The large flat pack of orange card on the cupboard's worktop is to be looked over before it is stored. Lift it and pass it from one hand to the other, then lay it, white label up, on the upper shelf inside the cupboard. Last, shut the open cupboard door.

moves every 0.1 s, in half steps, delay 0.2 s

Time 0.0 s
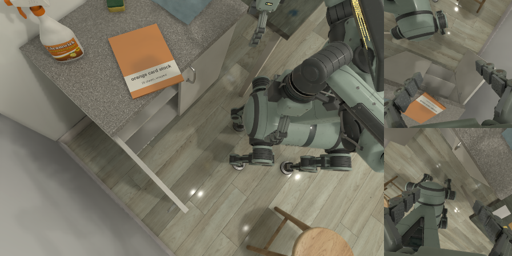C572 R557643380500600500508500600116e589595458 L560636304500600500493500400116e612577236

hold
R500504500 L500504500
R500516500e500516500 L500516500e500516500
R500532500e500534500 L500532500e500534500
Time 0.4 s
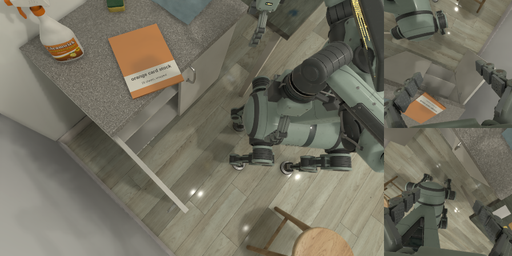C572 R557643380500600500507500600116e589595458 L560636304500600500493500400116e612577236

R500546500e500544500 L500546500e500544500
R500554500e498546502 L500554500e498544498
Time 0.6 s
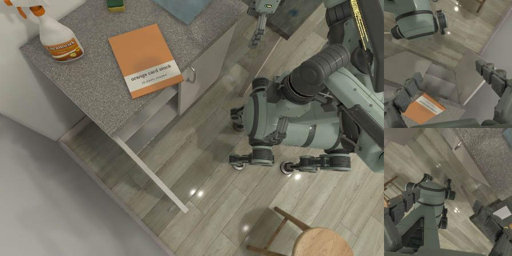C572 R557647380500600500507500600116e589599458 L560640304500600500493500400116e612580236

R500548500e498544502 L500548500e498542498
R500538500e500540500 L500538500e500540500
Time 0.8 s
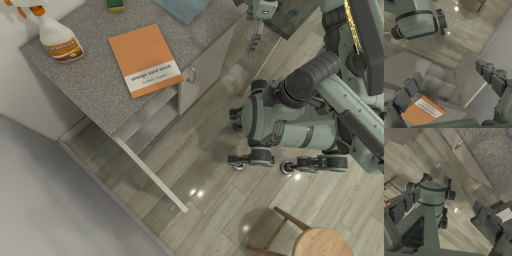C572 R557653380500600500508500600116e589604458 L560646304500600500493500400116e611585236

R500538500e500540500 L500536500e502540500
R500540500e500540500 L500540500e500540500
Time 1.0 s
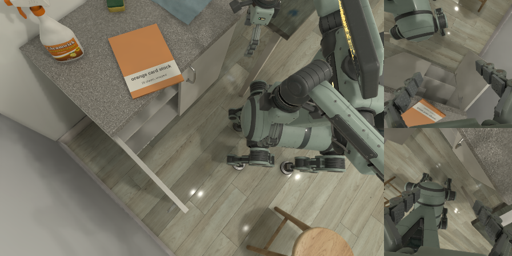C572 R557658380500600500508500600116e588608458 L560651304500600500493500400116e611590236

R500538500e500538500 L500540500e500540500
R500536500e500538500 L500538500e500540500
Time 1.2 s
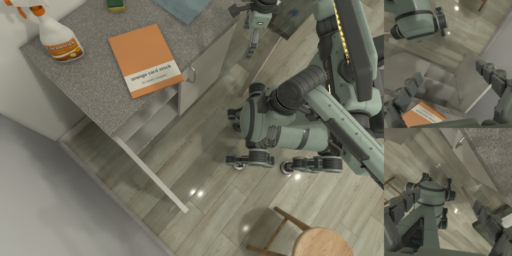C572 R557663380500600500508500600116e588613458 L560656304500600500493500400116e611594236

R500530500e502536498 L500530500e502538502
R500516500e502524498 L500514500e502526504
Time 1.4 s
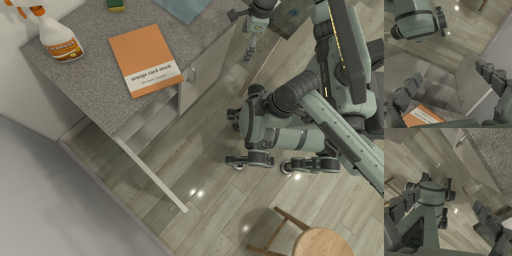C572 R557666380500600500508500600116e588617458 L560659304500600500493500400116e611598236

Re502508498
L500500500
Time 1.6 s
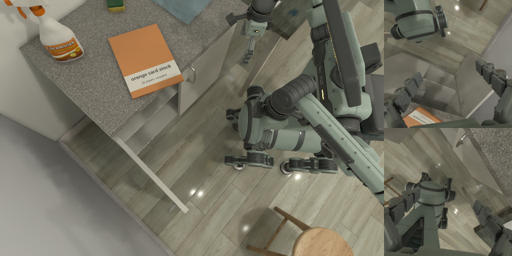C572 R557668380500600500508500600116e589620458 L560661304500600500493500400116e612602236

hold
hold
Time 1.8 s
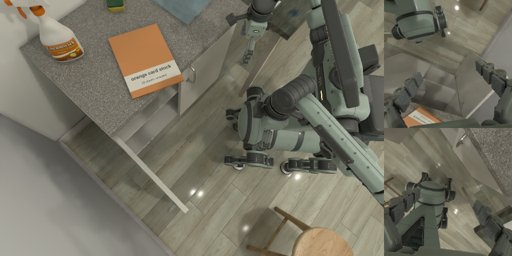C572 R557667380500600500508500600116e589620458 L560661304500600500493500400116e612602236

R498504500502496500460 L500502498500496498460
R496504499504492501460 L498500496501492496460
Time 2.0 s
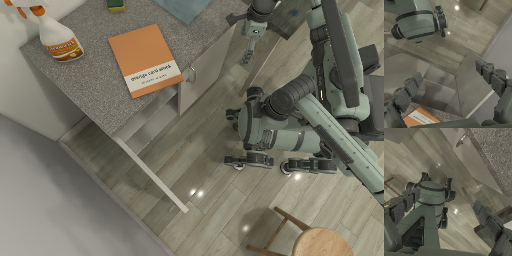C572 R557668380500600500508500600116e589620458 L560661304500600500493500400116e612602236

R492506497508486503460 L495500493503484494460
R488508497513480504500 L495502489503478492500
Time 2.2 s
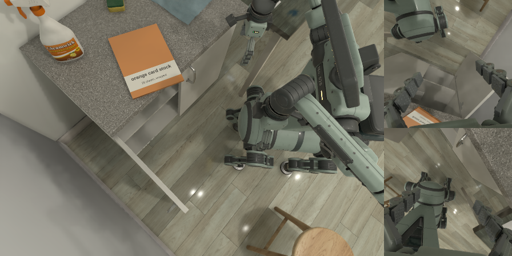C572 R556668380499600502503498600116e588620457 L559661303502600501497501400113e611602236

R486512498515474506500 L492502487504472487460
R483512496517472508460 L492502485506468485460
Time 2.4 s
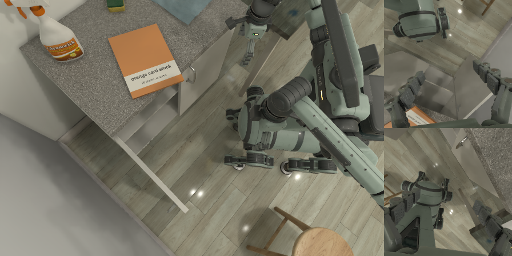C572 R555669380498600506497494600110e586619455 L559661302504600502504502400096e611602236

R483512496517470508460 L492500483506468487462
R483510494515470510465e489490479 L492500485506468487500
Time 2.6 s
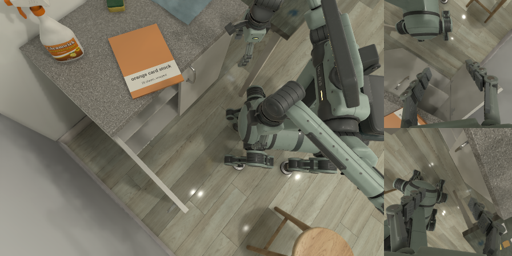C572 R553670379494599512487487598084e584619452 L558661301510599505517503401076e611603236

R483510496513472510500e492488481 L490500487506468487500
R481510494513472510500 L490502485508468487500
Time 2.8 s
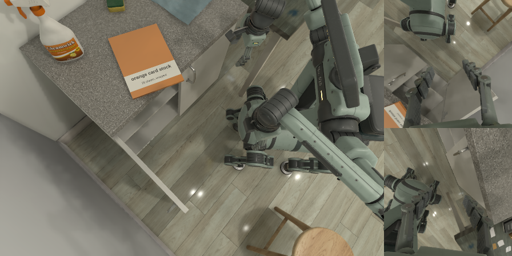C572 R551671379489598517476481595074e583618450 L557661299514599509529505404057e610603235

R481512494513472510500 L492502485508466487500
R481512494514474512500 L492502487508466487500
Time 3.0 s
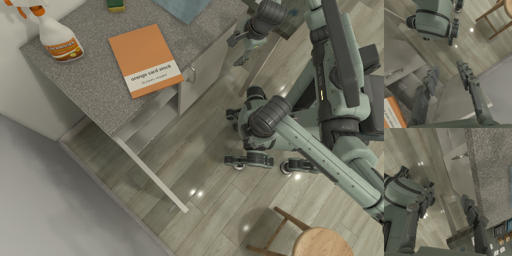C572 R549672378483596521467475591053e581617448 L556661297517597514541506409044e610604234

R479510493514474512500 L492500487508468487500
R479510493512476513500 L492500487508468487500
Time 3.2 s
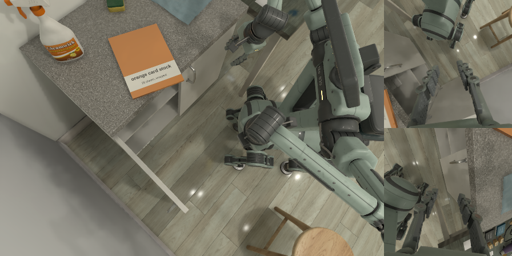C572 R547674378477594524459468586050e580617446 L555661296520596520553507415044e611606232

R479508493512476515500 L492502487508468487500
R479508491512478517500 L495502489510468487500
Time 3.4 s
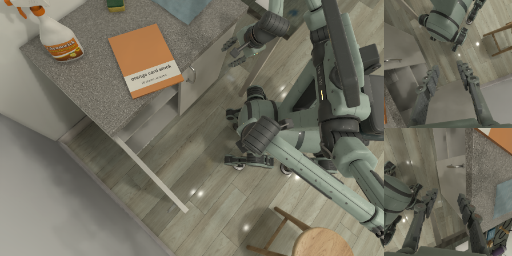C572 R545675377470592526453462580050e579617445 L554661294522594526563506423044e611607231

R476508489510480517500 L495502489510468487500
R477510491510480517500e499494490 L493502491512470486500
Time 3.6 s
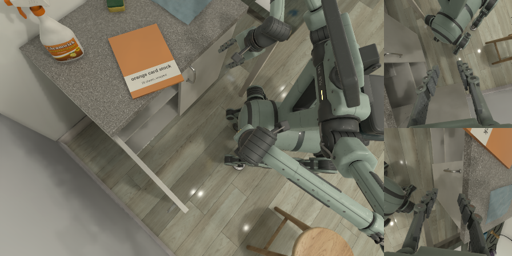C572 R541676375460588527448454572050e578616443 L553662293524591534575505434044e612609229

R476508489510482519500 L495502491512470486500e512516486
R476508487509482521500 L495502491512470486500
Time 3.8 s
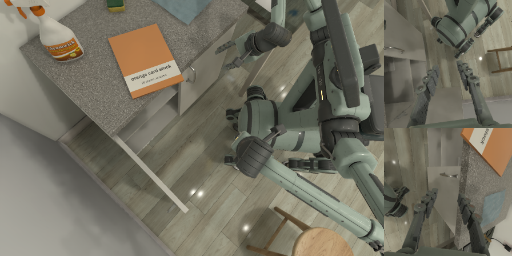C572 R539677375454585527446450567050e578616442 L553662292524589539580505441044e613611227

R474508487509484521500 L495502491510468487500
R474508489511486521500 L495504491510468487500
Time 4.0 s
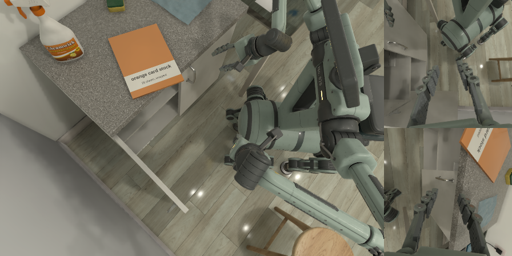C572 R537678373446580527446443562050e577615441 L552662291524585547587503451044e614613225

R474508485511486523500 L497504492512470486500
R474508485509488523500 L497504492514472484500
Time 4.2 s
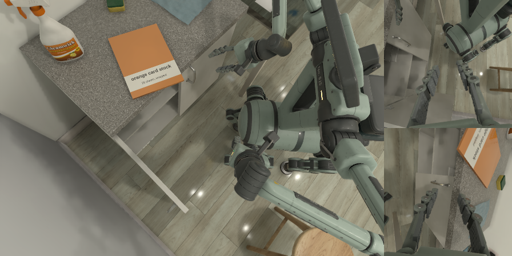C572 R533679372436572527448434555050e576615439 L552663289521581555594499465044e616615223

R474508485511488523500 L495506493514472484500
R474508483511490525500 L495506493514470484500
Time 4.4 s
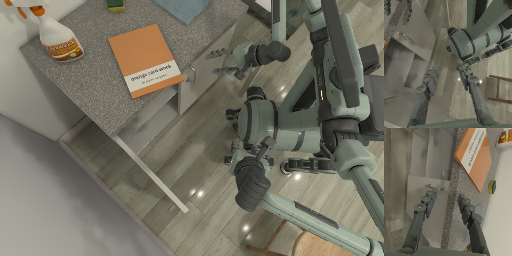C572 R531680370431567526451430551050e575615436 L551663289520578560596496473044e618619221

R475508481511490525500 L497506494514470482500
R475510481513490525500 L497506494514472482500e520520485
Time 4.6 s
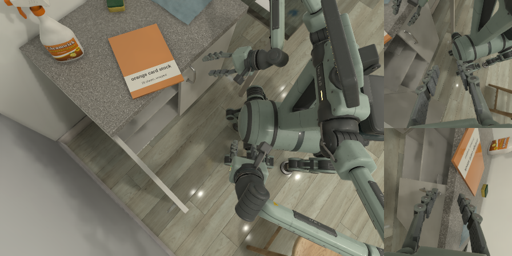C572 R528680369424559526456423546050e573615432 L551664288518573566598491484044e620622218

R475510481515490524500 L495506495514472482500
R477510481515490524500 L495506495514472482500
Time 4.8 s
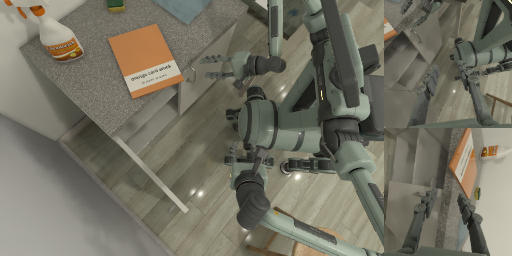C572 R525681366418550526462417540050e571614427 L550664287515568572599485494044e622625216

R477512479515488524500 L495508493514474482500
R479512478517488524500 L493508493514474480500
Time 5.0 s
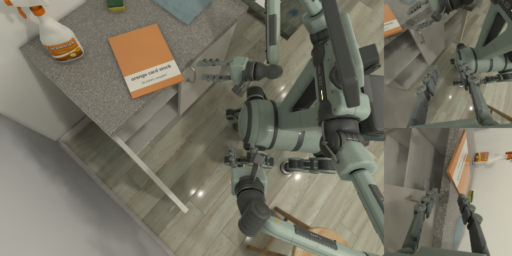C572 R523683364412541526469411534050e569614422 L550665287511563577598478504044e624627215

R481512476517488524500 L493506495514474480500
R481512476519488524500 L493508493514474480500
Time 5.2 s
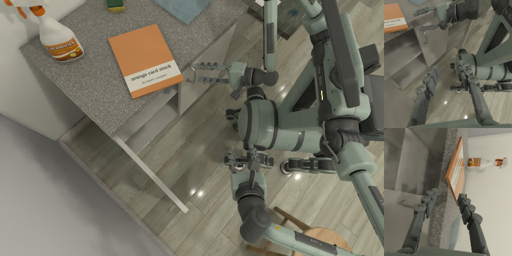C572 R520684361407528523478406525050e567615416 L549666286507557582594468514044e626630214

R481514476521486522500 L491508491514474480500e518502500
R483514476521484522500 L487508492514474480500e516496502
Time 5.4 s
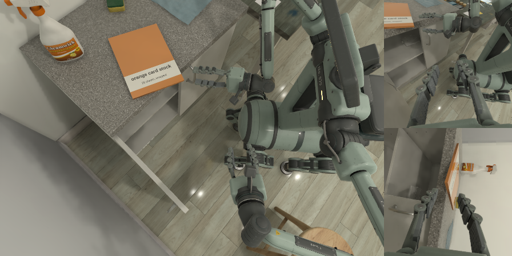C572 R518685359404520521483403519050e565616409 L548666285504553585591463519044e628631213

R487514477519486520500e500500436 L489506493512478480500e512496503
R487512479516488516500e510492430 L491506495510482485500e510496503
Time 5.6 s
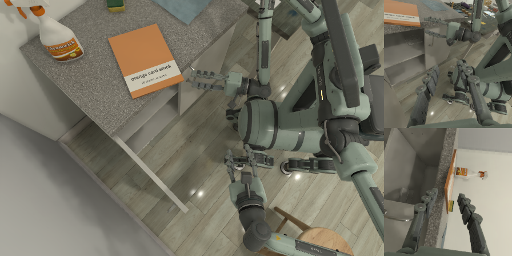C572 R516687356402511517491401510050e564618403 L547667284499548588585454526044e630631213

R490508485511492511500e508494451 L493506495509486489500
R495504493507494505500 L496502497505492493500
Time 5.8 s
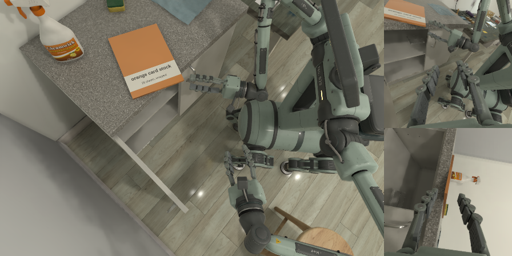C572 R514689354401502512498400502050e565617395 L546668284495544590579447530044e631631213

R498502496 L496502499501496496500
L498500500
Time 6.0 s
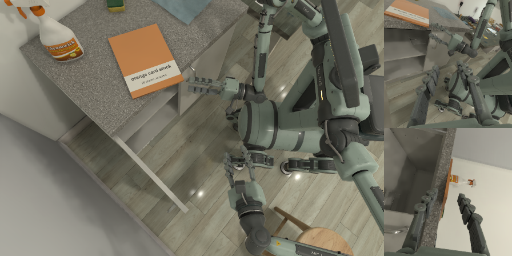C572 R514689353400500510500400500050e565617392 L545668283494542590577445531044e632630213

R500500500500500500500
hold
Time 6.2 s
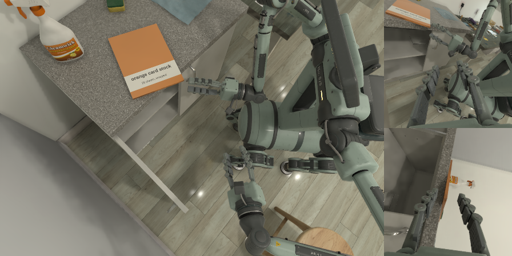C572 R514689353400500510500400500050e565617391 L545668283493543590577444532044e632630213

hold
R490502503500502500500
R477502507500504500493
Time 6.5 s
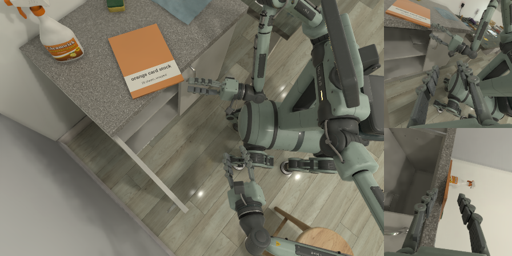C572 R514689353400500510500400500050e565617391 L545668283494543590577444532044e632630213

R457502513500504500500
R446504517500504500486
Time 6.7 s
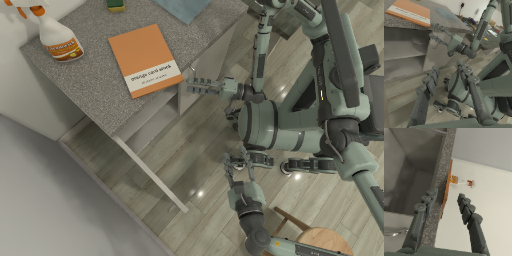C572 R511689354401500511500400500050e565617392 L545668283494543590577444532044e632630213

R448504517500504500500
R455502514
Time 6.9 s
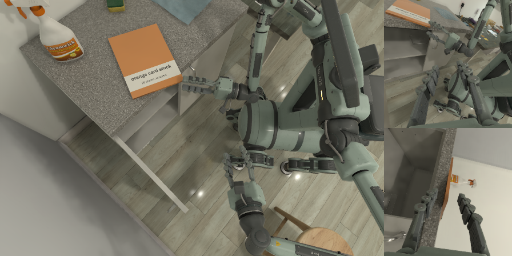C572 R504690356401500513500400500040e564617393 L545668283494543590577444532044e632630213

R471500510
R485500506
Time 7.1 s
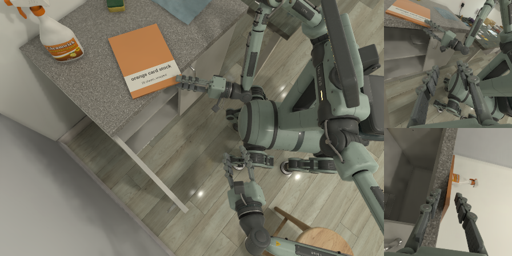C572 R500690357401500514500400500035e564618394 L545668283494543590577444532044e632630213

R494500501
hold
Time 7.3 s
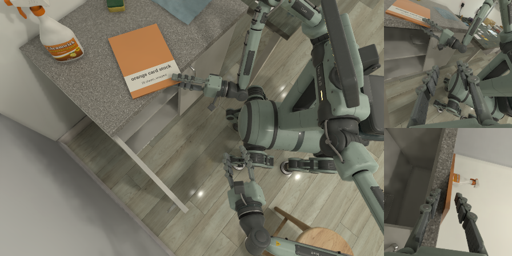C572 R498690358401500514500400500036e564618395 L545668283494543590577444532044e632630213

R500500500
R500500500500500500465
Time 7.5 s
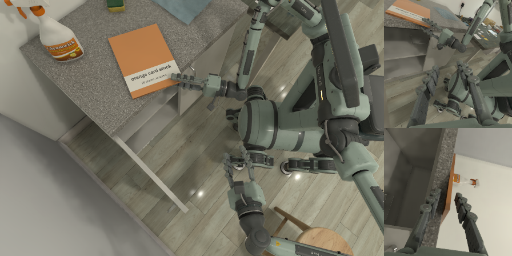C572 R498690358401500514500400500036e564618395 L545668283494543590577444532044e632630213

hold
hold
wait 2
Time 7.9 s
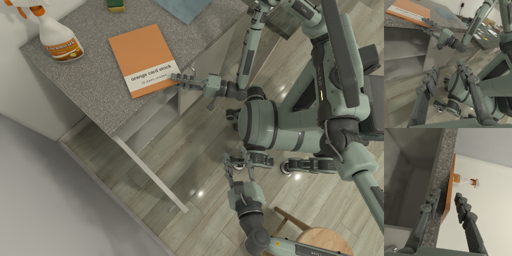C572 R498690358401500514500400500034e564618395 L545668283494543590577444532044e632630213

hold
hold
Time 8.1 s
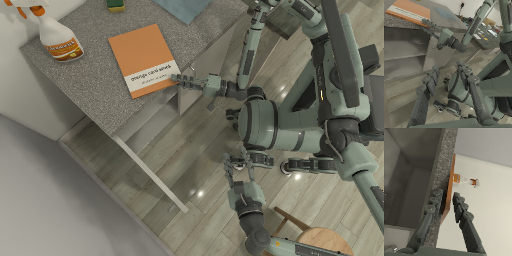C572 R498690358401500514500400500012e564618395 L545668283494543590577444532044e632630213

hold
hold
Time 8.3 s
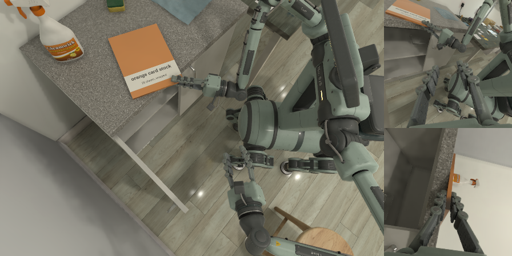C572 R498690358401500514500400500008e564618395 L545668283494543590577444532044e632630213

hold
R500494500 L500500500502498500500
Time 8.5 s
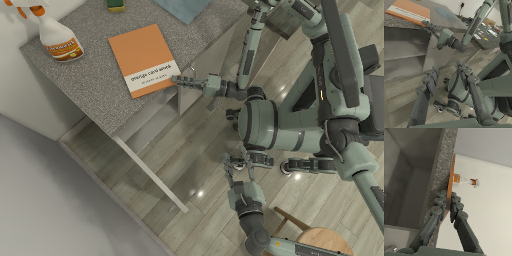C572 R498690358401500514500400500008e564618395 L545668283494543590577444532044e632630213

R502486500e503492510 L496502500504494500500
R504472498e510484513 L494502499506490497500
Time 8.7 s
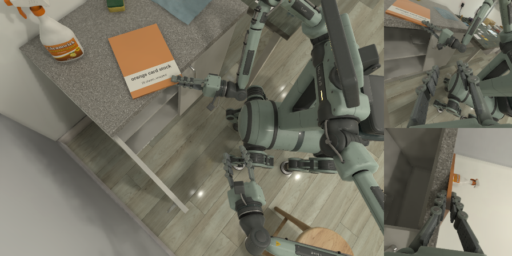C572 R498689358401500514500400500008e564618395 L545669283493542590576444532044e632630213

R506462497 L490504499505486495500
R511462491502498504500 L488504497509482493500
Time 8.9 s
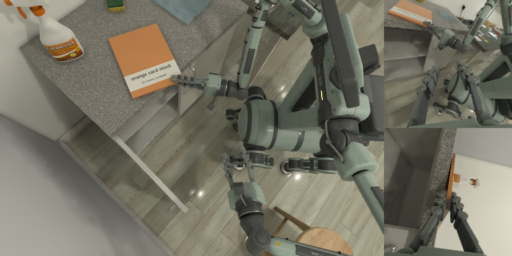C572 R498687358401501514499400501008e565616397 L544669283490540591575443534044e633630213

R516468486503494506500 L483506496513478488500
R524478481505492505500 L479506493516474484500
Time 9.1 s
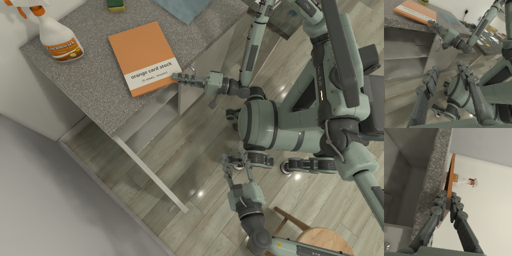C572 R499683357401501513499400501008e567613398 L543669283485538591571440536044e634630214

R531490476502490504500 L477508493518472482500
R537496471502488504500 L477508493518474482500
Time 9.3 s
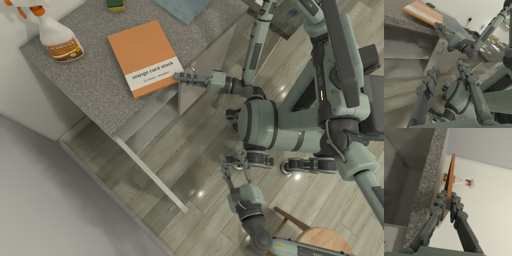C572 R503680354400499509501400499008e569611397 L540670282476532592561431540044e636630214

R540498467502488504500 L475506493518474482500
R546498462502488504500 L475504493520472481500
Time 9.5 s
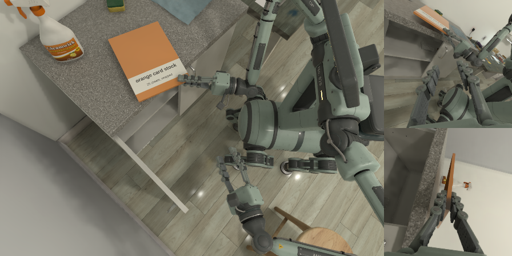C572 R506680352400499505501400499008e570610396 L538671282471529591554426540044e637631214

R547500458502488504500e499502476 L475504495520472481500
R547500454502488504500 L476506499522474483500
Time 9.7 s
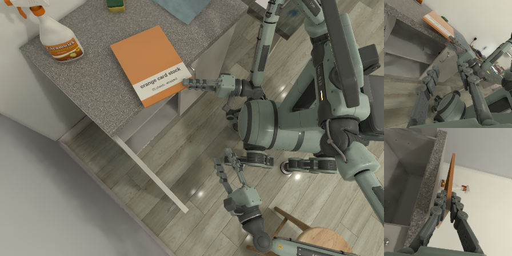C572 R512680346400498500502400498008e570609393 L535672281462523589542418539044e637631213

R546500452502488502500 L476506501522474485500
R544496446500488502500 L478504501522474485500
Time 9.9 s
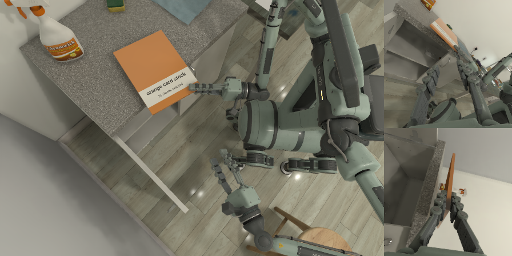C572 R516680343400498497502400498008e570610390 L532672281456519588535414536044e638632213

R537492443500488502500 L480502504524474485500
R531490438500488500500 L481502506524474485500
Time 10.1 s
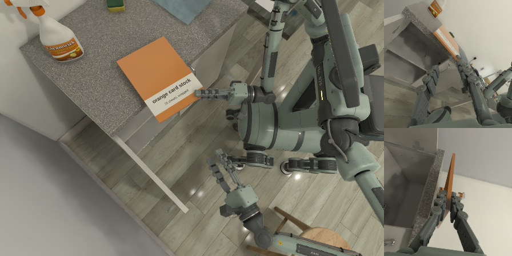C572 R521680337400498492502400498008e571610387 L530673281449515585527409532044e639633213

R524486435500488500500 L483500508524476485500
R518482433500488502500e507498479 L483500510526476485500
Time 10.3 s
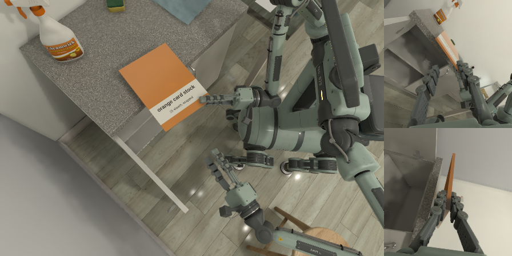C572 R525679328401499487501400499008e572609384 L527673282439509579516404523044e640636212

R512480434500488502500 L483500510527478487500
R507480439498488500500 L487500510523480489500
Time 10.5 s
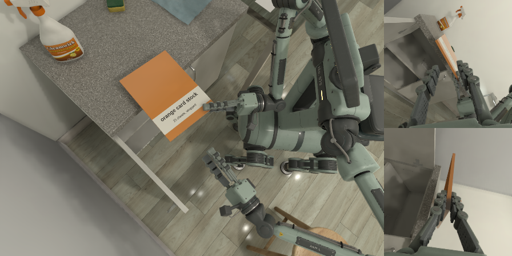C572 R527677322401499484501400499008e573609381 L526673283434506575510402517044e641639211

R504480447498490500500 L489500507521484489500
R502486464500494502500 L493500507515488490500
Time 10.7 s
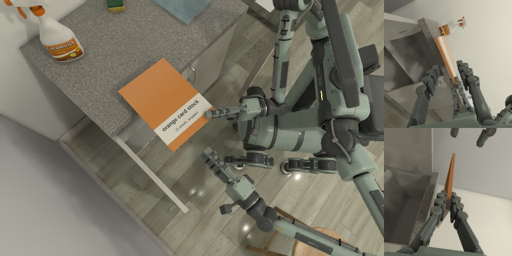C572 R527675315402500479500400500008e574609380 L524673284429502570505400508044e641643210

R501492478500496502500 L495502505509492495500
R501494490 L498500502504498498500
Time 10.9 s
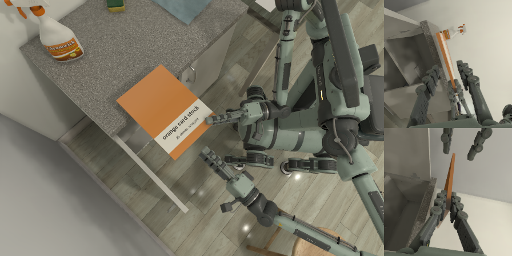C572 R528673311403501477499400500008e575608379 L523673285425500566500400501044e642646209

L500500500
R500498500500500504500 L500500500500500500500
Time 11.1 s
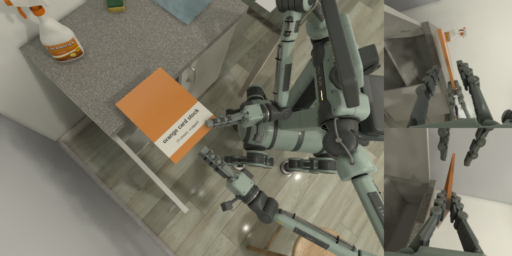C572 R528673310403501476499400500008e575608379 L523673285425500566500400500044e641647209

L500500500
hold
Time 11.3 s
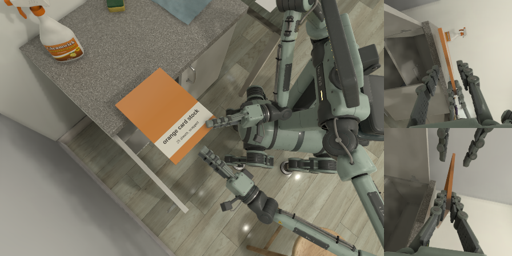C572 R528673310403500476500400500008e575608379 L523673285425500566500400500044e641647209

hold
L493500507
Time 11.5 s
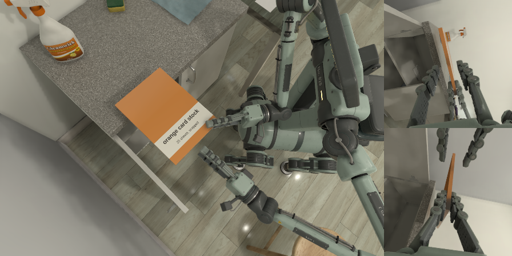C572 R528673310403500476500400500008e575608378 L523673285425500566500400500044e641647209

L484500516500500500493
L471500526
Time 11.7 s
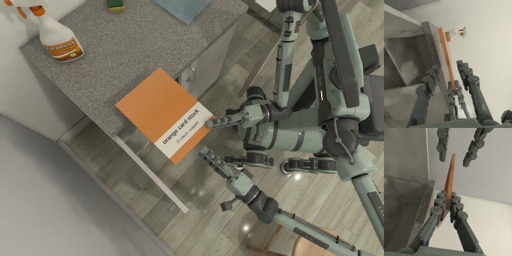C572 R528673310403500476500400500008e575608378 L522673286425500566500400500044e641648209

L464498533500500500490
R498500500 L462498533
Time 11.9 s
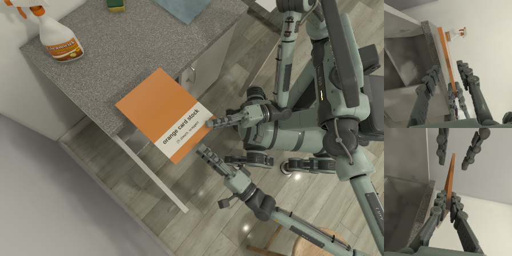C572 R528673310403500476500400500008e575608378 L518673289425500566500400500044e637652207

L467500530
L477500523
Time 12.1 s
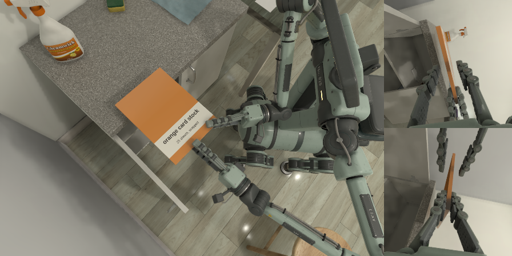C572 R528673310403500476500400500008e575608378 L515673292425500566500400500034e631657206

L486498514
L493500507
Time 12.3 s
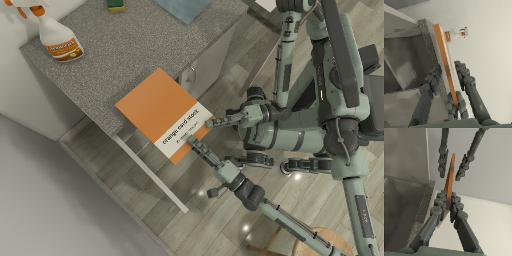C572 R527673310403500476500400500008e575608378 L512673295425500566500400500034e627660206

hold
hold
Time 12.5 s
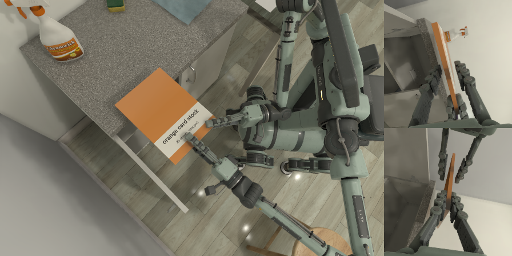C572 R527673310403500476500400500008e575608378 L511673296425500566500400500034e625661206

L500498500500500500466
hold
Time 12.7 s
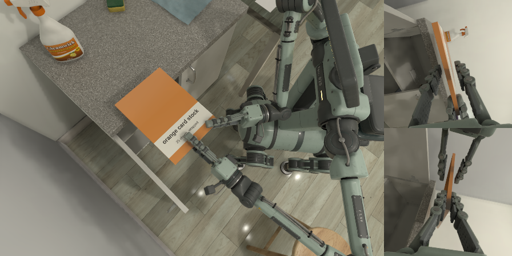C572 R527673310403500476500400500008e575608378 L511673296425500566500400500034e625662206

hold
hold
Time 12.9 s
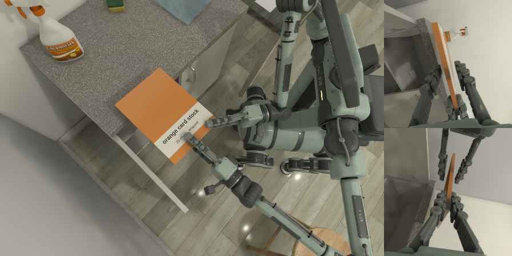C572 R527673310403500476500400500008e575608378 L511673296425500566500400500034e625662206

hold
hold
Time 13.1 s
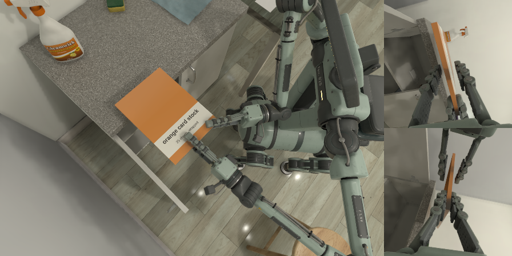C572 R527673310403500476500400500008e575608378 L511673296425500566500400500031e625662206

hold
L502500500
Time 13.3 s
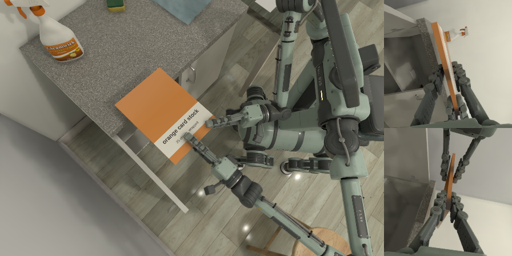C572 R527673310403500476500400500008e575608378 L511673296425500566500400500009e625662206

hold
hold
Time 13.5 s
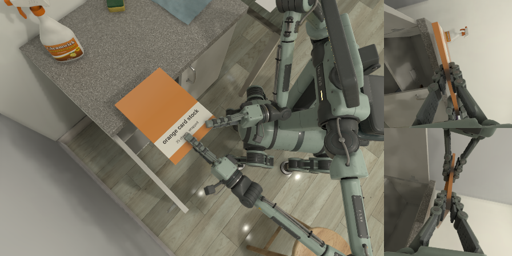C572 R527673310403500476500400500008e575608378 L511673296425500566500400500008e625661206

hold
L500500500
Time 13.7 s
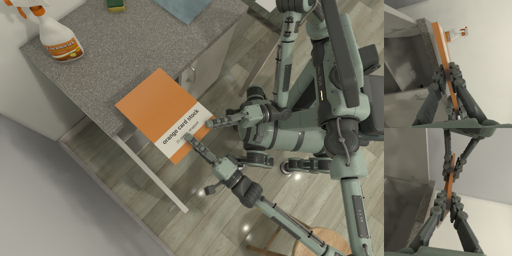C572 R527673310403500476500400500008e575608378 L511673295425500566499400500008e626661206

hold
hold
R500500502500500500536
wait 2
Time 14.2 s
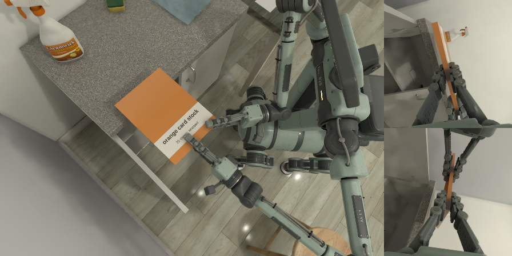C572 R527673310403500476500400500008e575608379 L511673295425501566499400500008e626661206

hold
R502500500
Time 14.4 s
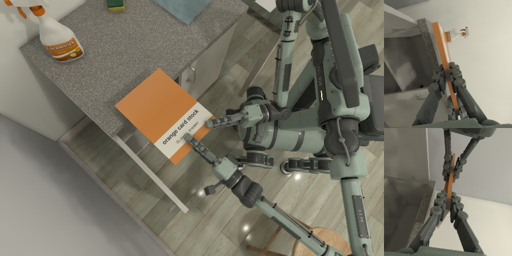C572 R527673310403500476500400500011e575608379 L511673295425501566499400500008e626661206

hold
hold
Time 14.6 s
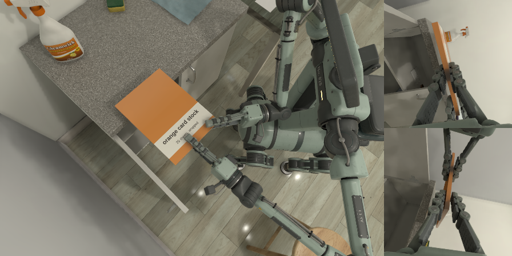C572 R527673310403500476500400500026e575608379 L511674296425501566499400501008e625661206

hold
R502500504
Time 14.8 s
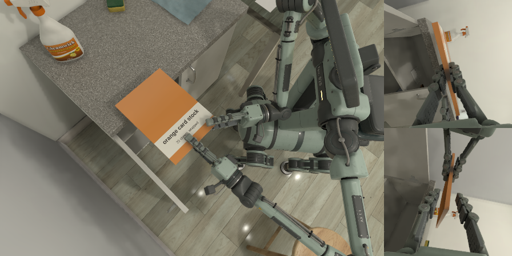C572 R528673310403500476500400500044e575608378 L511674296425501566499400501008e625661206

R508500513
R518500528 L502498498
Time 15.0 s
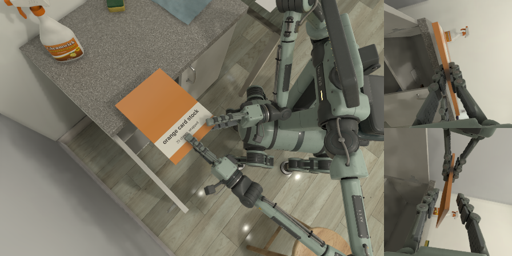C572 R528673310403500476500400500044e575608379 L511674296425501566499400501008e625661206

R527500543e499492522 L501500496
R532498550 L509506489
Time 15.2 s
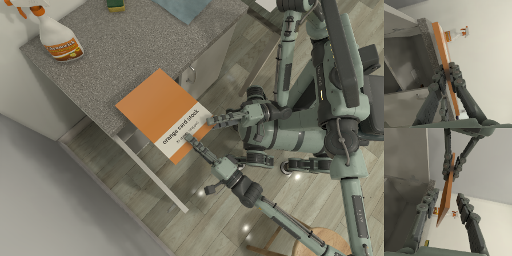C572 R530673313403500476500400500044e575607380 L511674296425501566499400501008e626661206

R530500549 L519514477500498502500
R523500538 L532528466
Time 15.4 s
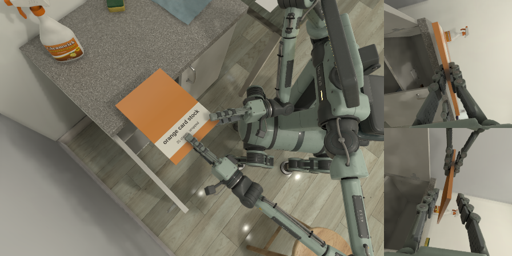C572 R532673317403500476500400500044e575606383 L511674295425501566499400500008e627660206

R513500523500502500500 L545544456502496502500
R505500509 L549562456
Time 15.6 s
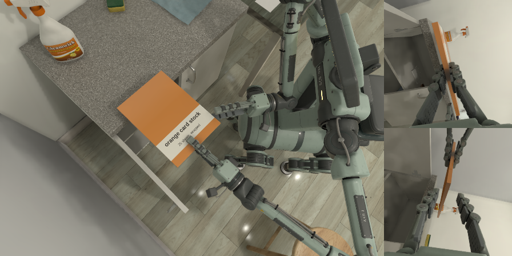C572 R535673322403500475500400500044e576605385 L514676292425501566500400501008e631657206

L546574464500498500500
L538588479
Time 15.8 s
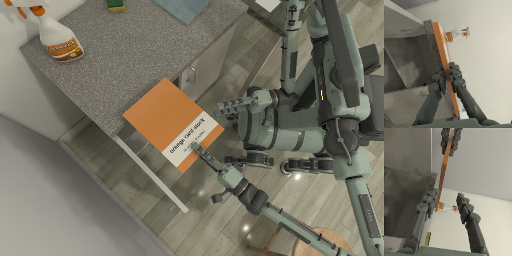C572 R537673324403500476500400500044e576605385 L520682287423500564500400500008e636653207

L529598490
L518604500
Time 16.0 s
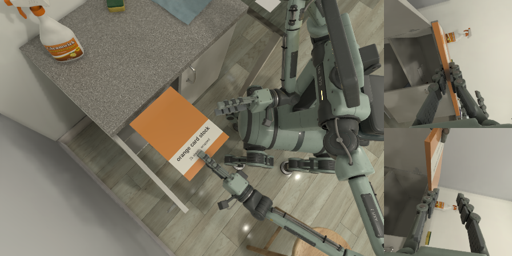C572 R537673324403500476500400500044e576605385 L524690284423500564500400500008e637652207

L511606507
L503606510
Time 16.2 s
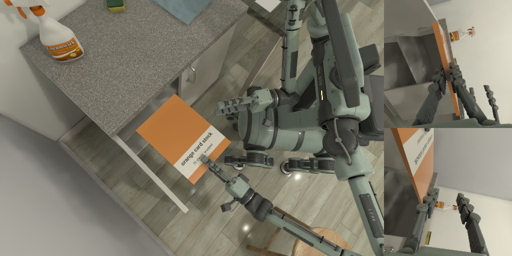C572 R537673324403500476500400500044e576605385 L528704283423500564500400500008e633655207

L497606512
L492606513
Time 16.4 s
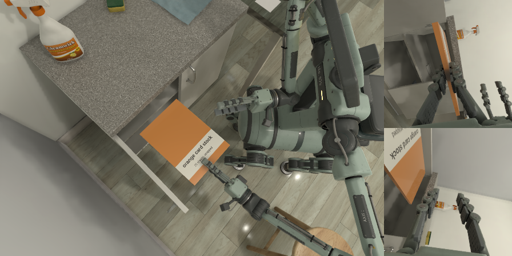C572 R537673324403500476500400500044e576605385 L528713284423500564500400500008e627661206

L487604512
L483602512
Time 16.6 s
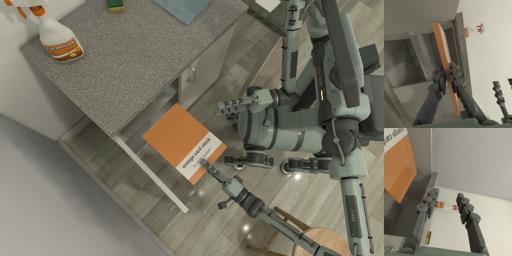C572 R537673324403500476500400500044e576605385 L528725285423500564500400500008e620669206

L481604512
L481598512500498500500
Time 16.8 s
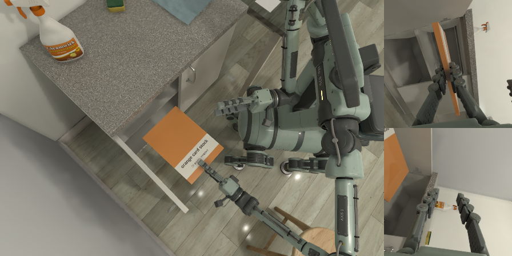C572 R537673324403500476500400500044e576605385 L526737286424500564500400500008e614677208

L483584510
L485564508
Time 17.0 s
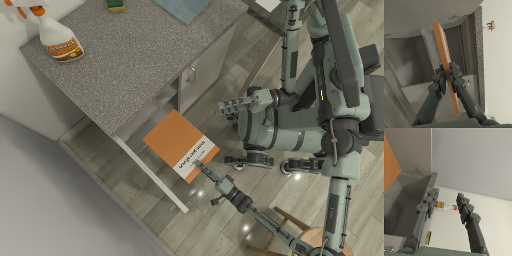C572 R537673324403500476500400500044e576605385 L524748288424500564500400500008e609686211

L489542505
L494522503
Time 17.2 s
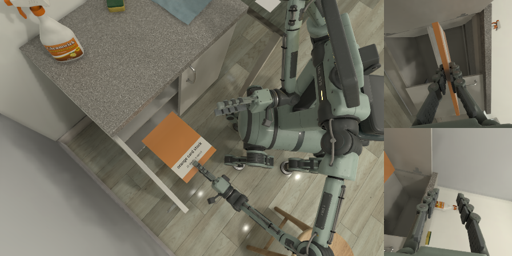C572 R537673324403500476500400500044e576605385 L522757289423500564500400500008e606691213

L498508500
hold
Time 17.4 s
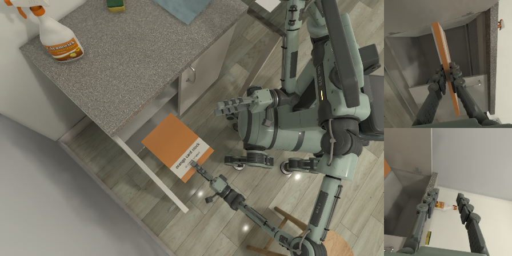C572 R537673324403500476500400500044e576605385 L521761289423501564500400501008e605694214

hold
hold
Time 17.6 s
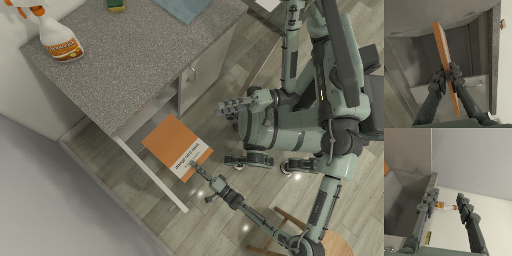C572 R537673324403500476500400500044e576605385 L521762289423501564500400501008e605694214

hold
hold
L500496500
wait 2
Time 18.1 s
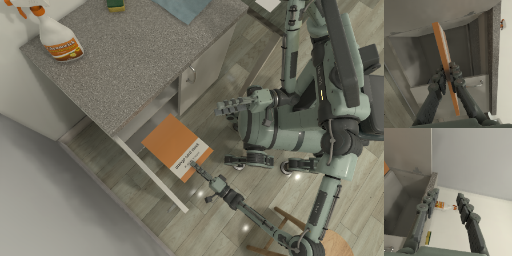C572 R537673324403500476500400500044e576605385 L521762289423501564499400501008e605694214

hold
L491498507502500502500
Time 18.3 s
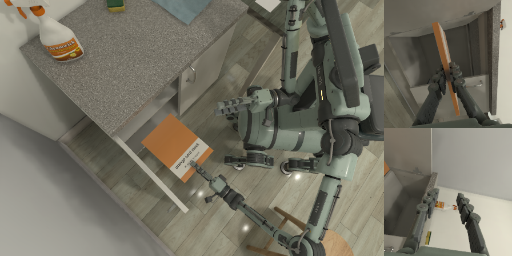C572 R537673324403500476500400500044e576605385 L521762289423501564499400501008e605694214

L478500517
L461502529502500504500e470522518
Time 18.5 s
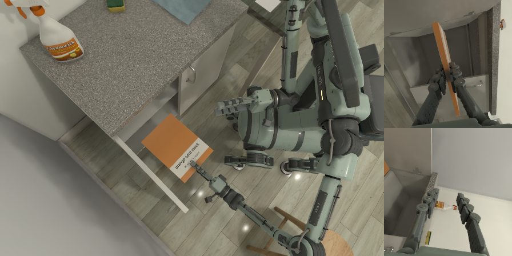C572 R537673324403500476500400500044e576605385 L519761290423501564500400501008e605694214

L446506539502500504500
L434506552
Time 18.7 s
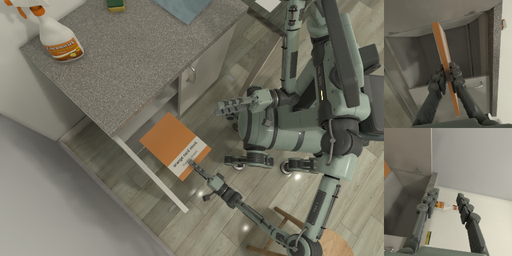C572 R537673324403500476500400500044e576605385 L516762293423500564500400500008e602696216

L425508560502500502500
L421508562
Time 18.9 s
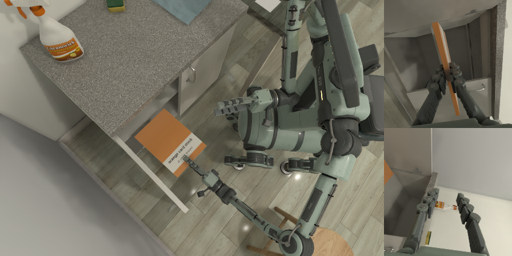C572 R537673324403500476500400500044e576605385 L509763298423499564501400500008e597700220

L421508562e444536553
L421506562e443532557
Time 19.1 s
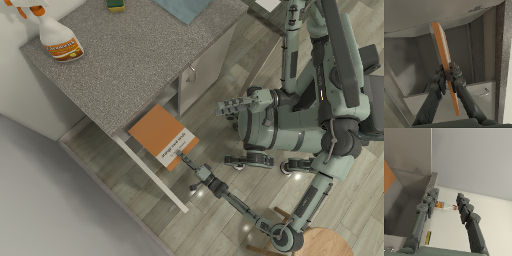C572 R537673324403500476500400500044e576605385 L500764305423499564501400499008e592705225

L421508564e445532561
L423510566e448532567
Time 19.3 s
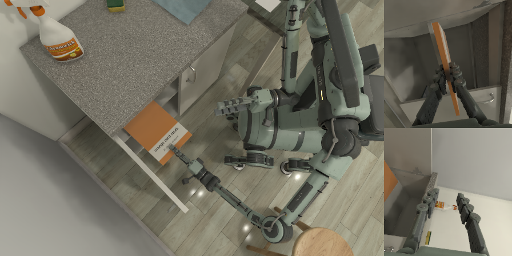C572 R537673324403500476500400500044e576605385 L491765312423498564502400499008e585708231

L423508566e447528573
L425510566e447524579
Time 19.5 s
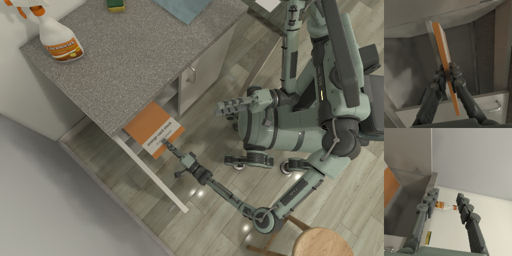C572 R537673324403500476500400500044e576605385 L481766321423498564501400499008e579712239

L429514563e450522583
L436520556
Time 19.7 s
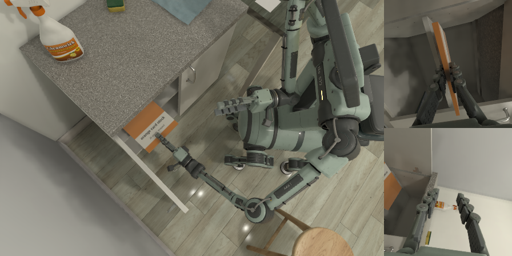C572 R537673324403500476500400500044e576605385 L474767327424498564502400499008e573714247

L447524545
L465522530
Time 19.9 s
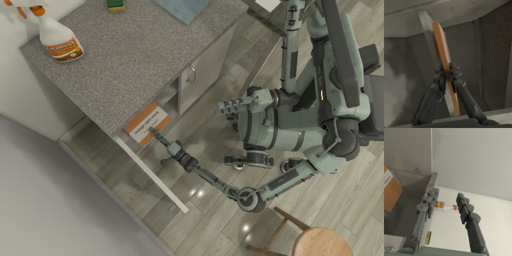C572 R537673324403500476500400500044e576605385 L466770335424498565502400499008e568716257

L480520519
L489516509
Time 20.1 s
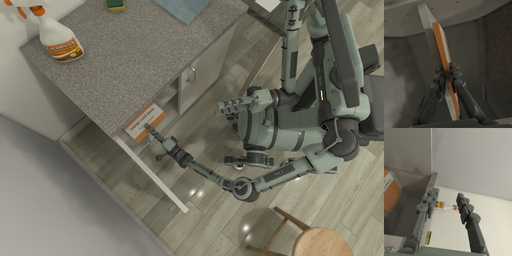C572 R537673324403500476500400500044e576605385 L463771337423498564502400499008e566718264

L497510504502500500530
L500504500
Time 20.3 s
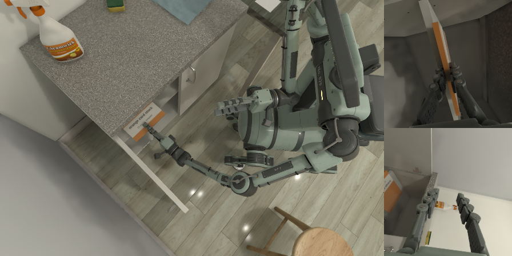C572 R537673324403500476500400500044e576605385 L461773338423498564501400499008e565719268

hold
hold
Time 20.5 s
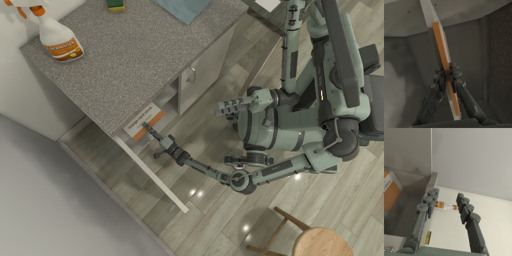C572 R537673324403500476500400500044e576605385 L461773339423498564502400499010e565719269

hold
hold
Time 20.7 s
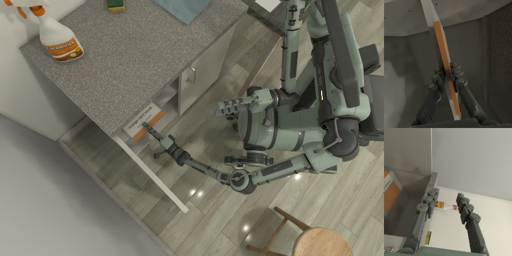C572 R537673324403500476500400500044e576605385 L461774339423498564502400499024e565719269

hold
hold
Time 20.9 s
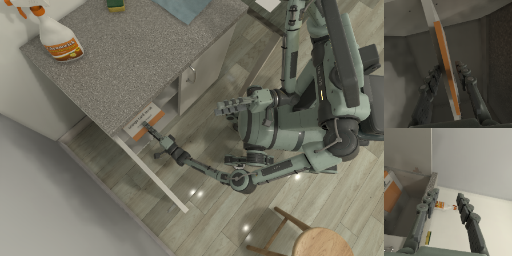C572 R537673324403500476500400500044e576605385 L461774338423498564501400499038e565720269

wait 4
L500502500
hold
hold
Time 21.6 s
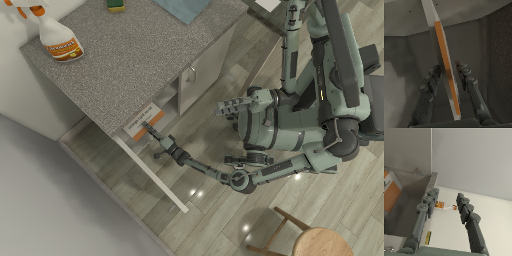C572 R537673324403500476500400500044e576605385 L461774338423498564502400499038e565720269

hold
L507500493
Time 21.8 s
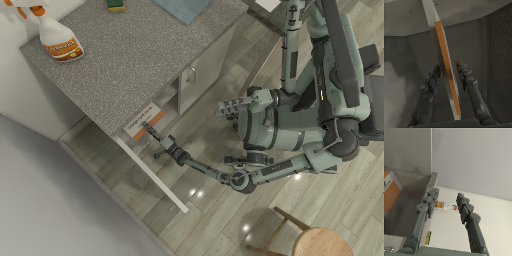C572 R537673324403500476500400500044e576605385 L461774338423498564502400499038e565720269

L516502484
L529506472498500498500
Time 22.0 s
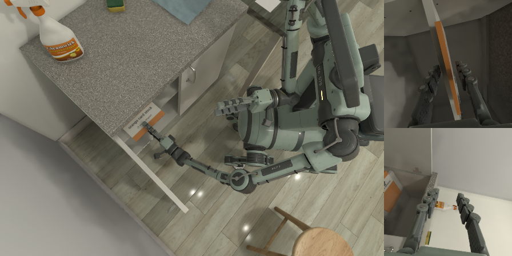C572 R537673324403500476500400500044e576605385 L462774338423498564501400499038e565720268

L540508467
L537512469
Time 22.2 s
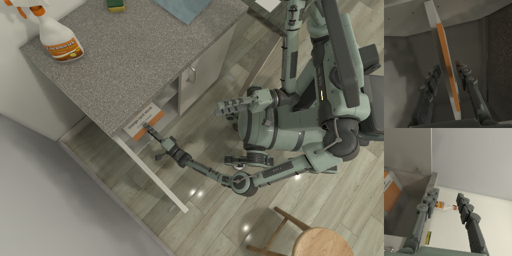C572 R537673324403500476500400500044e576605385 L465775335423499564501400499038e567720264

L524516479500500498500
L505516495
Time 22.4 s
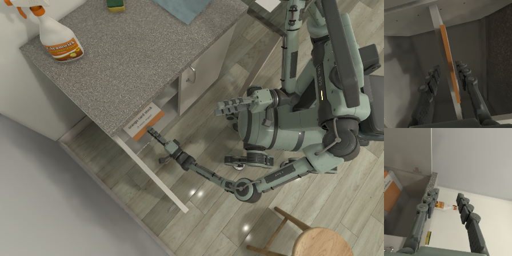C572 R537673324403500476500400500044e576605385 L470777331423500564500400500038e570720259

L489512509
L478508521
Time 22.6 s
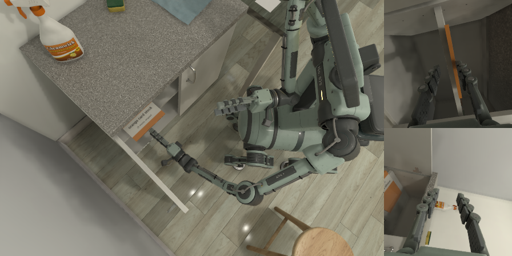C572 R537673324403500476500400500044e576605385 L470778330423500564500400500038e570720259

L471502524
L469500526
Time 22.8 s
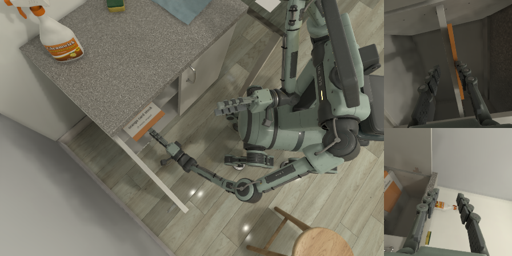C572 R537673324403500476500400500044e576605385 L467779333423500564500400500038e569721263

L471502528
L473502525
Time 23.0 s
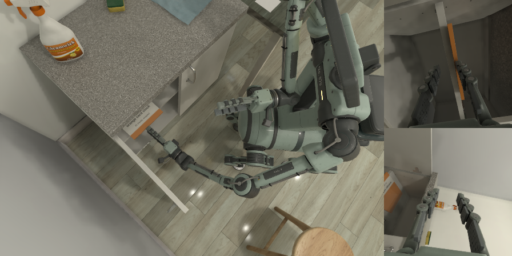C572 R537673324403500476500400500044e576605385 L464779335423500564500400500038e567721267

L475502523
L480500517
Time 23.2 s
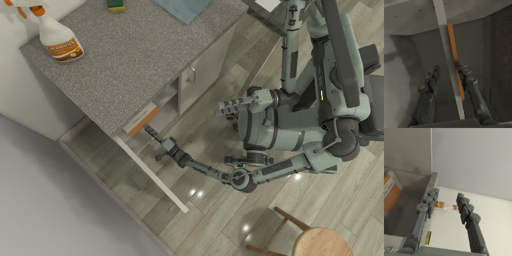C572 R537673324403500476500400500044e576605385 L461779338423500564500400500038e565722273

L485500512
hold
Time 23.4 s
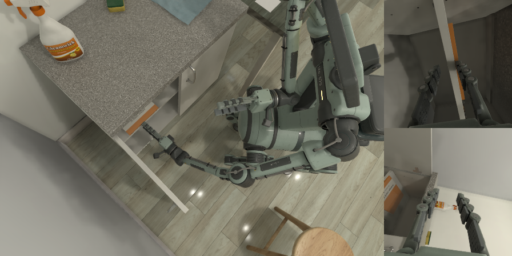C572 R537673324403500476500400500044e576605385 L459779340423500564500400500038e564722277

hold
L500500500
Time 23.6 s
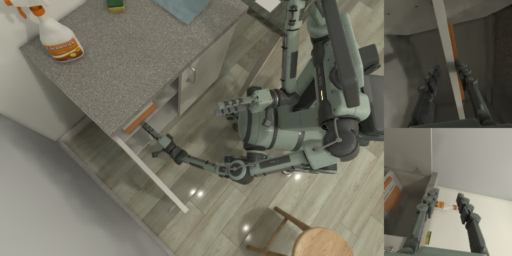C572 R537673324403500476500400500044e576605385 L458779341423500564500400500038e564722279

hold
L502500500
L509500493
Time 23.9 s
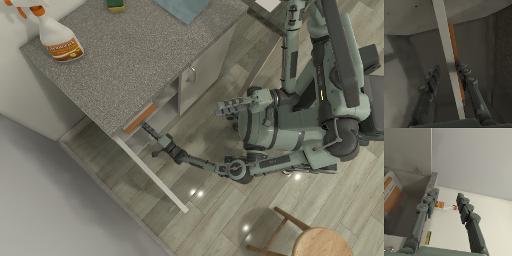C572 R537673324403500476500400500044e576605385 L458779341423500564500400500038e564722278

L520500481e504494465
L536500465e513492438
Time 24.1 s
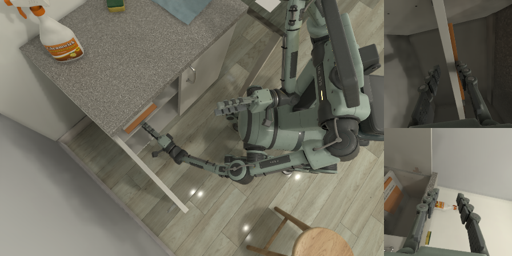C572 R537673324403500476500400500044e576605385 L460779340423500564500400500038e564722277

L553498453500500500462e526492416
L565496440
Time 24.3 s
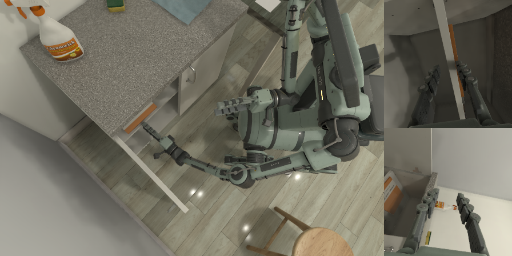C572 R537673324403500476500400500044e576605385 L464779336423500564499400500038e566721270

L572490431500502502500
L576488426
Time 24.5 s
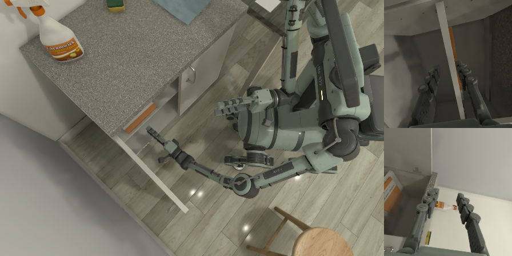C572 R537673324403500476500400500044e576605385 L472778329423501564499400500032e570720259

L575486424
L571484425500504502500e543466422
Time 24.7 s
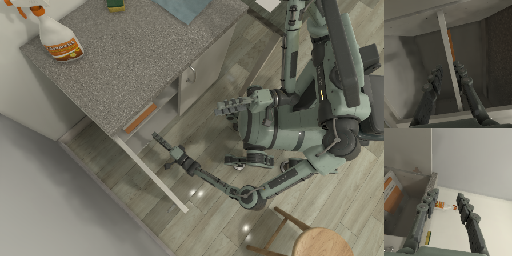C572 R537673324403500476500400500044e576605385 L480777320423501564500400500007e576718249

L569486423e540462431
L567486419e543462436
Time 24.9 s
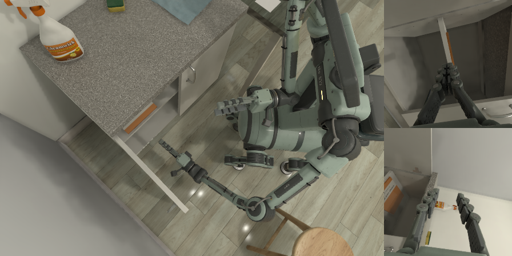C572 R537673324403500476500400500044e576605385 L486776314423501564500400501000e581714239

L564488418
L560486414502504500500
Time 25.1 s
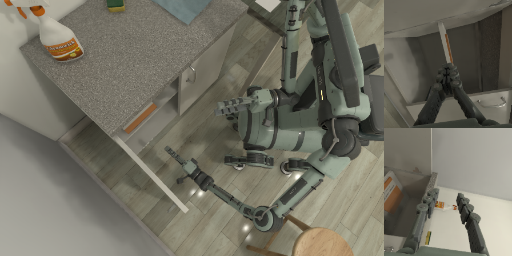C572 R537673324403500476500400500044e576605385 L494774305424501565500400501000e586710232

L560486412
L556486411
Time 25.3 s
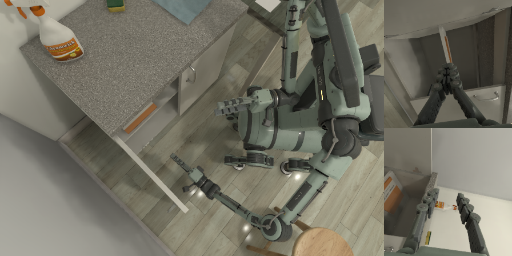C572 R537673324403500476500400500044e576605385 L500772296424501565499400500000e591706226

L553488409
L549486407500502502500e531462470
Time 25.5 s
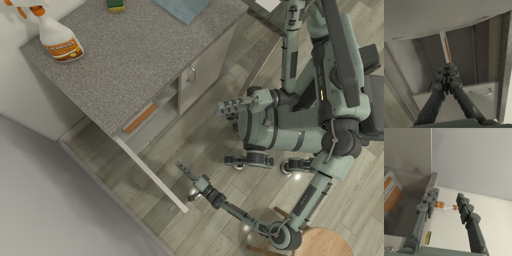C572 R537673324403500476500400500044e576605385 L507771286425501566499400500000e596701221

L547486408
L545486406
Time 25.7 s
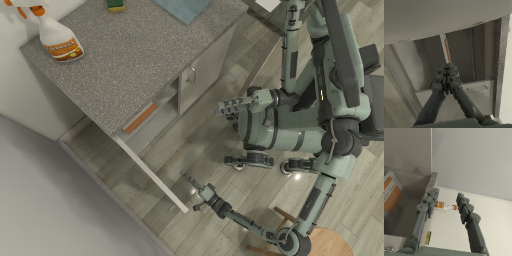C572 R537673324403500476500400500044e576605385 L512769276425501566500400500000e599697217

L545488404500502500500
L540488402
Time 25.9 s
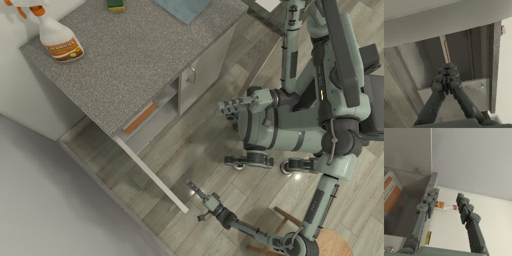C572 R537673324403500476500400500044e576605385 L517768265425500566500400500000e603693215

L533488405
L517490409
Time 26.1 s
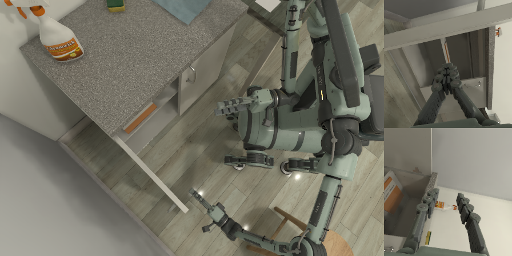C572 R537673324403500476500400500044e576605385 L523766252426501567500400501000e606690213

L495492414
L468494421e473518511
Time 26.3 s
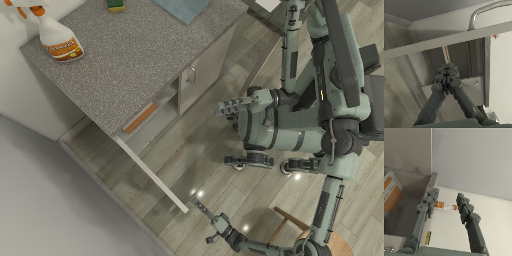C572 R537673324403500476500400500044e576605385 L524765244426501567500400501000e608689212

L446498436e460530521
L431500464500500500500
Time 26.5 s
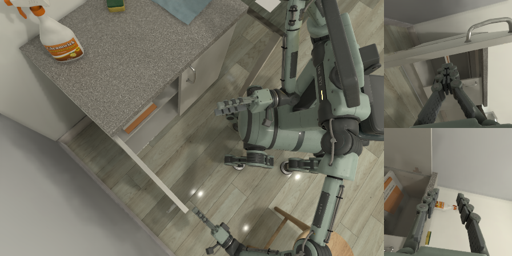C572 R537673324403500476500400500044e576605385 L522764235426500567500400500000e605691213

L427500493
L428500521
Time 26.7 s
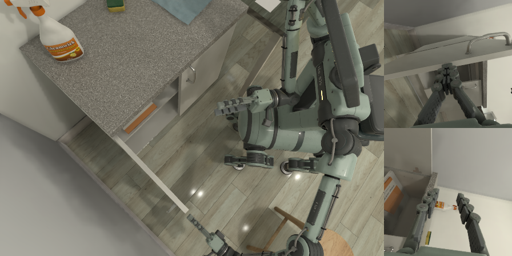C572 R537673324403500476500400500044e576605385 L515764231426500568500400500000e601695216

L440500536
L456500534
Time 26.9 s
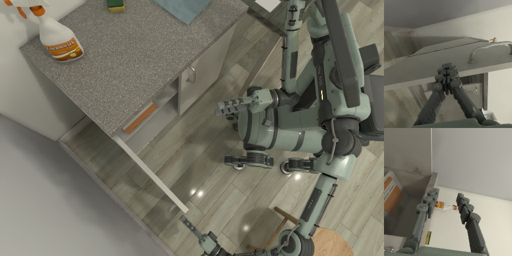C572 R537673324403500476500400500044e576605385 L505764234426500568500400500000e597698219

L473502524
L487500512
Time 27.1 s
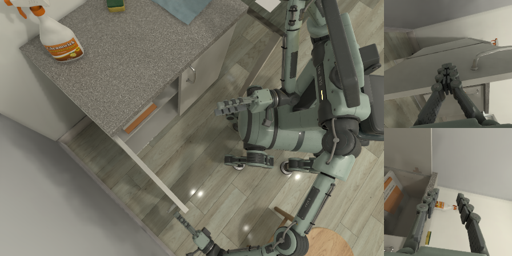C572 R537673324403500476500400500044e576605385 L502764236426500567500400500000e595698220

L496500502
hold
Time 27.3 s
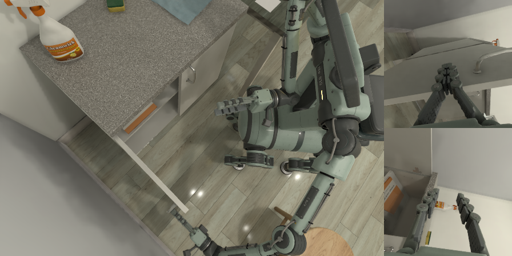C572 R537673324403500476500400500044e576605385 L500764238426500567500400500000e594699221

hold
L505500505
L511500511
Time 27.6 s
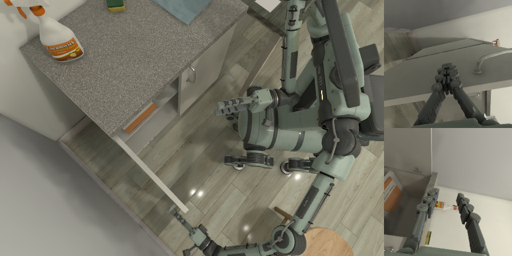C572 R537673324403500476500400500044e576605385 L500764238426500567500400500000e594699221

L521500522
L528500533500502500500
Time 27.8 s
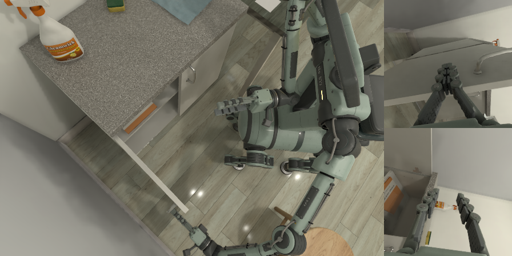C572 R537673324403500476500400500044e576605385 L501764239426500567500400500000e595698220

L538498544
L545500557
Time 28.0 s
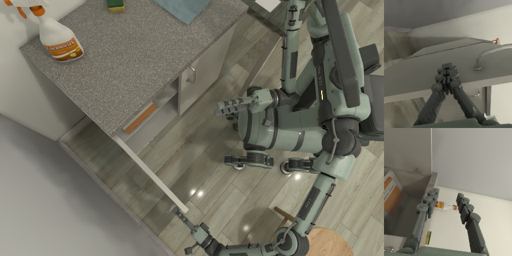C572 R537673324403500476500400500044e576605385 L503764241426501567500400500000e597696218

L551500568500502500500e522478483
L552500576500504500500e516478486
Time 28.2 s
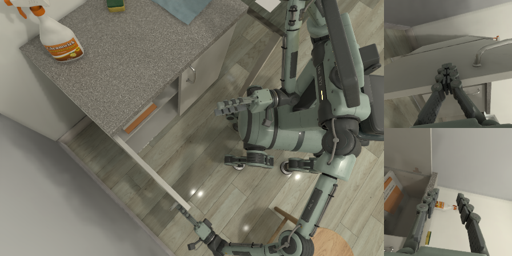C572 R537673324403500476500400500044e576605385 L509764248426501567500400500000e601693216

L550500582
L547500589500504502500
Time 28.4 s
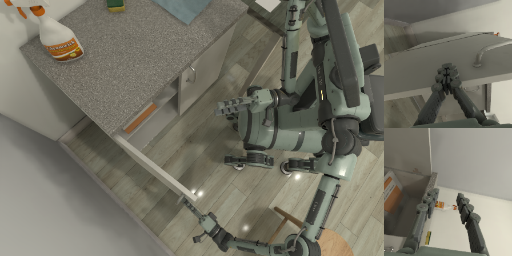C572 R537673324403500476500400500044e576605385 L513764255426501568500400501000e603691214

L542498594
L536500598502504500500
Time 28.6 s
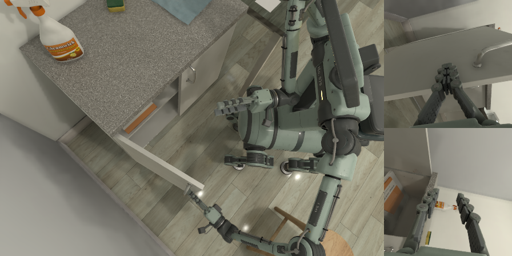C572 R537673324403500476500400500044e576605385 L519765264427501568500400501000e604690213

L526500600
L514500601500504500500
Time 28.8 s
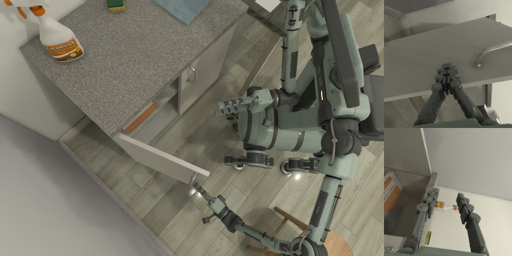C572 R537673324403500476500400500044e576605385 L523764274427500569500400500000e605691213

L501500603e476526517
L488500602e468530522
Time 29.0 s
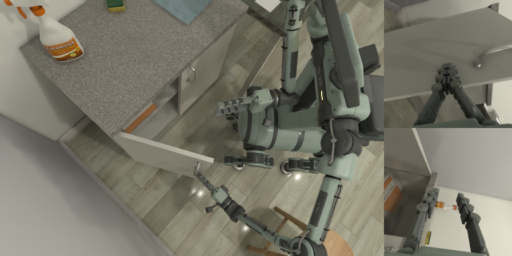C572 R537673324403500476500400500044e576605385 L526764288428500570500400500000e604694214

L478500601500502500500
L472500598
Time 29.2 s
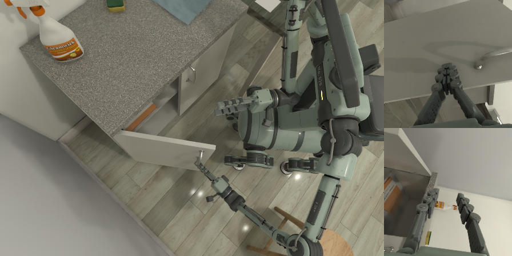C572 R537673324403500476500400500044e576605385 L525764297429500570500400500000e601697217

L466498597500502500500
L459500594
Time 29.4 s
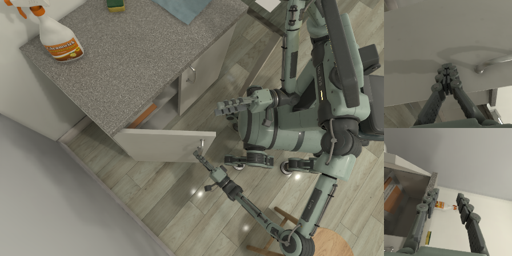C572 R537673324403500476500400500044e576605385 L522765308429500570500400500000e597702220

L452500586e455536546
L449500581500502498500
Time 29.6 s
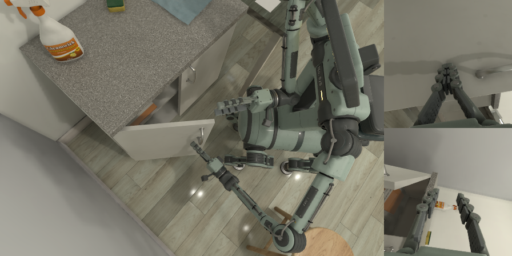C572 R537673324403500476500400500044e576605385 L519764319430500571500400500000e594707225

L447500573
L446500565
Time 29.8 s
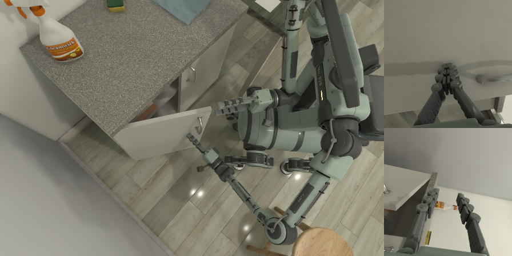C572 R537673324403500476500400500044e576605385 L512764331430500572500400500000e588711231

L447500559
L450502552
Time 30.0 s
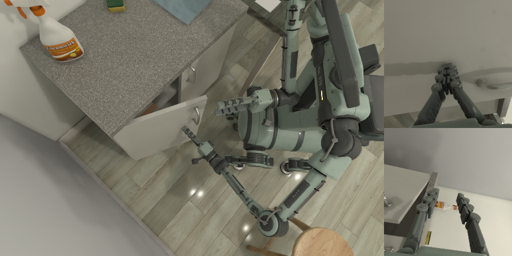C572 R537673324403500476500400500044e576605385 L507764337430500572500400500000e584714236

L454500548
L457500544e469510542
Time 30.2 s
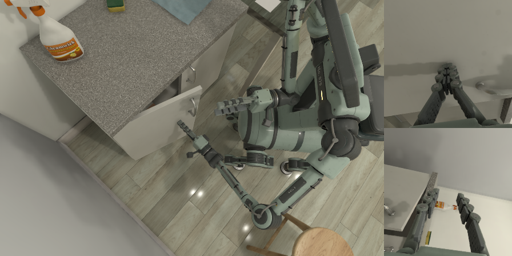C572 R537673324403500476500400500044e576605385 L502764343431500572500400500000e581717242

L462502537e472506538
L468500532e478506535
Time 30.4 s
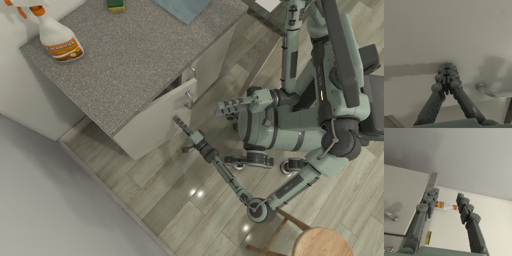C572 R537673324403500476500400500044e576605385 L497764349431500572500400500000e577718246

L473500527e484506530
L477500525e485506526
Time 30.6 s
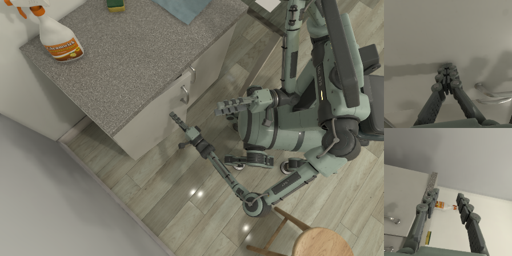C572 R537673324403500476500400500044e576605385 L492764353430500572500400500000e575719250

L482500518e488504520
L486500514
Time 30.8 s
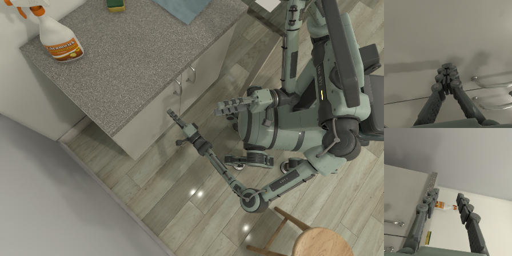C572 R537673324403500476500400500044e576605385 L490764355430500572500400500000e573719253

L491500507
L495502505
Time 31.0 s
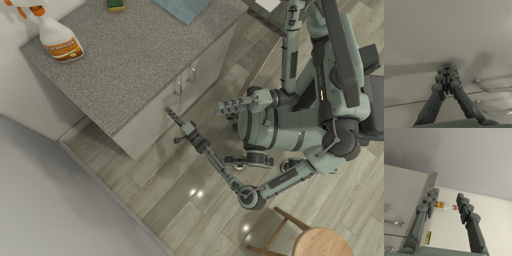C572 R537673324403500476500400500044e576605385 L487764358430500572500400500000e572719255

hold
hold
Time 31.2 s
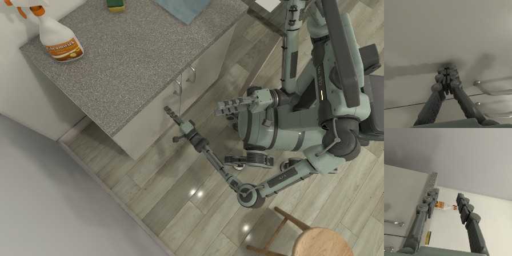C572 R537673324403500476500400500044e576605385 L487764358430500572500400500000e572719256

L507500493500500500519
L518500484500500500540
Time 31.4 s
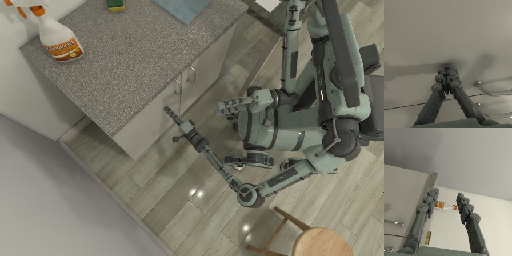C572 R537673324403500476500400500044e576605385 L487764358430500572500400500000e572719256

L534500468500500500540
L547498454500500500540
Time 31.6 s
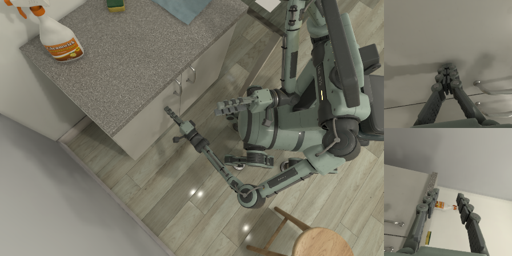C572 R537673324403500476500400500044e576605385 L489765357430500572500400500000e573719254

L554500447500500500540e532486446
L552500451500500502540
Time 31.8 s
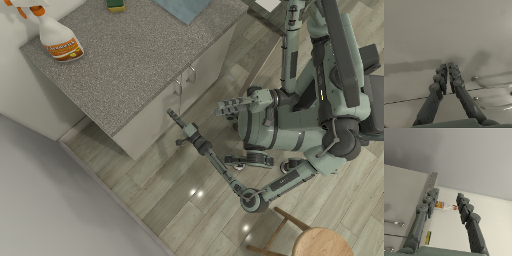C572 R537673324403500476500400500044e576605385 L494764352430501571499400500018e577719248

L540500465500500502539
L526500479
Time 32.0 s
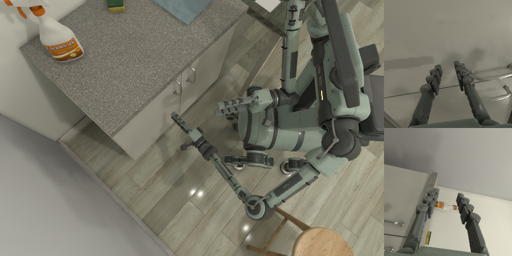C572 R537673324403500476500400500044e576605385 L500764346430500571500400500040e580717242

L511500491
hold
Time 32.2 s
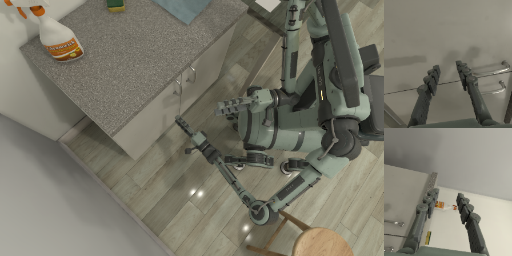C572 R537673324403500476500400500044e576605385 L503764343430500571500400500040e582716240

hold
L500500500
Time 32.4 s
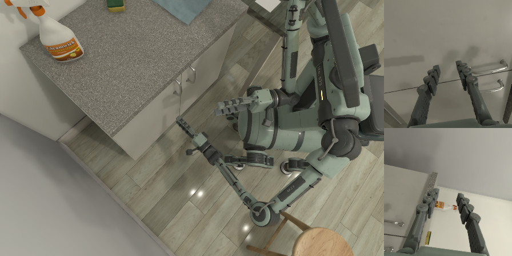C572 R537673324403500476500400500044e576605385 L503764343430500571500400500044e582716240

hold
hold
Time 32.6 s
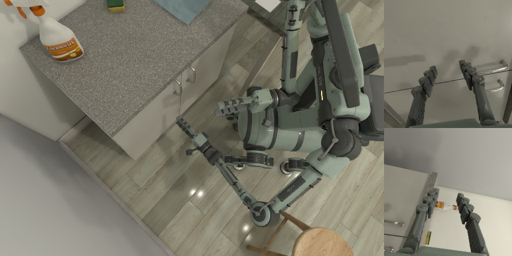C572 R537673324403500476500400500044e576605385 L503764343430500571500400500070e582716240

hold
hold
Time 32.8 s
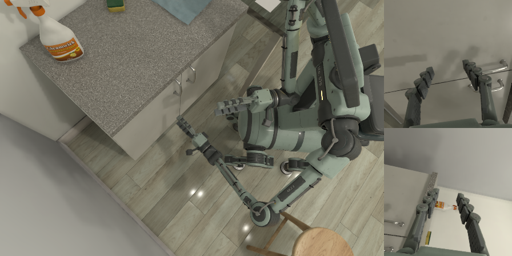C572 R537673324403500476500400500044e576605385 L503764343430500571500400500070e582716240

hold
hold
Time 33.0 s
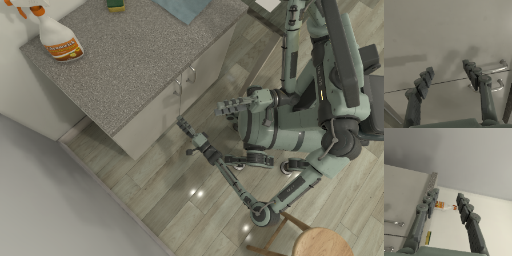C572 R537673324403500476500400500044e576605385 L503764343430500571500400500070e582716240

hold
hold
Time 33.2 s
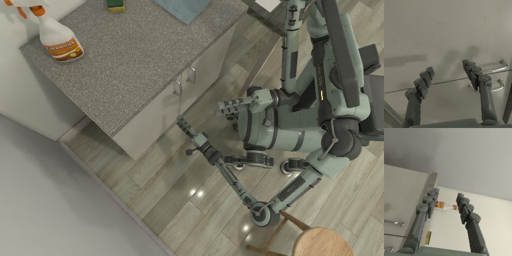C572 R537673324403500476500400500044e576605385 L503764343430500571500400500070e582716240

hold
hold
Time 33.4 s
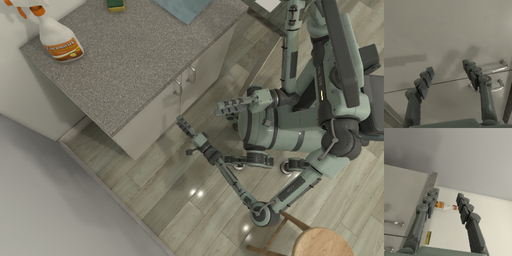C572 R537673324403500476500400500044e576605385 L503764343430500571500400500070e582716240

done
